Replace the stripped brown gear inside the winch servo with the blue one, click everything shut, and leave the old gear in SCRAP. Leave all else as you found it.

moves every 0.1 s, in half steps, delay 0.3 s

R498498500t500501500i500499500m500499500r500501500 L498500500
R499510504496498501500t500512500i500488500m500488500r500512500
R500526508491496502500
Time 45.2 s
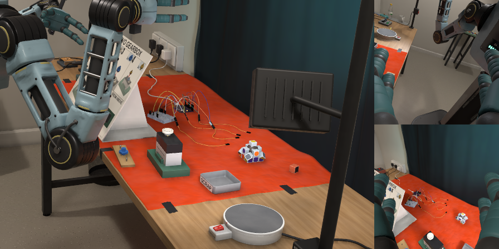C521 R491563624542507590591498458111t519434631i519566631m481566631r481434631e449633569 L419600708533507406413465466112t519566631i519434631m481434631r481566631e335624732

R502552519483492505500t500511500i500489500m500489500r500511500
R506578528474488507500t500510499i500490499m500490499r500510499
R509598535465486509500t500511500i500490500m500490500r500510500 L496498499
R510612539461484510500t500511500i500489500m500489500r500511500
R509620543457482511500t500512500i500489500m500489500r500511500
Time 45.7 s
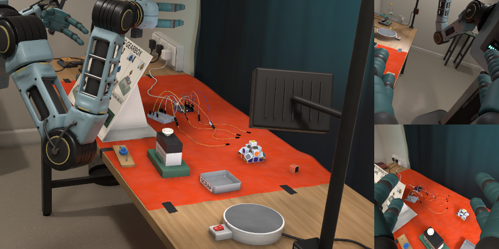C521 R492570627539515591592497461087t519448631i519552632m481552632r481448632e447634568 L419600708533507406413465466112t519566631i519434631m481434631r481566631e335624732

R509624543457482511500t500512500i500489500m500489500r500511500
R511624543457482511500t500512500i500489500m500489500r500511500
R511620543457482511500t500512500i500489500m500489500r500511500
R511614543457482511500t500512500i500488500m500488500r500512500
R510608541455482511500t500505500i500488500m500488500r500512500
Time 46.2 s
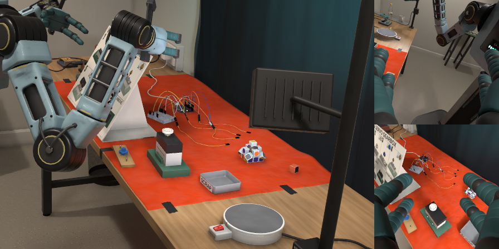C521 R494595636526542587596495474054t519467631i519537631m481537631r481463631e443634564 L419600708533507406413465466112t519566631i519434631m481434631r481566631e335624732

R510600541455482511500t500505500i500494500m500494500r500506500
R510592541457482509500i500494500m500494500r500506500
R510584539457482509500t500505499i500495499m500495499r500505499
R511578537457482509500t500507498i500490497m500490497r500510497
R511570537456482505500t500500499i500499500m500499500r500501500
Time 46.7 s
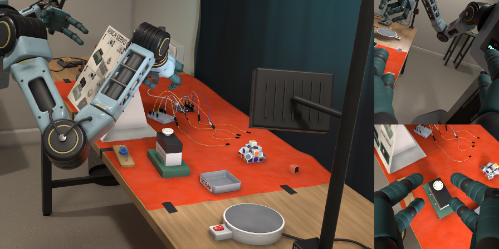C521 R496617645510568572599497489030t519478631i519524632m481524632r481476632e450626560 L419600708533507406413465466112t519566631i519434631m481434631r481566631e335624732

R509564537457480499500t500498500e575428522
R509558535458478495500t500496501i500503501m500503501
R510552531460478494500
R512548529460478494500
R512542529461478492500
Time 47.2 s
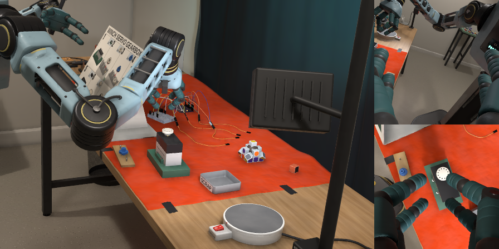C521 R498634653498588547600499506025t519479631i519520631m481520631r481479631e465613562 L419600708533507406413465466112t519566631i519434631m481434631r481566631e335624732

R510536531459476491500
R508530532459476491500
R506524532461476492500
R504520529465478493500
R503514525471482494500e518494571
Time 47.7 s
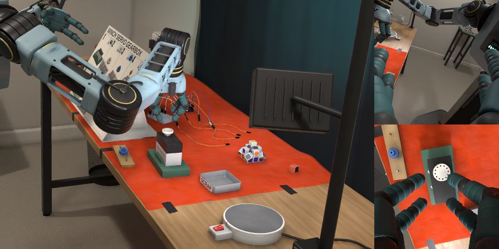C521 R501643658497598520597499522025t519479631i519521631m481521631r481479631e474611578 L419600708533507406413465466112t519566631i519434631m481434631r481566631e335624732

R500508518477486493500e514488552
R500504510485490495500e511486533
hold
hold
R498498500
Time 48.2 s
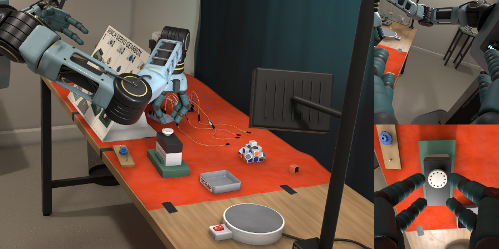C521 R502646662499600501594500533025t519479631i519521631m481521631r481479631e477610591 L419600708533507406413465466112t519566631i519434631m481434631r481566631e335624732

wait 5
R496498497
hold
hold
hold
R498512502e502496500
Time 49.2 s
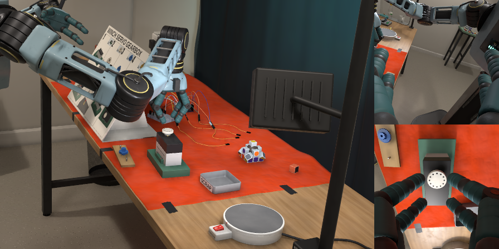C521 R502646662500600501594500534025t519479631i519521631m481521631r481479631e478609591 L419600708533507406413465466112t519566631i519434631m481434631r481566631e335624732

R498524502e502494498
R500532502e500498498
R498534502e498502498
R498532500
R498530500t500504500i500495500m500495500r500506500
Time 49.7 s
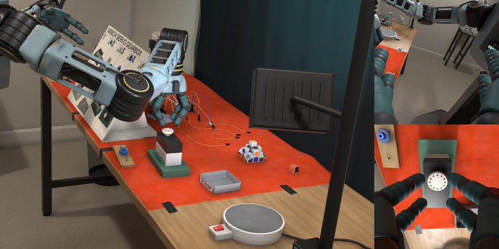C521 R502649663500600501594500534025t519479631i519521631m481521631r481479631e478609591 L419600708533507406413465466112t519566631i519434631m481434631r481566631e335624732

R498522500
R498516500t500505500i500495500m500495500r500506500
Rt500505500i500495500m500495500r500506500
Rt500504500i500495500m500495500r500506500
Rt500505500i500495500m500495500r500506500
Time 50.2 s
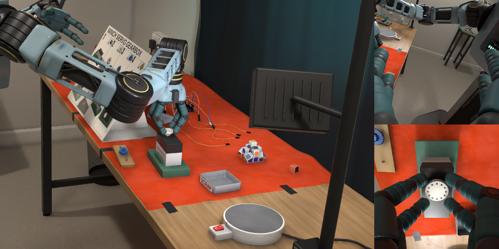C521 R502655663500600501594500534016t519483631i519516631m481516631r481485631e477610590 L419600708533507406413465466112t519566631i519434631m481434631r481566631e335624732

Rt500505500i500495500m500500499r500501499
Rt500505500i500500499m500501500r500500499
Rt500502499i500495498m500494498r500507497
Rt500505497i500489495m500486495r500514495
Rt500506497i500485494m500484494r500516494
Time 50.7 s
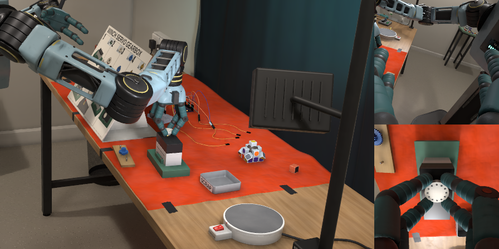C521 R502655663500600501594500534008t519489631i519513632m481515631r481487632e477610590 L419600708533507406413465466112t519566631i519434631m481434631r481566631e335624732

Rt500506497r500514495
Ri500488495m500488495
Ri500489495
Rr500514494
R498496500
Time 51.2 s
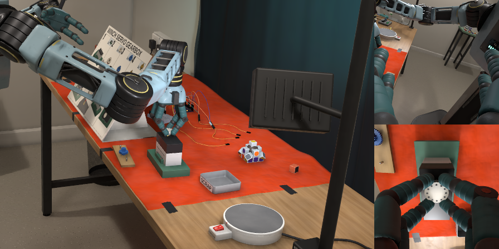C521 R502655663500600501594500534004t519490630i519510630m481511631r481489631e477610590 L419600708533507406413465466112t519566631i519434631m481434631r481566631e335624732

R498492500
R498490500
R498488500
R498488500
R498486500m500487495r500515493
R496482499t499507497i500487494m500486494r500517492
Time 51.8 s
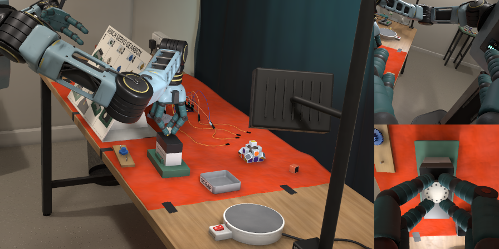C521 R502654663500600501594500534004t519490630i519510630m481511631r481489631e477610590 L419600708533507406413465466112t519566631i519434631m481434631r481566631e335624732

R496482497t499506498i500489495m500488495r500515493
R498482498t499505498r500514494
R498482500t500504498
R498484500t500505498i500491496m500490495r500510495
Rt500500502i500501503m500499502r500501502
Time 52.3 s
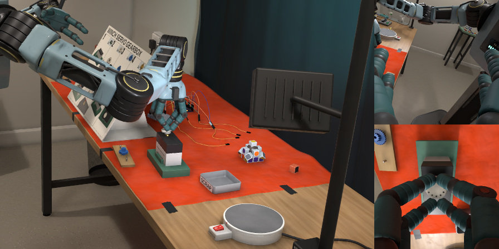C521 R502651663500600501594500534000t518493629i519505628m481507629r481495629e478609590 L419600708533507406413465466112t519566631i519434631m481434631r481566631e335624732

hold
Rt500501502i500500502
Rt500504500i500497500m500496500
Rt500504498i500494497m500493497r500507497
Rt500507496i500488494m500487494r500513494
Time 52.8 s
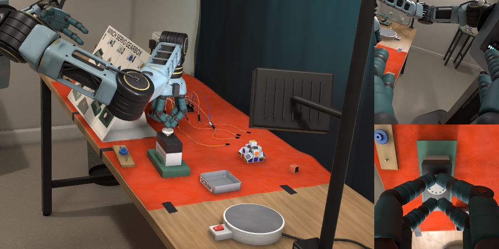C521 R502650663500600501594500534000t518494631i519507631m481507632r481494632e478608591 L419600708533507406413465466112t519566631i519434631m481434631r481566631e335624732

Rt500503498i500493497m500493497r500507497
R498490500t500501500i500497499m500497498r500504498
R498480498t500493500i500506500m500506499r500494499
R498478498t500487501i500514501m500513500r500486500
R498484498t500487500i500515500m500514500r500485500
Ri500511500m500510500
Rm500505500
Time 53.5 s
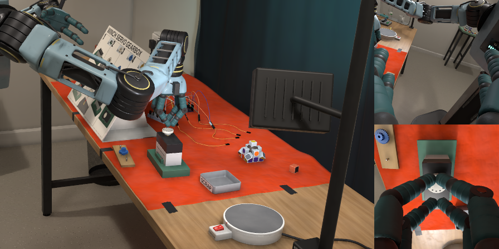C521 R502648663500600501594500534006t518488631i519510631m481511631r481490631e478608591 L419600708533507406413465466112t519566631i519434631m481434631r481566631e335624732

hold
R498498500
R498502500
R498512500
R498524500
R498530500
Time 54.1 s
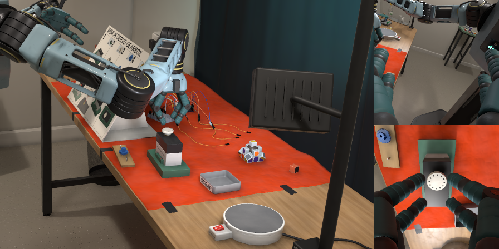C521 R502647663500600501594500534025t518479631i519521631m481521631r481479631e478607591 L419600708533507406413465466112t519566631i519434631m481434631r481566631e335624732

R498532500
R498530498
R498526500t500504500i500495500m500495500r500506500
R498520498
R498512500t500504500i500495500m500495500
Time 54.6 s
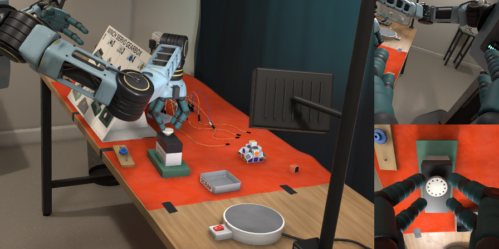C521 R502653663499600501594500534025t518479631i519521631m481521631r481479631e478609590 L419600708533507406413465466112t519566631i519434631m481434631r481566631e335624732

Rt500504500i500495500m500495500r500506500
Rt500504500i500495500m500495500r500506500
Rt500504500i500495500m500495500r500506500
Rt500505500i500495500m500495500r500503500
Rt500501500i500497499m500497499r500504499
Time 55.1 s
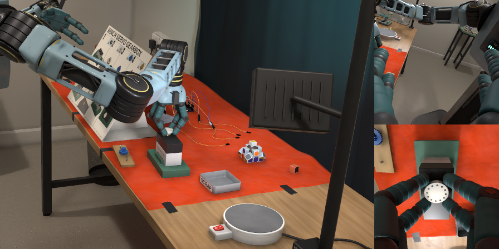C521 R502655663500600501594500534013t518485631i519514631m481514631r481486631e477610590 L419600708533507406413465466112t519566631i519434631m481434631r481566631e335624732

Rt500506497i500489495m500489495r500512494
Rt500510495i500482491m500482491r500520490
Rt500513494i500480490m500480490r500521489
Rt500511495i500482491m500482491
hold
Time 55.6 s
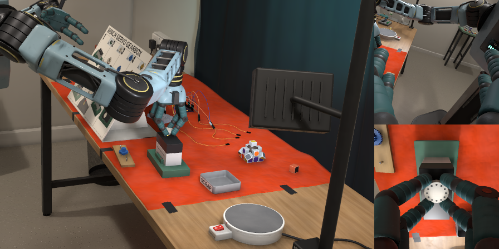C521 R502655663500600501594500534006t519488630i519511630m481510630r481490631e477610590 L419600708533507406413465466112t519566631i519434631m481434631r481566631e335624732

R498496498
R498494500t499509496
R498490500
R498488500
R498488500
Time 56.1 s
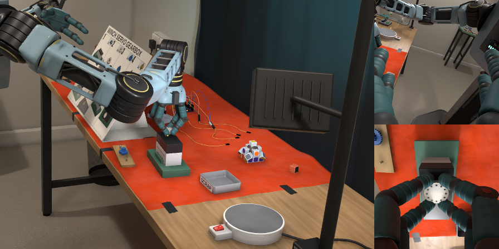C521 R502655663500600501594500534004t519490629i519510630m481509630r481490630e477609590 L419600708533507406413465466112t519566631i519434631m481434631r481566631e335624732

R498488498
R498486498
R498482500
R498480500
R498480500
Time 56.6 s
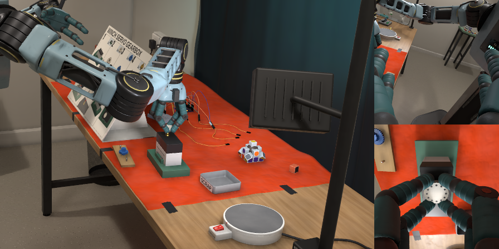C521 R502653663500600501594500534004t519490629i519510630m481509630r481490630e478609590 L419600708533507406413465466112t519566631i519434631m481434631r481566631e335624732

hold
R498492500
hold
hold
R506484499500506500500
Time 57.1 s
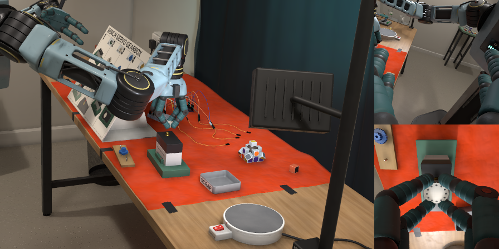C521 R502650663500600501594500534004t519490629i519510630m481509630r481490630e478608591 L419600708533507406413465466112t519566631i519434631m481434631r481566631e335624732

R519476498500512500500
R539486498500524500500
R558510498500534500500
R572534497500544500500
R580548496500548498500
R584556497500552498500
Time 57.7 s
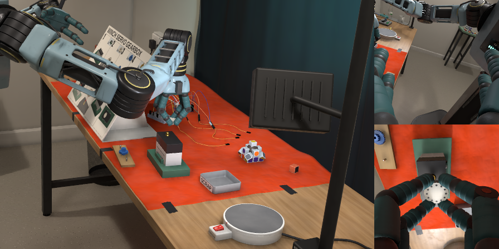C521 R506648663499600501597500526004t519490629i519510630m481509630r481490630e479607592 L419600708533507406413465466112t519566631i519434631m481434631r481566631e335624732

R584560497500552498500
R584570497500552498500
R580580496499548496500
R562588497499538496500
R542588496499526496500
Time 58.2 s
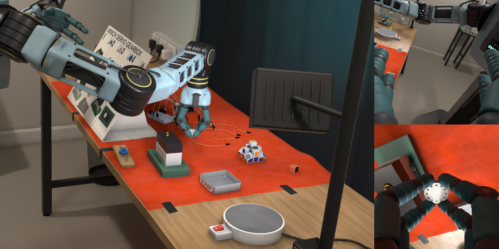C521 R524660663498600501599502488004t519490629i519510630m481509630r481490630e478608601 L419600708533507406413465466112t519566631i519434631m481434631r481566631e335624732

R523572497
R509554498501506496500t499507498i501486494m501487494r501515493
R502532498t500502499i500495498m500496498r500505498
Rt500499500i500501500m500501500r500499500
R498506500t500497500i500503500m500503500r500497500
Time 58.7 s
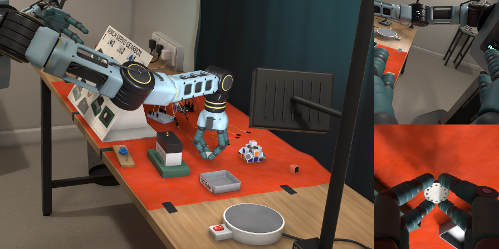C521 R533675662499600501596501471004t519490630i519510630m481509630r481490630e477609612 L419600708533507406413465466112t519566631i519434631m481434631r481566631e334624732

Rt500496500i500505500m500505500r500496500
Rt500490500i500510500m500511500r500489500
Rt500488500i500511500m500512500r500488499
Rt500493501i500508500m500509500r500491500
Rt500499501i500503500m500503500r500497500
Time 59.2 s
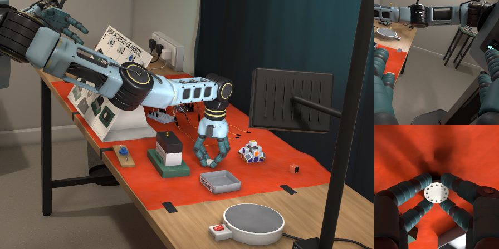C521 R534678662500600501596500471012t519485630i519514630m481514630r481486631e476610612 L419600708533507406413465466112t519566631i519434631m481434631r481566631e335624732

hold
Rr500501500
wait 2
R496478499
R496456499t500493500i500506500m500506500r500494500
R492424498502498500500t500485500i500514500m500515500r500486500
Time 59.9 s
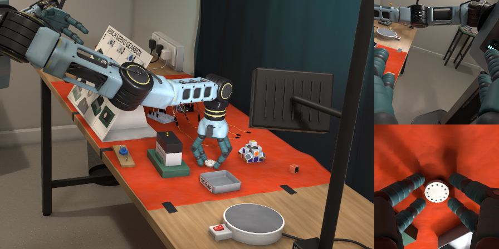C521 R534678662500600501596500471028t519478631i519523631m481523630r481477631e476610612 L419600708533507406413465466112t519566631i519434631m481434631r481566631e335624732

R485400495504492499500e513488460
R467388493510482500500r500490500
R451388490514472501500i500505500m500504500
R437406487518464502500
R431430486522460503500
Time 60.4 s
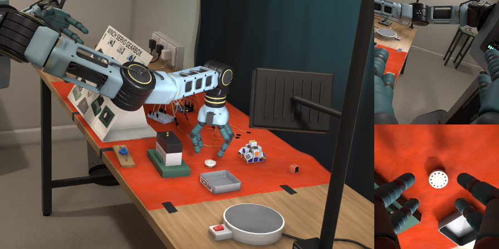C521 R532664662501600503597500474054t519464631i519535631m481536631r481465631e478608605 L419600708533507406413465466112t519566631i519434631m481434631r481566631e335624732

R428456485522458503500
R425472486524456503500
R425480486524456503500
R425486486524456503500
R429492487522458503500
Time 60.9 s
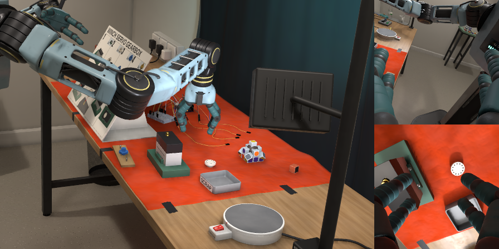C521 R519650660499598517600501501057t519463631i519537631m481537631r481463631e478607587 L419600708533507406413465466112t519566631i519434631m481434631r481566631e335624732

R435502488520462504500
R449514491516470503500
R464524495512478502500
R480522498
R490512498
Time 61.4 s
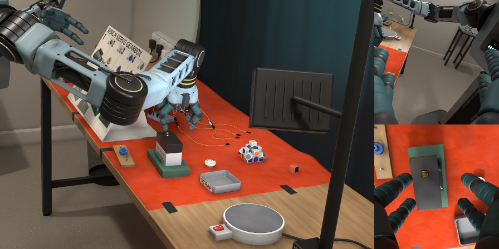C521 R506649658491595530596500528057t519463631i519537631m481537631r481463631e475605574 L419600708533507406413465466112t519566631i519434631m481434631r481566631e335624732

R494504499
hold
hold
hold
R498510500
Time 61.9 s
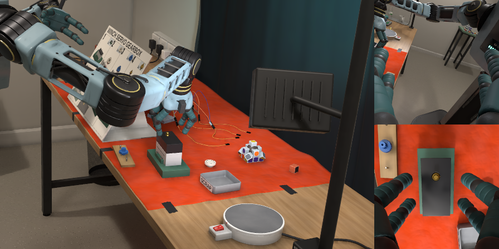C521 R503652658489594532594500533057t519463631i519537631m481537631r481463631e474605572 L419600708533507406413465466112t519566631i519434631m481434631r481566631e335624732

R498524500
R498532500
R498534498
R498532498
R496530497t500506500i500494500m500494500r500506500
R498522500t500502500i500497500m500497500r500503500
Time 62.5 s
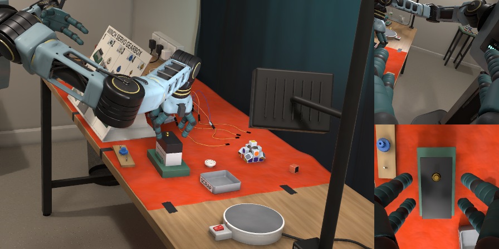C521 R503656658489594532594500533057t519463631i519537631m481537631r481463631e474606572 L419600708533507406413465466112t519566631i519434631m481434631r481566631e335624732

R498514500t500510499i500485498m500485498r500515498
Rt500505500i500495500m500495500r500505500
Rt500505500i500495500m500496500r500505500
Rt500504500i500494500m500494500r500507500
Rt500512497i500481495m500481495r500519495
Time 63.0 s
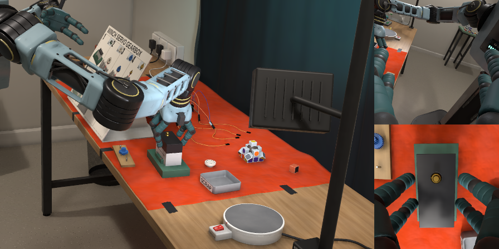C521 R504661658489594532594500533044t519469631i519530630m481529630r481470630e473608572 L419600708533507406413465466112t519566631i519434631m481434631r481566631e335624732

Rt500519494i500471490m500470490r500529490
Rm500472490
Rt500516495i500474491m500474491r500526491
Rt499515496i500476492m500476492r500524492
R498498500t499513496i500477493m500477493r500523493
R498496500i500478493m500478493r500522493
R498492500t500513497
R498490500i500477493m500477493r500523493
R498484500
R498474500
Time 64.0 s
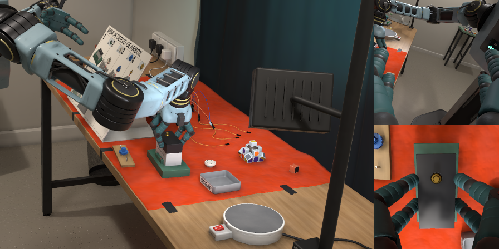C521 R503661658489594532594500533040t518472630i519528630m481528630r481472631e473608572 L419600708533507406413465466112t519566631i519434631m481434631r481566631e335624732

R498462500
R496458499
R498456500
R498456500
R498464500
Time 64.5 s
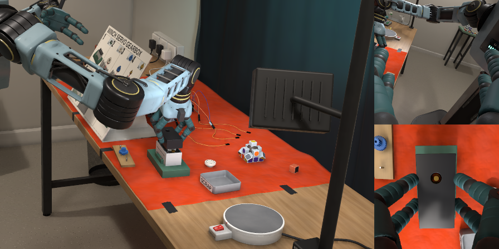C521 R504655658489594532594500533040t518471630i519528631m481528630r481472631e474606572 L419600708533507406413465466112t519566631i519434631m481434631r481566631e335624732

hold
hold
hold
hold
R498480510500504500500
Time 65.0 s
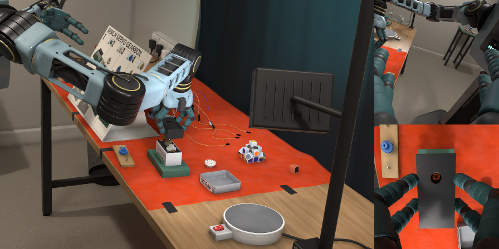C521 R504650658489594532594500533040t518471630i519528631m481528630r481472631e474604572 L419600708533507406413465466112t519566631i519434631m481434631r481566631e335624732

R501468525500510500500
R505470556500522500500
R506486587500532500500e511540584
R509504612500542500500
R510520627500548498500
R510540629500550498500
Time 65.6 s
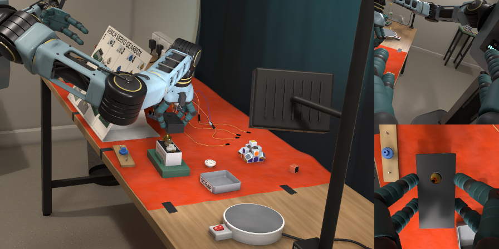C521 R504646663491594533597500526040t518471630i519528631m481528630r481472631e476607579 L419600708533507406413465466112t519566631i519434631m481434631r481566631e335624732

R509560624500548498500
R506586606500540498500
R505606583501532496500
R503610554503522496500
R500600529
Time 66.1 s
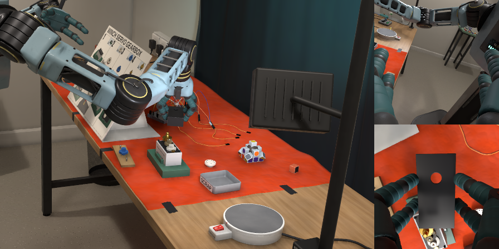C521 R508655690501594533600502492040t518471630i519528631m481528630r481472631e475615602 L419600708533507406413465466112t519566631i519434631m481434631r481566631e335624732

R499580512
R500558502t500510498i499483495m499482495r499518495
R498536500500502498500t500504500i500494499m500494499r500506499
Rt500499500i500501500m500501500r500499500
Rt500497500i500503500m500503500r500497500
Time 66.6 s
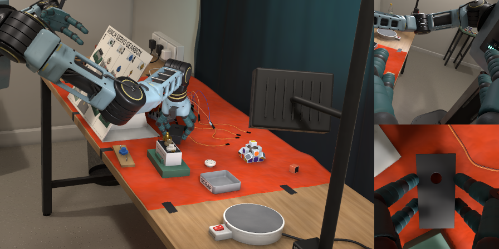C521 R508673697505594534598501482040t518471630i519528631m481528630r481472631e471620610 L419600708533507406413465466112t519566631i519434631m481434631r481566631e334624732

Rt500495500i500505500m500505500r500495500
Rt500494500i500507500m500507500r500494500
Rt500496500
Ri500503500m500503500
hold
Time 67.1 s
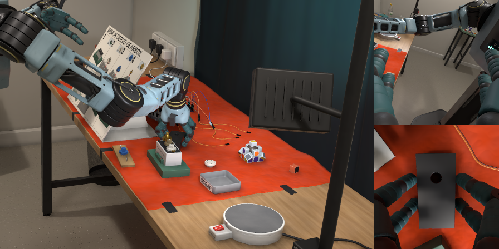C521 R508676697506594533598500482048t519467631i519532631m481532631r481468631e471620610 L419600708533507406413465466112t519566631i519434631m481434631r481566631e335624732

hold
R498480498
R498460498t500506500i500494500m500494500r500506500e502496498
R498438491502498498500t500503500i500498500m500498500r500502500
R494426482506494499500t500507500i500489499m500489499r500511499
R490420459514484501500i500496500m500496500r500504500
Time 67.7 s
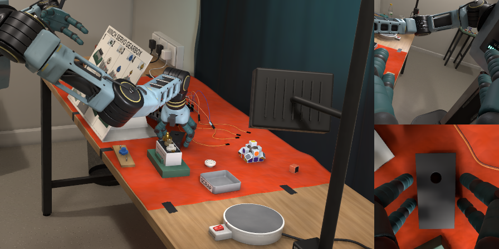C521 R508675697506594534598500482055t518464631i519536631m481536631r481464631e471620609 L419600708533507406413465466112t519566631i519434631m481434631r481566631e335624732

R485422436522476503500t500505500i500495500m500495500r500505500
R483430417528468502500t500504501i500496501m500496501r500504501
R479436406530466502500t500504501
R477442403532462503500t500502500i500497500m500497500r500504500
R477444403532462503500t500511497i500484496m500484496r500516496
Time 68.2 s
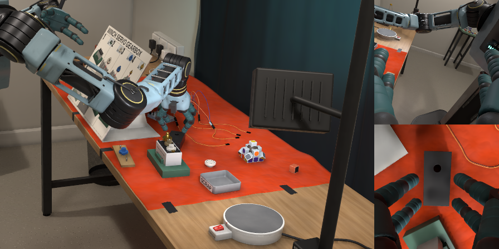C521 R507661690503591542600501490039t519472631i519528631m481528630r481472631e474618595 L419600708533507406413465466112t519566631i519434631m481434631r481566631e335624732

R478452410532464503500t500501500i500499500m500499500r500501500e480460392
R480462418528468502500
R485484437522474503500
R489504457516482501500t500498500m500503501
R495512476r500499500
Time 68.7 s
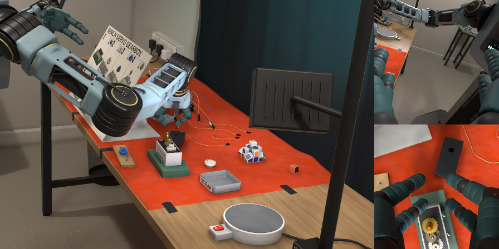C521 R503649672490580560599501515023t519479630i519519630m481519630r481481630e471610570 L419600708533507406413465466112t519566631i519434631m481434631r481566631e335624732

hold
hold
hold
hold
R496510497
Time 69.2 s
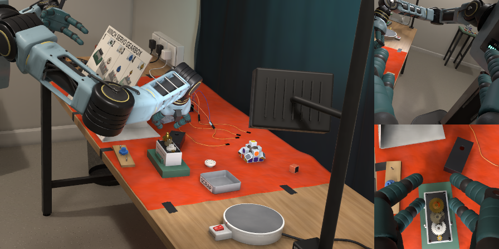C521 R501650665483574565597500525031t519476631i519524631m481524631r481476631e469608565 L419600708533507406413465466112t519566631i519434631m481434631r481566631e335624732

R496522497
R496530497
R496532497
R498530498
R498528500t500505500i500495500m500495500r500505500
R498522500
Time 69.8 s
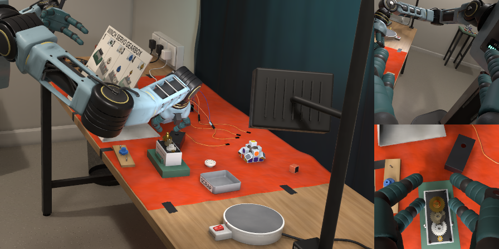C521 R501653665483574565597500525031t519476631i519524631m481524631r481476631e468610565 L419600708533507406413465466112t519566631i519434631m481434631r481566631e335624732

R496514499i500495500m500495500r500505500
Rt500505500i500495500m500495500r500505500
Rt500505500i500495500m500499500r500501500
R498500500i500495500r500499500
Rt500505500i500495500r500499500
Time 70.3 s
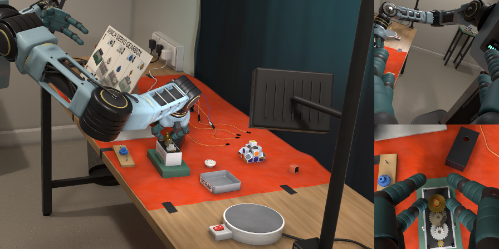C521 R501658665483574565597500525022t518481631i519519631m481520631r481480631e467611565 L419600708533507406413465466112t519566631i519434631m481434631r481566631e335624732

Rt500505500i500495500
Rt500505500i500495500
Rt500505500i500495500
Rt500505500i500495500
Rt500505500i500495500
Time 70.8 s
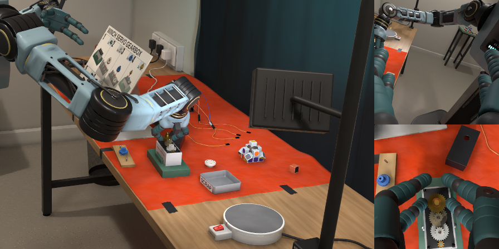C521 R501658665483574565597500525006t518489631i519511631m481520631r481480631e467612565 L419600708533507406413465466112t519566631i519434631m481434631r481566631e335624732

Rt500500499i500499499m500497499r500503499
Rt500502498i500495497m500492497r500508497
Rt500505497i500490495m500487496r500512496
R498490500t500507497i500488494m500486495r500514495
R498478500t500501500i500498499m500495499r500504499
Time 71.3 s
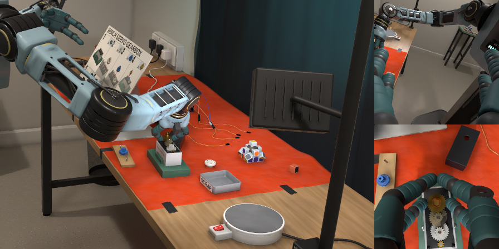C521 R501658665483574565597500525000t518493631i519508631m481519631r481481631e467612565 L419600708533507406413465466112t519566631i519434631m481434631r481566631e335624732

R498466500t500501500r500504499
R496458499i500498499
R496454499
R494454501
R480466508500502500500
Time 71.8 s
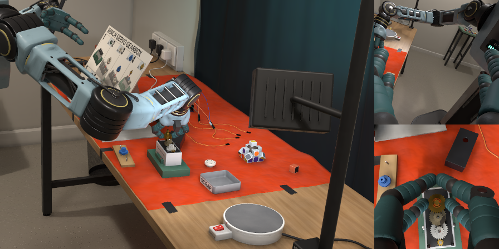C521 R501655665484574565597500525000t518493630i519507630m481518631r481482631e468610565 L419600708533507406413465466112t519566631i519434631m481434631r481566631e335624732

R455486519500506500500
R430512532500510500500
R407534542502512500500
R396548548502514500500
R391556551502514500500
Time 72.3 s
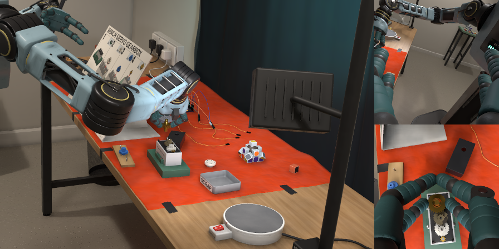C521 R497649667485574565597500523000t518493630i519507630m481518631r481482631e468607563 L419600708533507406413465466112t519566631i519434631m481434631r481566631e335624732

R394556549502514500500
R400552546500514500500
R414542539500512500500e472562525
R435532529
R455520519502506500500
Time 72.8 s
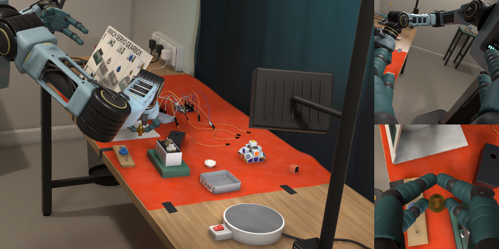C521 R476661677492574567599500512000t518493630i519507630m481518631r481482631e465615566 L419600708533507406413465466112t519566631i519434631m481434631r481566631e335624732

hold
hold
hold
hold
hold
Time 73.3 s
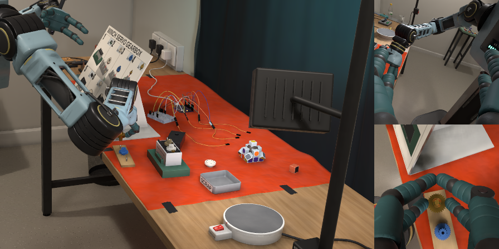C521 R467665682495574567600500508000t518493630i519507630m481518631r481482631e462622568 L419600708533507406413465466112t519566631i519434631m481434631r481566631e335624732

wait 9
R500506500
R502512498
R502514498
R500514498
R498512500
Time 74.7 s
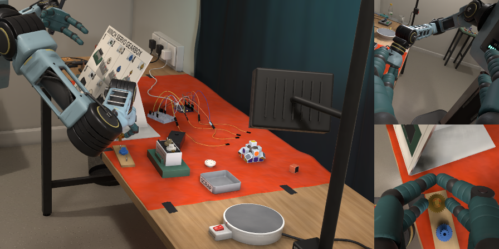C521 R467666682495573568600500508000t518493630i519507630m481518631r481482631e461622568 L419600708533507406413465466112t519566631i519434631m481434631r481566631e335624732

R498510500
R498508500
R498508498
hold
hold
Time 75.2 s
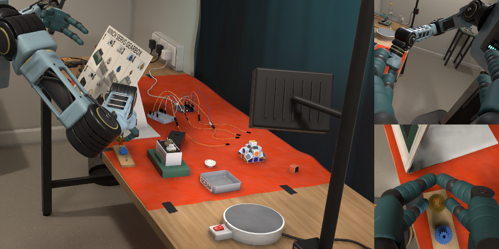C521 R467669682495574568600500508000t518493630i519507630m481518631r481482631e461623569 L419600708533507406413465466112t519566631i519434631m481434631r481566631e335624732

hold
hold
hold
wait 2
R498504500
R498508500
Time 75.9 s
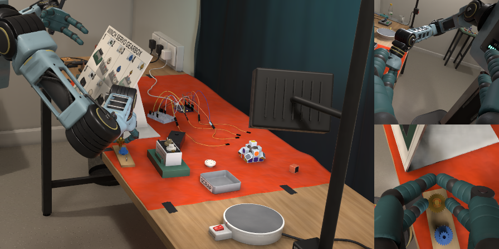C521 R467670681495574568600500508000t518493630i519507630m481518631r481482631e461623568 L419600708533507406413465466112t519566631i519434631m481434631r481566631e335624732

R498510500
R498508500
Rt500497500i500502500m500497499r500502499
Rt500489501i500511501m500502500r500498500
Rt500484501i500516501m500505500r500495500
Rt500486501i500515501m500506500r500495501
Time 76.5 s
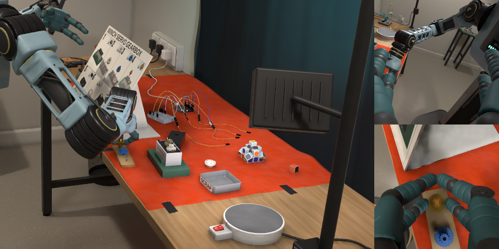C521 R467671682495574568600500508000t518493630i519507630m481518631r481482631e460624569 L419600708533507406413465466112t519566631i519434631m481434631r481566631e335624732

Rt500492500r500496500
Rm500502500
hold
hold
hold
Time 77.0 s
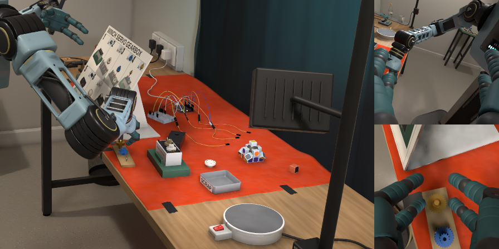C521 R467671682495574568600500508031t518476631i519524631m481524631r481476631e460624569 L419600708533507406413465466112t519566631i519434631m481434631r481566631e335624732

R500478498
R503454496r500501500
R517424489500498500500
R536406477500494500500
R564408460500490500500e533426468
R590422443502486500500e528418463
R608440433504484501500e518424463
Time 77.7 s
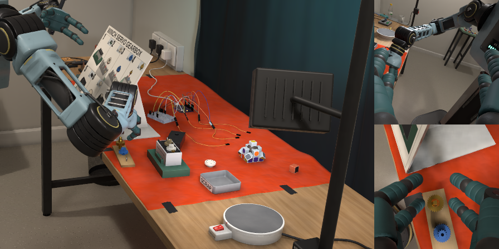C521 R470662680494574567600500509031t518476631i519524631m481524631r481477631e463619567 L419600708533507406413465466112t519566631i519434631m481434631r481566631e335624732

R620458427504482501500
R620472427504482501500
R612486432504484501500
R587504447504488499500
R557518463
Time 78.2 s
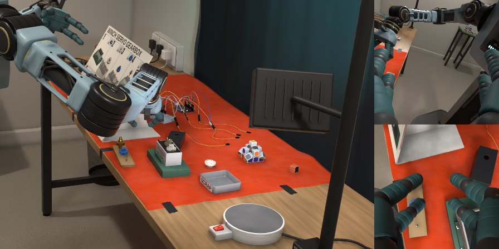C521 R491650668486573567598500519031t518476631i519524631m481524631r481477631e467605560 L419600708533507406413465466112t519566631i519434631m481434631r481566631e335624732

R529520479502496498500
R512512490500498500500
hold
R498500498
hold
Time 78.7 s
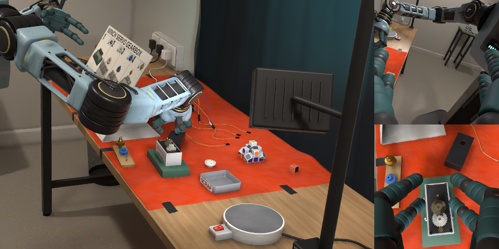C521 R503652660483571568597500525031t518476631i519524631m481524631r481477631e467606561 L419600708533507406413465466112t519566631i519434631m481434631r481566631e335624732

hold
R498514500
R498528500
R496536499
R496536499t500506500i500494500m500494500r500504500
R496528499
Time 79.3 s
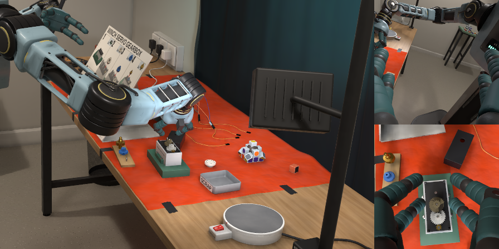C521 R503654660482571568597500525031t518476631i519524631m481524631r481477631e467607562 L419600708533507406413465466112t519566631i519434631m481434631r481566631e335624732

R498518500t500506500m500494500r500504500
R498508500t500506500i500494500m500494500r500504501
Rt500506500i500494500m500499500r500501501
Rt500506500i500494500r500499500
Rt500506499i500494499r500500499
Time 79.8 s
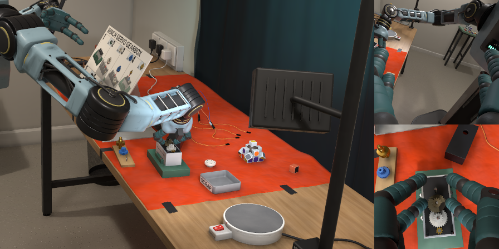C521 R503660660482571568597500525018t518483631i519518631m481519632r481480631e466610563 L419600708533507406413465466112t519566631i519434631m481434631r481566631e335624732

Rt500506500i500494500r500500499
Rt500505500i500495500
Rt500505500i500495500
Ri500495500
Rt500502499i500496498m500494498r500505499
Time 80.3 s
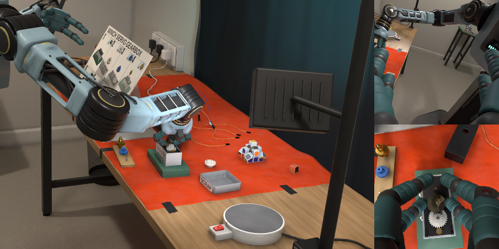C521 R503660660482571568597500525002t518491631i519510631m481519632r481480631e466610563 L419600708533507406413465466112t519566631i519434631m481434631r481566631e335624732

Rt500505497i500492495m500489496r500510497
R498490500t500502499i500496498m500493498r500505499
R498476500t500502499i500497498
R496462499
R496454499
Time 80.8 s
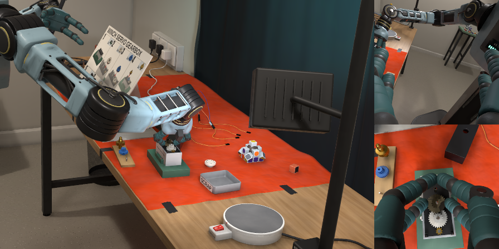C521 R503660660482571568597500525000t518495631i519507630m481518631r481482631e466610563 L419600708533507406413465466112t519566631i519434631m481434631r481566631e335624732

R498450498
R498446498
R515454489500508500500
R541474472500518500500
R569502453500530500500
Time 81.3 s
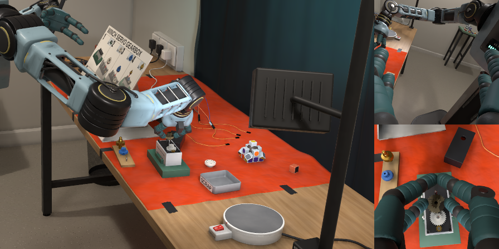C521 R503653660482571568597500525000t518494631i519507630m481517631r481481631e467606561 L419600708533507406413465466112t519566631i519434631m481434631r481566631e335624732

R588530441500538500500
R599552435500544498500
R604564432500546498500
R604566432500546498500
R598566435498544500500
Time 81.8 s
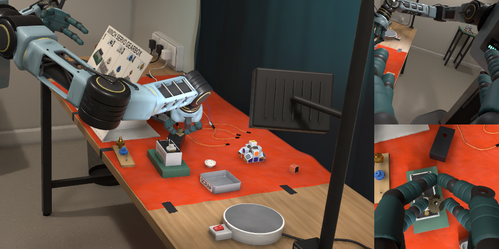C521 R517652652495571570600501506000t518494631i519507630m481517631r481481631e466603558 L419600708533507406413465466112t519566631i519434631m481434631r481566631e335624732

R583556444498538498500
R564544456498530498500
R543528470498520498500
R522516484
hold
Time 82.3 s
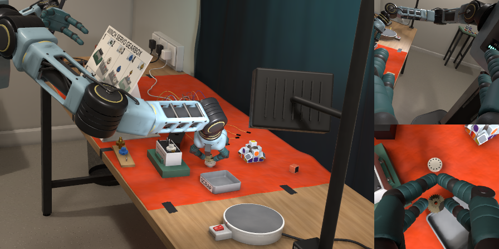C521 R535664641513571569598501480000t518494631i519507630m481517631r481481631e465609560 L419600708533507406413465466112t519566631i519434631m481434631r481566631e335624732

hold
hold
hold
R503512496
R506526493
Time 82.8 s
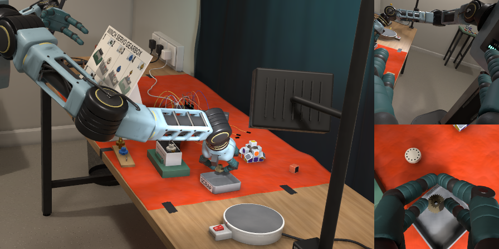C521 R539667638518571568596500474000t518494631i519507630m481517631r481481631e465610561 L419600708533507406413465466112t519566631i519434631m481434631r481566631e335624732

R506534493
R503536495500502500500
R500526498
R498516500
Rt500497500i500501500m500497499r500503499
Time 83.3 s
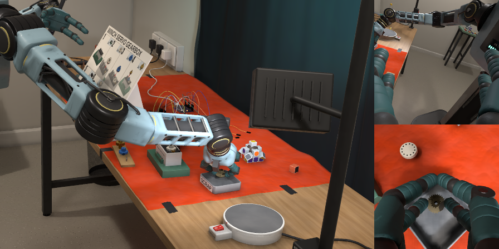C521 R541672637518571568596500474000t518494631i519507630m481517631r481481631e465613564 L419600708533507406413465466112t519566631i519434631m481434631r481566631e335624732

Rt500489500i500509500m500501499r500500499
Rt500485501i500513501m500504500r500498500
Rt500487500i500512501m500504500r500498500
Rt500493500
Ri500504500
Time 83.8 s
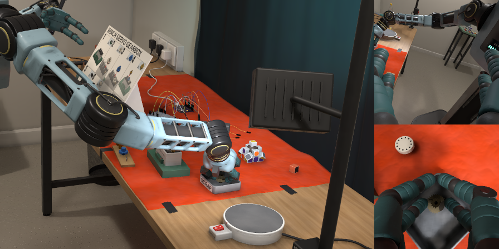C521 R541674637519571567596500473012t518485631i519514631m481519631r481480631e465614565 L419600708533507406413465466112t519566631i519434631m481434631r481566631e335624732

hold
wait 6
R496480501
R496460501t500498500i500502500m500502500r500498500
R494434501500498500500
R489416504500496500500r500498500
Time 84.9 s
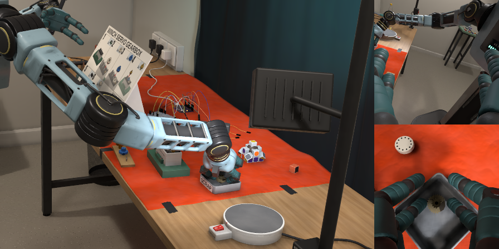C521 R541673637519571567596500473027t518478631i519522631m481522631r481479631e465614564 L419600708533507406413465466112t519566631i519434631m481434631r481566631e335624732

R471400510500492500500
R450394522500486500500e502438464
R423406537500478500500e493446464
R400426548500472500500e491466474
R385454553498466500500
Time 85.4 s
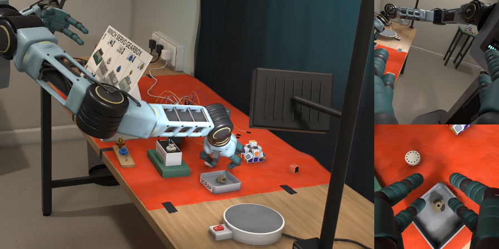C521 R538660638518572568597500475030t518477631i519523631m481524631r481477631e466603558 L419600708533507406413465466112t519566631i519434631m481434631r481566631e335624732

R376476556498464502500
R374490557498462502500
R371498559500462502500
R369504558500462502500
R369504558500462500500
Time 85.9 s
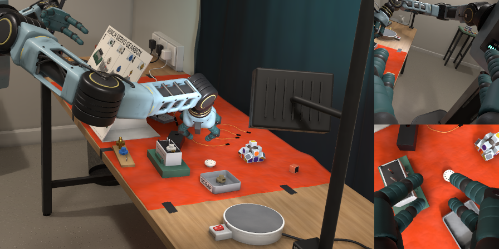C521 R518648648505573569600499494030t518477631i519523631m481524631r481477631e464599554 L419600708533507406413465466112t519566631i519434631m481434631r481566631e335623732

R369506558500462502500
R371508559500462502500
R375520558500464502500
R382536555500466500500
R400556546500470500500
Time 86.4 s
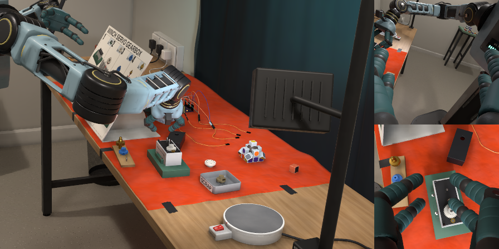C521 R492649660487573567598499520030t518477631i519523631m481524631r481477631e467597556 L419600708533507406413465466112t519566631i519434631m481434631r481566631e335623732

R423570537500476500500
R450568524
R471558512
R485536503
hold
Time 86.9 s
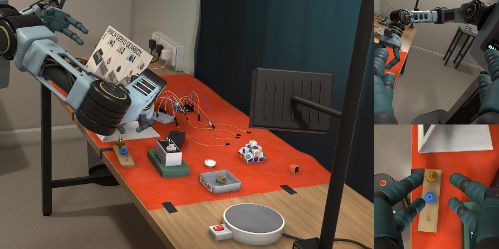C521 R471661670473574562592500540030t518477631i519523631m481524631r481477631e466610562 L419600708533507406413465466112t519566631i519434631m481434631r481566631e335623732

R496506499
R498502500
hold
hold
hold
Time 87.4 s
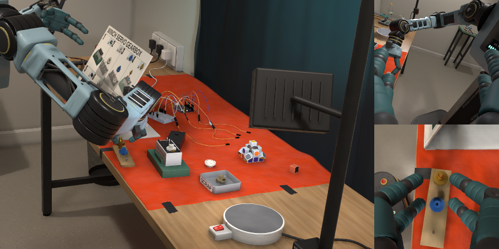C521 R470665671472574562591500541030t518477631i519523631m481524631r481477631e465613563 L419600708533507406413465466112t519566631i519434631m481434631r481566631e335623732

hold
R500500498
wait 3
R496514499
R496528499
R496538499
R498536500t500505500i500495500m500495500r500505500
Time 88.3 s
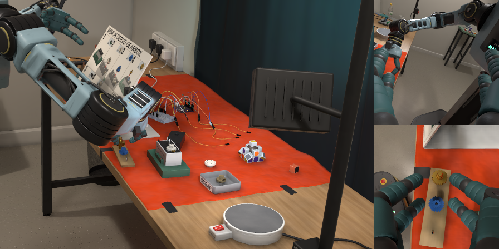C521 R470667670472574562591500541030t518477631i519523631m481524631r481477631e465613564 L419600708533507406413465466112t519566631i519434631m481434631r481566631e335623732

R498528500
R498518500t500505500i500495500m500495500r500505500
Rt500505500i500494500m500495500r500505500
Rt500505500i500495500m500495500r500502500
Rt500505500i500495500m500500499r500499500
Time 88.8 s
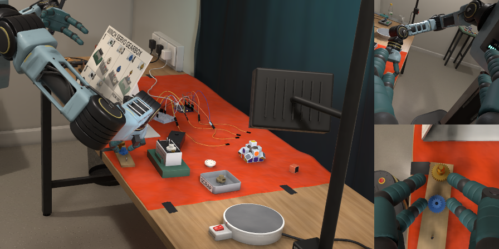C521 R470673670472574562591500541022t518481631i519519631m481520631r481481631e463617565 L419600708533507406413465466112t519566631i519434631m481434631r481566631e335623732

Rt500505500i500494500m500500499
Rt500505500i500495500
Rt500505500i500495500r500501500
Rt500505500i500494500m500501500
Rt500505500i500494500
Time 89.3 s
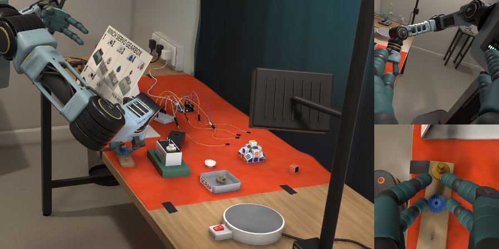C521 R470673671472574562591500541007t518489631i519512631m481519631r481480631e463617565 L419600708533507406413465466112t519566631i519434631m481434631r481566631e335624732

Rt500501500i500498499m500499500r500502499
Rt500503498i500495497m500493498r500507498
R498492498t500505497i500490495m500488497r500512496
R498478498t500507496i500488494m500487496r500514495
R498466498t500501499i500498499m500496499r500504499
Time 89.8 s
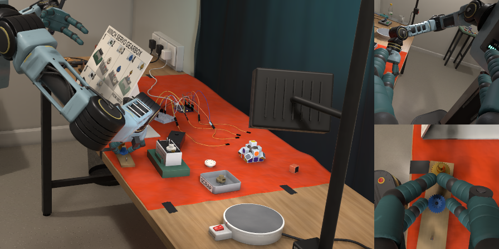C521 R470673671472574562591500541000t518493631i519507631m481519631r481481631e463617565 L419600708533507406413465466112t519566631i519434631m481434631r481566631e335623732

R500456500i500498499m500497499
R509446498
R524434493500502500500
R546426483500506500500
R572428476500512500500
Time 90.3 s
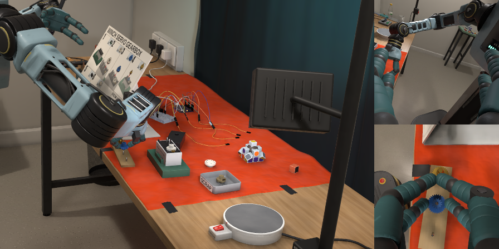C521 R470667670472574562591500541000t518493630i519506630m481518631r481482631e465614564 L419600708533507406413465466112t519566631i519434631m481434631r481566631e335624732

R592436468500516500500
R607446465500518500500
R610460464500516500500
R605472467500516500500
R585488473500514500500
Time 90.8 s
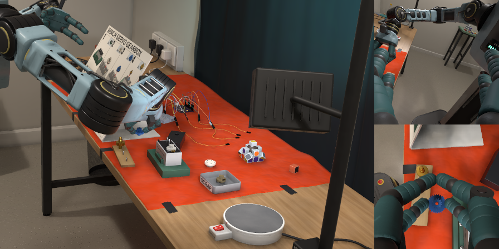C521 R488653665478574564595500533000t518493630i519506630m481518631r481482631e468604561 L419600708533507406413465466112t519566631i519434631m481434631r481566631e335624732

R561506480
R535514487500506498500
R516514493
R505506497
hold
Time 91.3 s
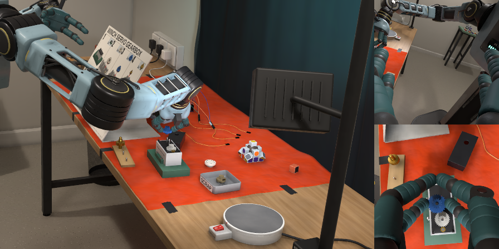C521 R502652661482574565597501526000t518493630i519506630m481518631r481482631e469604562 L419600708533507406413465466112t519566631i519434631m481434631r481566631e335624732

hold
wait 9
R496502499
R496506499
R496508499
R496508499
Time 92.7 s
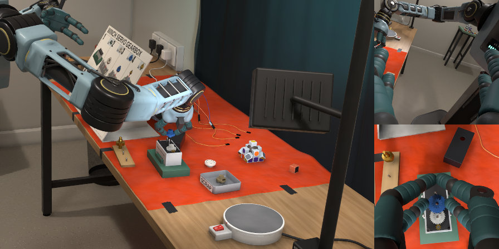C521 R503653660483574565597500525000t518493630i519506630m481518631r481482631e468604562 L419600708533507406413465466112t519566631i519434631m481434631r481566631e335624732

R496508499
R498508500
R498506500
hold
hold
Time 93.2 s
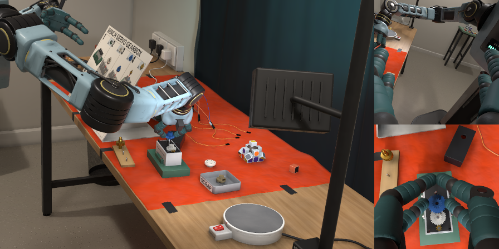C521 R503655660483574565597500525000t518493630i519506630m481518631r481482631e468605562 L419600708533507406413465466112t519566631i519434631m481434631r481566631e335624732

hold
hold
hold
hold
hold
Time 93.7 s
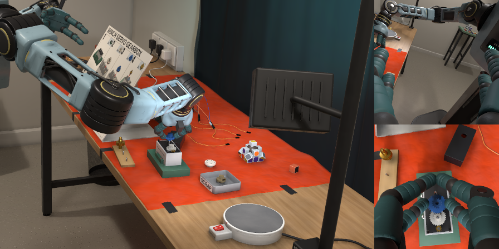C521 R503655661483574565597500525000t518493630i519506630m481518631r481482631e468606562 L419600708533507406413465466112t519566631i519434631m481434631r481566631e335624732

R496504497
R496512497
R496518499
R498520500
R498518500
R498514500
R498510500t500497500i500502499m500498499r500502499
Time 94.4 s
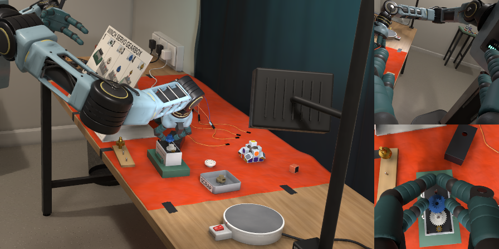C521 R503658660483574565597500525000t518493630i519506630m481518631r481482631e468607562 L419600708533507406413465466112t519566631i519434631m481434631r481566631e335624732

Rt500489501i500511501m500502500r500498500
Rt500485501i500516501m500505500r500495500
Rt500487501i500515501r500495500
hold
hold
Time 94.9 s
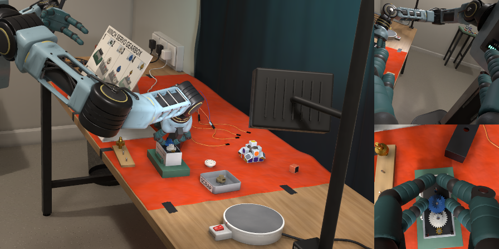C521 R503660660483574566597500525008t518487631i519511631m481520631r481481631e467608563 L419600708533507406413465466112t519566631i519434631m481434631r481566631e335623732

hold
hold
hold
R496478499
R491458502t500499500
R475436513500504500500
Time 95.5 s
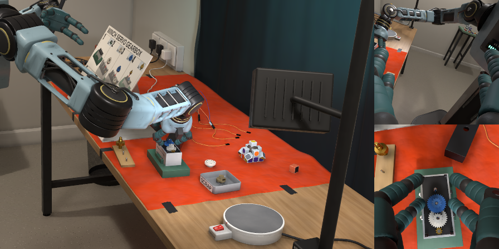C521 R503660660483574565597500525030t518477631i519524631m481523631r481476631e467608563 L419600708533507406413465466112t519566631i519434631m481434631r481566631e335624732

R450432526500506500500
R421458545500510500500e502482490
R398492558500514500500e498510502
R386528566500516500500
R384546567502516500500
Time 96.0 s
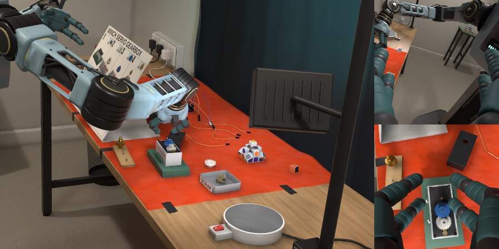C521 R497650664486574566598500522031t518476631i519524631m481523631r481476631e469602561 L419600708533507406413465466112t519566631i519434631m481434631r481566631e335624732

R388552564502514500500
R398550558502512500500
R417540546502510500500
R438530534502508500500
R461518520
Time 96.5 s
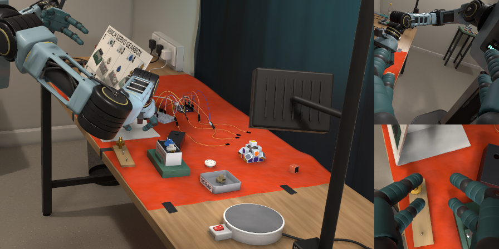C521 R475659677492574567599500512031t518476631i519524631m481524631r481476631e466613565 L419600708533507406413465466112t519566631i519434631m481434631r481566631e335624732

hold
hold
hold
hold
R498510498
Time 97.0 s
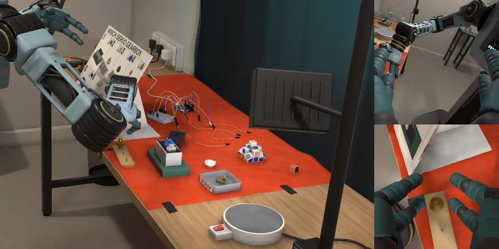C521 R467663682495574567600500508031t518476631i519524631m481524631r481476631e464619568 L419600708533507406413465466112t519566631i519434631m481434631r481566631e335624732

R498522498
R498530498
R498534498
R498532500
R498528500t500506500i500495500m500496500r500505500
R498520498
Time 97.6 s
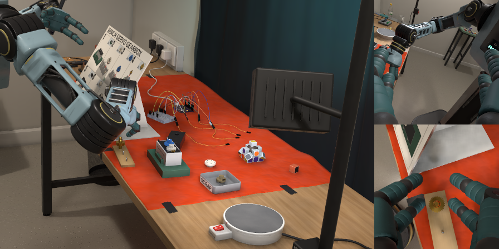C521 R467666682495574567600500508031t518476631i519524631m481524631r481476631e463621568 L419600708533507406413465466112t519566631i519434631m481434631r481566631e335624732

R498512498t500506500i500495500m500496500r500505500
R498506500t500506500i500495500m500496500r500505500
Rt500506500i500495500m500496500r500505500
Rt500506500i500495500m500499500r500499500
Rt500506500i500495500m500501500r500499500
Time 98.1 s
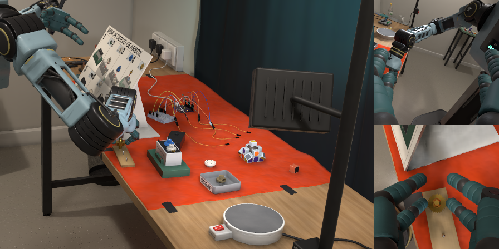C521 R467671682495574567600500508020t518482631i519519631m481520631r481481631e462622569 L419600708533507406413465466112t519566631i519434631m481434631r481566631e335624732

Rt500506500i500495500
Rt500506500i500495500
Rt500506500i500495500
Ri500495500
Ri500495500
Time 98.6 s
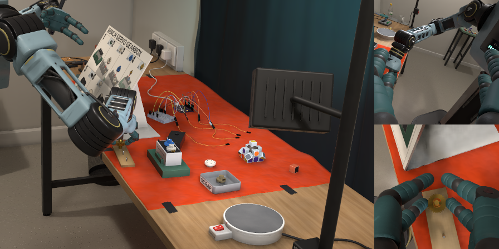C521 R467671682495574567600500508004t518491631i519512631m481520631r481480631e462622569 L419600708533507406413465466112t519566631i519434631m481434631r481566631e335624732

Rt500503498i500496498m500496499r500505498
Rt500504497i500494497m500494498r500507498
Rt500501499i500496499m500495500r500505500
Rt500504499i500494498m500496499r500504499
Ri500493498m500496499
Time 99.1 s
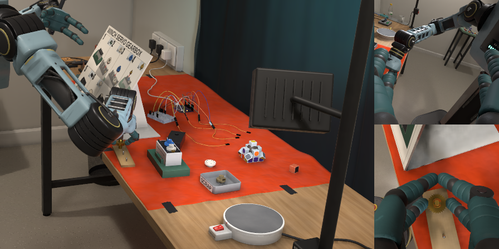C521 R467671682495574567600500508000t518495631i519508631m481519631r481482631e462622569 L419600708533507406413465466112t519566631i519434631m481434631r481566631e335624732

Rt500505498
R498492498
R498480498t500504498i500494497
R500466498
R502454498t500503498
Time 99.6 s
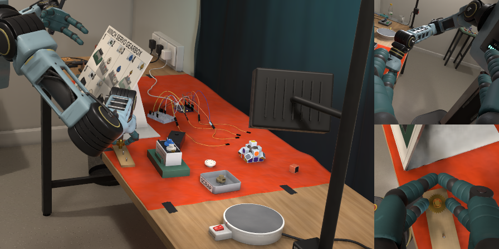C521 R467671682495574567600500508000t518496631i519508632m481519631r481482631e462622569 L419600708533507406413465466112t519566631i519434631m481434631r481566631e335624732

R514446493500498500500i500495497
R532438482500496500500
R558438469500492500500i500495498
R582440458500488500500t500503499i500495498e523438476
R601444450500484500500e519442477
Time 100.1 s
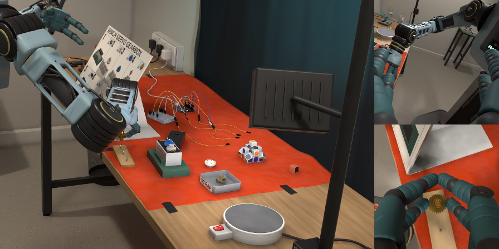C521 R470663681494574567600500509000t518495631i519508631m481519631r481482631e465617567 L419600708533507406413465466112t519566631i519434631m481434631r481566631e335624732

R609446447500482500500i500495498
R609452447502484500500
R602462450502484500500
R582480458500488500500t500502499i500496498
R558500469500490500500
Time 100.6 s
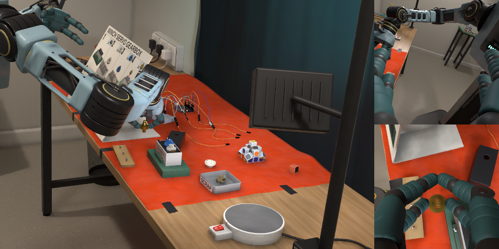C521 R489652671487574566598500519000t518495631i519508631m481519631r481482631e469606563 L419600708533507406413465466112t519566631i519434631m481434631r481566631e335624732

R535512481
hold
hold
hold
hold
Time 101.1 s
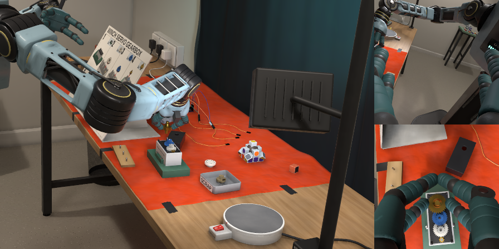C521 R501651665483573566597500525000t518495631i519508631m481519631r481482631e469606564 L419600708533507406413465466112t519566631i519434631m481434631r481566631e335624732

R496504499
R496508499
R496510499
R496510499
R496510499
R496508499
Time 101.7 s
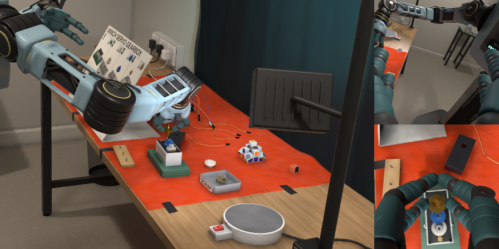C521 R501652665483574565597500525000t518495631i519508631m481519631r481482631e469607564 L419600708533507406413465466112t519566631i519434631m481434631r481566631e335624732

hold
hold
hold
Rt500502499
hold
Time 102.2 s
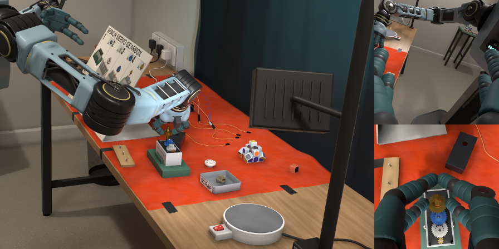C521 R501654665483574565597500525000t518495631i519508631m481519631r481482631e469607565 L419600708533507406413465466112t519566631i519434631m481434631r481566631e335624732

hold
R498504498
R498510498
R498516500i500497499
R498518500t500501499
R498516500
R496512499
R496508499t500496500i500502499m500498499r500502499
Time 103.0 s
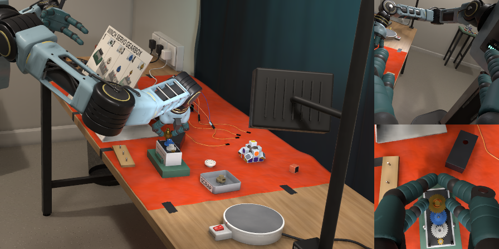C521 R501656665483574565597500525000t518495631i519508631m481519631r481482631e469609565 L419600708533507406413465466112t519566631i519434631m481434631r481566631e335624732

Rt500486501i500512501m500502500r500497500
Rt500482500i500518500m500505500r500494500
Rt500483500r500494500
Rt500491500
Ri500504500
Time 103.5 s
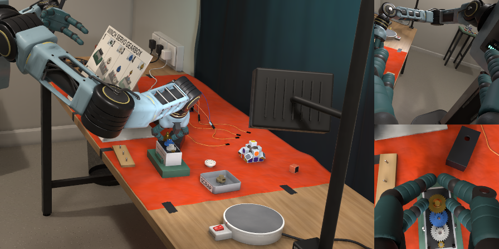C521 R501658665483574565597500525010t518487631i519513631m481520631r481481631e468609565 L419600708533507406413465466112t519566631i519434631m481434631r481566631e335624732

Ri500501500
Rt500501500
hold
Ri500499500
hold
Rt500501500
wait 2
R498478500
R499458504498502500500t500494500i500506500m500506500r500494500
R503450525490510498500t500487500i500512500m500513500r500487500
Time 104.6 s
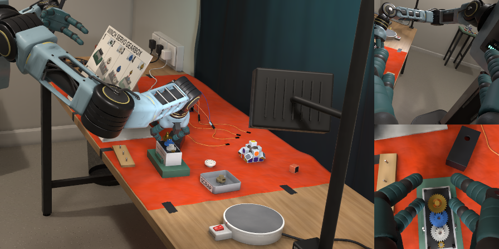C521 R501658665483574565597500525032t518476631i519525631m481524631r481476631e468609565 L419600708533507406413465466112t519566631i519434631m481434631r481566631e335624732

R508458549482520498500i500512500
R515488575474528499500
R518520590469534500500
R518544600468536497500
R517554602466538497500
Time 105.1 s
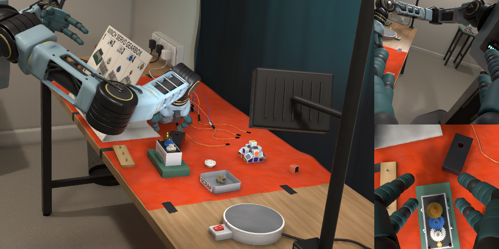C521 R502652671488579560599502517055t518464631i519535631m481535631r481464631e471610571 L419600708533507406413465466112t519566631i519434631m481434631r481566631e335624732

R516556597466538495500
R516554589468534495500
R511544572475528495500
R507532553482522496500
R502518531
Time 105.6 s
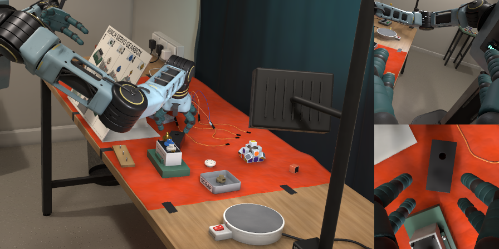C521 R507663690501591542600503491057t518463631i519537631m481537631r481463631e474617597 L419600708533507406413465466112t519566631i519434631m481434631r481566631e335624732

R499508514495506497500
hold
hold
hold
R498512500
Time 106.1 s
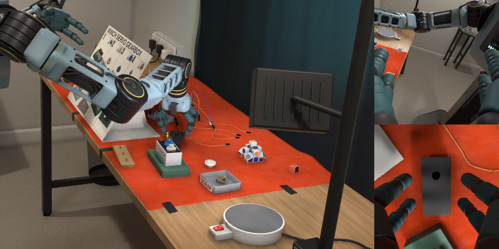C521 R508667697506594534598500482057t518463631i519537631m481537631r481463631e473617608 L419600708533507406413465466112t519566631i519434631m481434631r481566631e335624732

R498524500
R498534500
R498536500
R498534500
R498530498t500506500i500494500m500494500r500506500
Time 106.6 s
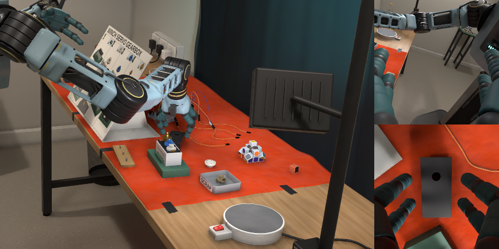C521 R508670697506594533598500482057t518463631i519537631m481537631r481463631e473618609 L419600708533507406413465466112t519566631i519434631m481434631r481566631e335624732

R498522498t500503500i500496500m500496500r500504500
R498514500t500510499i500484498m500485498r500515498
R498506500t500505500i500495500m500495500r500505500
Rt500505500i500495500m500495500r500505500
Rt500504499i500494499m500493499r500507499
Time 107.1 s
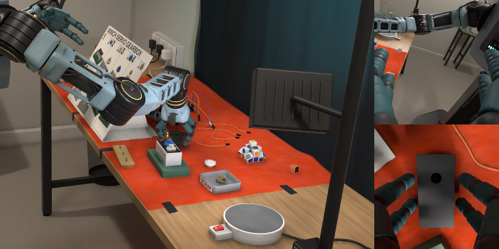C521 R508676697506594533598500482047t518468631i519532631m481531631r481468631e471619610 L419600708533507406413465466112t519566631i519434631m481434631r481566631e335624732

Rt500511497i500481495m500481495r500518495
Rt500518495i500471491m500471490r500528491
Ri500472491
Ri500474491m500473491r500526491
Rt500515496i500476492m500475492r500525492
R498488498i500477493m500476493r500523493
R498470498t500514496m500477493
R497442493500496500500i500478493
R497412485500494500500e513482484
R497392467500488500500
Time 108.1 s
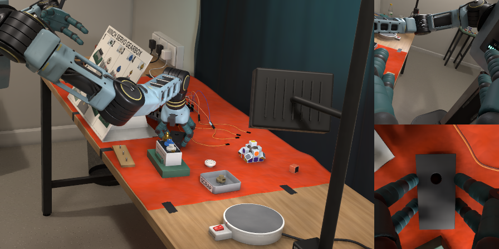C521 R508675697506594533598500482040t519472630i519528631m481528631r481472630e472619609 L419600708533507406413465466112t519566631i519434631m481434631r481566631e335624732

R493384445500480500500
R490390420500470502500
R487404397500462502500
R486422381500456502500
R484438370500452502500
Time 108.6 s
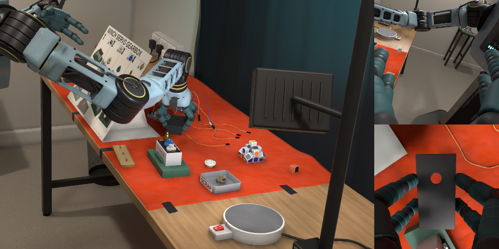C521 R507655690504594534600499492040t519472630i519528631m481528631r481472630e476614601 L419600708533507406413465466112t519566631i519434631m481434631r481566631e335624732

R484462372498452502500
R484490380498454502500
R487516405498462502500
R491534437500474502500
R493536466
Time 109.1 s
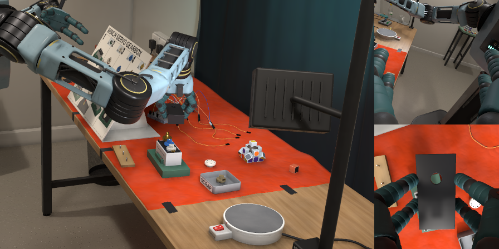C521 R505644668494594534598499519040t519472630i519528631m481528631r481472630e476605578 L419600708533507406413465466112t519566631i519434631m481434631r481566631e335624732

hold
R497510493498498502500
hold
hold
hold
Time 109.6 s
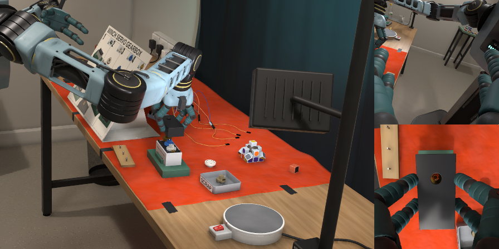C521 R504650658488594533594500533040t519472630i519528631m481528631r481472630e475603572 L419600708533507406413465466112t519566631i519434631m481434631r481566631e335624732

R496508499500502500500
R496518499
R496528499500502498500
R496534499
R496536499
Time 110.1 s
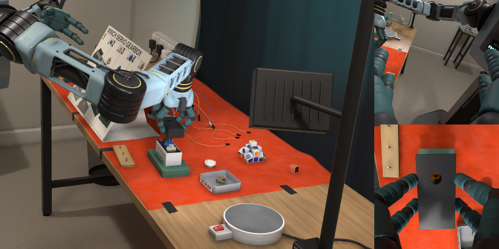C521 R504651658488594532594501533040t519472630i519528631m481528631r481472630e475603572 L419600708533507406413465466112t519566631i519434631m481434631r481566631e335624732

R496536499
R498530500
R498522500t500514497i500477492
R498516500
R498512500
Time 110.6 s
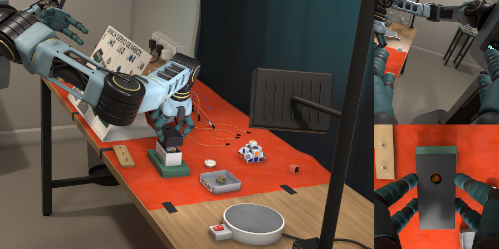C521 R503658658489594532595500532040t519472630i519528631m481528631r481472630e474605572 L419600708533507406413465466112t519566631i519434631m481434631r481566631e335624732

R498512500
R498510500
R496508499
R496506499
R498500500
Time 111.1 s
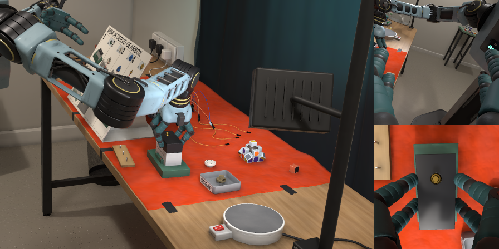C521 R504661658489594532595500532040t519471630i519528630m481528631r481472630e474606572 L419600708533507406413465466112t519566631i519434631m481434631r481566631e335624732

R498494500
hold
R496494499
hold
hold
hold
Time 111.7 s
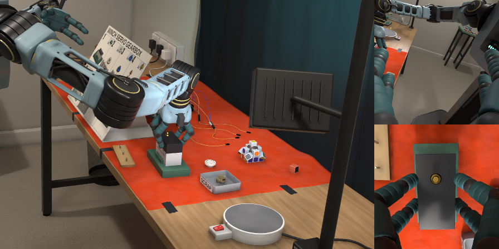C521 R504661658489594532595500532040t518471630i519528630m481528631r481472630e474606572 L419600708533507406413465466112t519566631i519434631m481434631r481566631e335624732

R498496500t500507498i500488497m500488497r500512497
R498498500t500499500i500499500m500499500r500499500
Rt500498500i500502500m500502500r500498500
Rt500496500i500504500m500504500r500496500
R496500499t500494500i500507500m500507500r500495500
Ri500507500r500495500
Ri500504500
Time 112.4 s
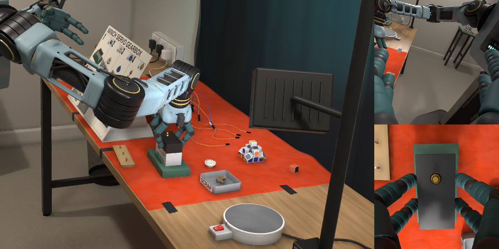C521 R504661658489594532595500532045t518469630i519530631m481531631r481469631e474606572 L419600708533507406413465466112t519566631i519434631m481434631r481566631e335624732

Rm500502500
R498488498
R498472498
R498452500t500505500i500495500m500495500r500505500
R498434500
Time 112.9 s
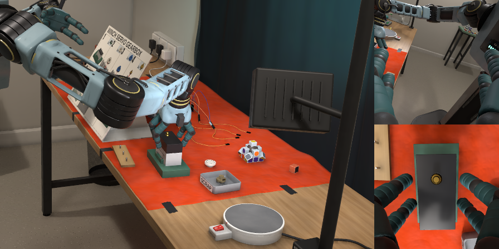C521 R503661658489594532595500532055t518464630i519536631m481536631r481465631e474606572 L419600708533507406413465466112t519566631i519434631m481434631r481566631e335624732

R502414500502502500500m500495500
R506394501502504500500t500504500i500495500m500495500r500505500
R516382503506510501500t500504500i500495500m500495500r500505500
R529378506510518500500t500504500
R543394509516528501500i500496500m500495499r500504500
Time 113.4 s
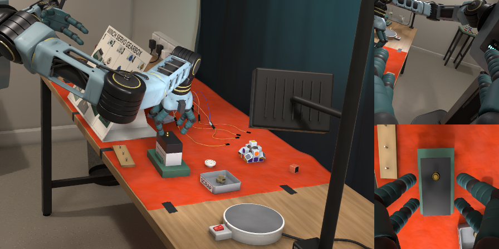C521 R504647658490594533595499531046t518469630i519531631m481531631r481469631e475602571 L419600708533507406413465466112t519566631i519434631m481434631r481566631e335624732

R555424512520534500500t500507499i500489498m500488498r500511498
R563458513522538501500t500502500i500497500m500496500r500503500e501502504
R567488512525540499500t500500501i500502501m500502501r500498501e498512502
R567514514525542499500i500505501r500495501e494518499
R567536514525542499500
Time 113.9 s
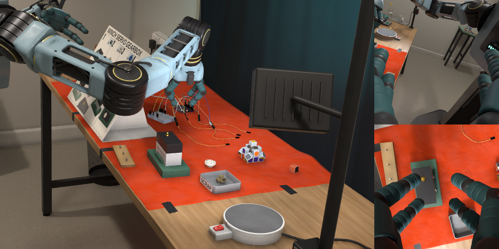C521 R515628660497589546599498511030t518475630i519522630m481521630r481478630e476599572 L419600708533507406413465466112t519566631i519434631m481434631r481566631e335624732

R565560514523542499500
R563586513523540499500
R555608512521534498500
R543624509517528497500
R530628504511520498500
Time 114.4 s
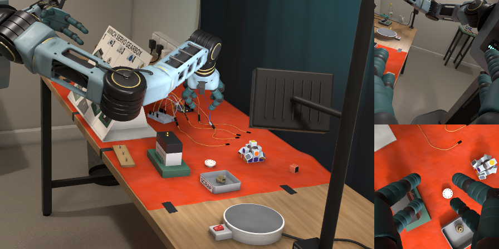C521 R527636663510581557599499485037t518473631i519527631m481526631r481473631e475603572 L419600708533507406413465466112t519566631i519434631m481434631r481566631e335624732

R516624501507514497500
R508608500
R500584500
R498558500500502498500
hold
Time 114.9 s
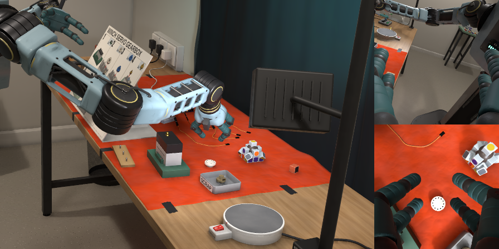C521 R534660665518576562596501471037t518473631i519527631m481526631r481473631e472612575 L419600708533507406413465466112t519566631i519434631m481434631r481566631e335624732

hold
hold
hold
hold
hold
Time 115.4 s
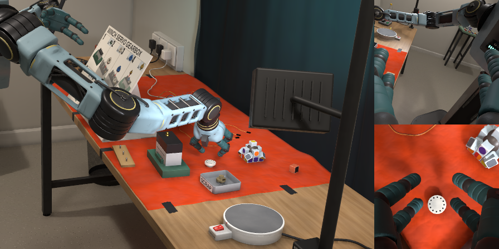C521 R535667665519576562596500470037t518473631i519527631m481526631r481473631e471615576 L419600708533507406413465466112t519566631i519434631m481434631r481566631e335624732

hold
hold
hold
R496498499
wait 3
R498512500
R498526498
R498536498
R498536498t500506500i500495500m500494500r500505500
R498528498
R498518500t500506500i500495500
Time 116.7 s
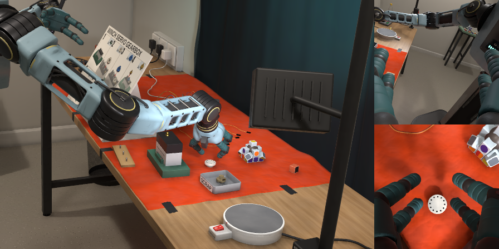C521 R534671665519576562596500471037t518473631i519527631m481526631r481473631e470616577 L419600708533507406413465466112t519566631i519434631m481434631r481566631e335624732

R498508500t500506500i500495500m500494500r500505500
Rt500506500i500495500m500499500r500500501
Rt500506500i500495500r500500499
Rt500506500i500495500r500500499
Rt500506499i500495500r500501499
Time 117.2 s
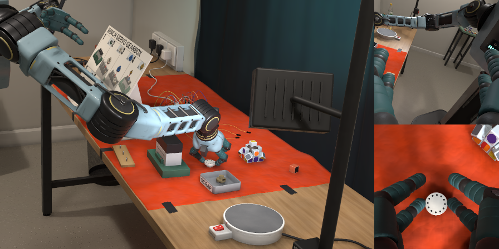C521 R534675665519576562596500470023t518482631i519521631m481522632r481477631e470618578 L419600708533507406413465466112t519566631i519434631m481434631r481566631e335624732

Rt500506499i500495500r500501500
Rt500505500i500495500r500500501
Rt500504500i500495500r500499500
Rt500504500i500495500r500500499
Ri500495500r500500499
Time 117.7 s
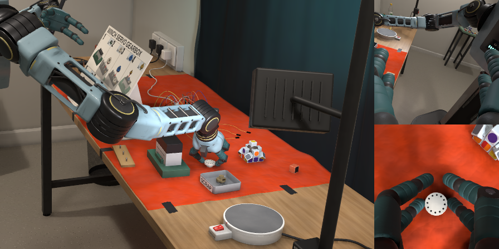C521 R534675665519576562596500470006t518491631i519514631m481522632r481476631e470618578 L419600708533507406413465466112t519566631i519434631m481434631r481566631e335624732

Rt500502500i500495500
Ri500495500r500499500
Rt500504498i500494497m500492498r500506499
Rt500503498i500496497m500493498r500505499
Rt500504498i500495497m500493498r500506499
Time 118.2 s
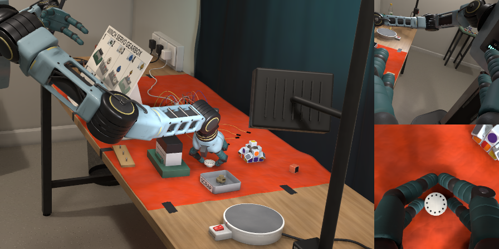C521 R535675665519576562596500470000t518494631i519508632m481522632r481475631e470618578 L419600708533507406413465466112t519566631i519434631m481434631r481566631e335624732

hold
Rt500503499i500495498
hold
hold
hold
hold
Ri500496498
hold
hold
Rt500502499
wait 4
R498480500
R496460499
R494432499500498500500
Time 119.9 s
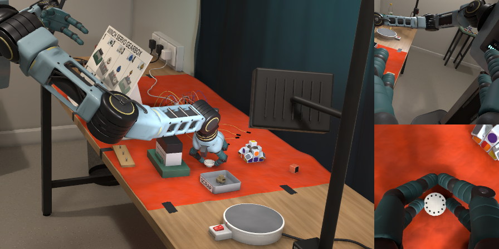C521 R534675665519576562596500470000t518495631i519508631m481520631r481476631e470618578 L419600708533507406413465466112t519566631i519434631m481434631r481566631e335624732

R488410499500496500500i500496498
R476390499500488500500
R461384500500480500500t500502499r500505499
R443394500502468500500
R430416502502460500500
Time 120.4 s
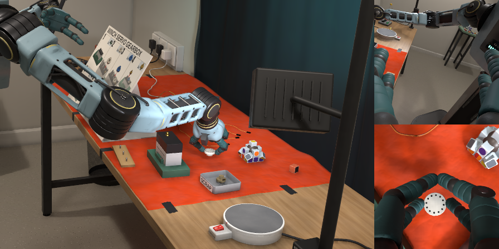C521 R532660665518576562596499474000t518495631i519508630m481520631r481476631e471612574 L419600708533507406413465466112t519566631i519434631m481434631r481566631e335624732

R420444502500454502500
R416470501500452502500
R416490501500452502500
R416504501502452502500e495510497
R420512502502454502500i500497498
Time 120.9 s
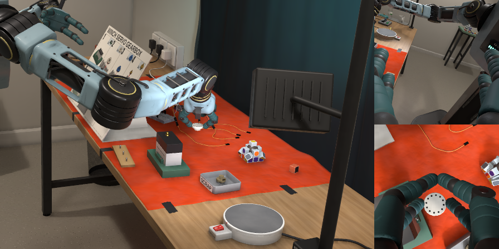C521 R520646665502576565600499497000t518495630i519508630m481520631r481476631e472605568 L419600708533507406413465466112t519566631i519434631m481434631r481566631e335624732

R426514501502458502500
R440512502500466500500i500497499
R455508501500474500500
R471504500t500501499
hold
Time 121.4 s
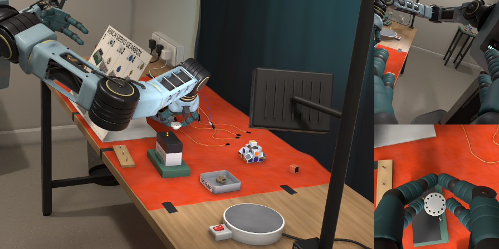C521 R505648665483576563596500527000t518495630i519508630m481520631r481476631e471606567 L419600708533507406413465466112t519566631i519434631m481434631r481566631e335624732

hold
hold
hold
hold
hold
hold
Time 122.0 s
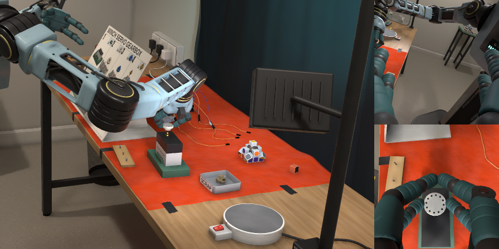C521 R501649665479576561594500533000t518495631i519508631m481520631r481476631e471607567 L419600708533507406413465466112t519566631i519434631m481434631r481566631e335624732

Rt500502499
hold
Rt500502500i500496499
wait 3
R498504500
R498508500
R498510500
R498508500
R496508499
R496508499
hold
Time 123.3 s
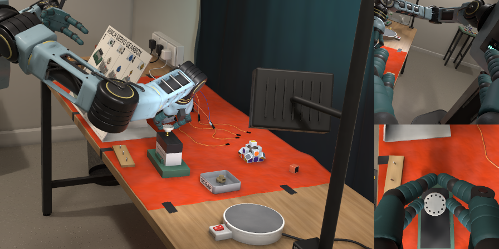C521 R501650666479576561594500533000t518495631i519508631m481520631r481476631e471607568 L419600708533507406413465466112t519566631i519434631m481434631r481566631e335624732

hold
R498500500
hold
hold
hold
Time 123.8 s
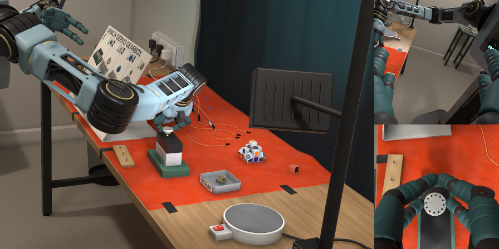C521 R501652666479576561594500533000t518495631i519508631m481520631r481476631e471608568 L419600708533507406413465466112t519566631i519434631m481434631r481566631e335624732

hold
Ri500496498
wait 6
R498502500
R498504500
R498506500
R496506499
hold
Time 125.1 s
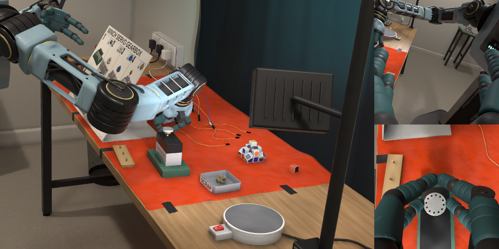C521 R501652666479576561594500533000t518495631i519508631m481520631r481476631e471608568 L419600708533507406413465466112t519566631i519434631m481434631r481566631e335624732

hold
R498496500
R498492500
R498488500t500502499
R498486500
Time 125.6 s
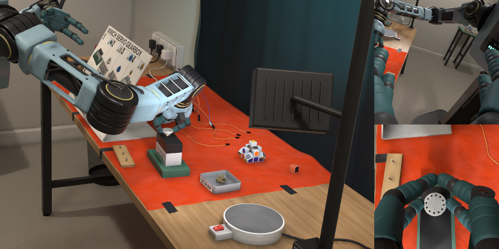C521 R501653665479576561594500533000t518495631i519508631m481520631r481476631e471608568 L419600708533507406413465466112t519566631i519434631m481434631r481566631e335624732

hold
hold
Ri500497499
hold
hold
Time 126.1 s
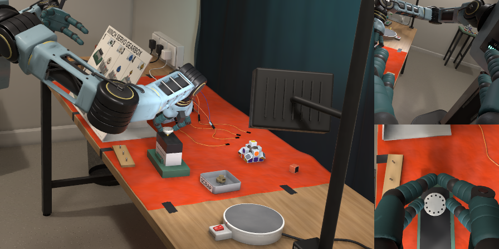C521 R501651666479576561594500533000t518495631i519508631m481520631r481475631e471608568 L419600708533507406413465466112t519566631i519434631m481434631r481566631e335624732

Ri500497498
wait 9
R496500499i500496499
R496504499i500497499m500495499
Rt500496500i500502500m500498499r500503499
R498504500t500485501i500512501m500503500r500501500
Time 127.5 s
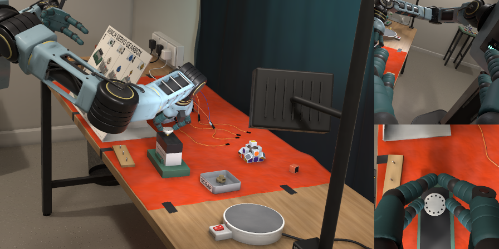C521 R501651666479576561594500533000t518495630i519508630m481519631r481475631e471607568 L419600708533507406413465466112t519566631i519434631m481434631r481566631e335624732

Rt500484500i500518500m500507500r500498500
Rt500482500i500517500m500507500
Ri500511500
Rt500494500i500505500m500502500
Rt500499500i500501500
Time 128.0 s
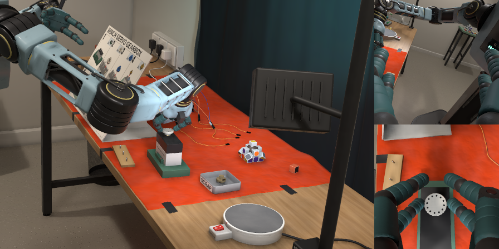C521 R501652666479576561594500533027t518479631i519522631m481524631r481474631e471608568 L419600708533507406413465466112t519566631i519434631m481434631r481566631e335624732

hold
R498488498
R498470498
R499446496t500489500i500511500m500511500r500488500
R501420488502500500500
R506408473504500501500t500490500i500510500m500510500
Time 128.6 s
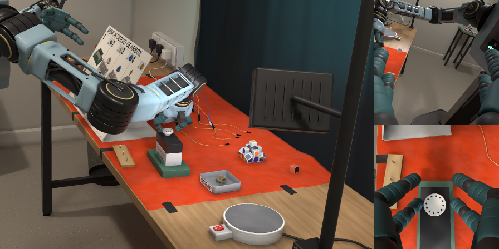C521 R501651666479576561594500533037t518473631i519527631m481527631r481474631e471607568 L419600708533507406413465466112t519566631i519434631m481434631r481566631e335624732

R515410450509500504500
R519426441511498504500
R519448441511498504500e487454463
R513470456
hold
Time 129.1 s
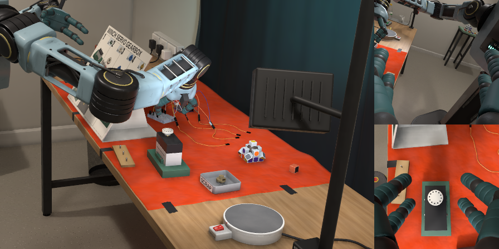C521 R504635659478573564595500533059t518462631i519537631m481537631r481462631e471597561 L419600708533507406413465466112t519566631i519434631m481434631r481566631e335624732

R501494488
hold
hold
hold
hold
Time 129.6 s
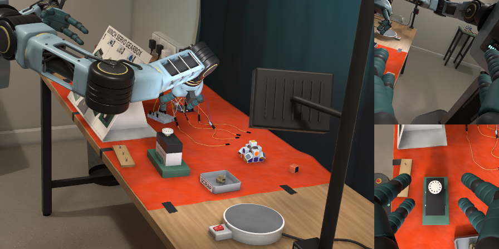C521 R506631654476571566594500533059t518462631i519538631m481538631r481462631e470594558 L419600708533507406413465466112t519566631i519434631m481434631r481566631e335624732

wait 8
R496498499502500500500
hold
hold
hold
hold
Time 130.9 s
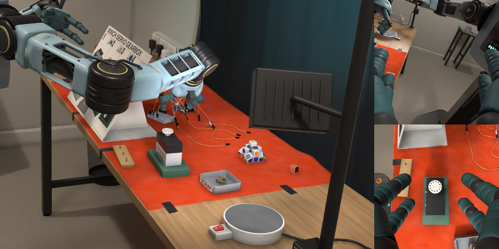C521 R506631654476571567594500533059t518462631i519538631m481538631r481462631e469594558 L419600708533507406413465466112t519566631i519434631m481434631r481566631e335624732

done
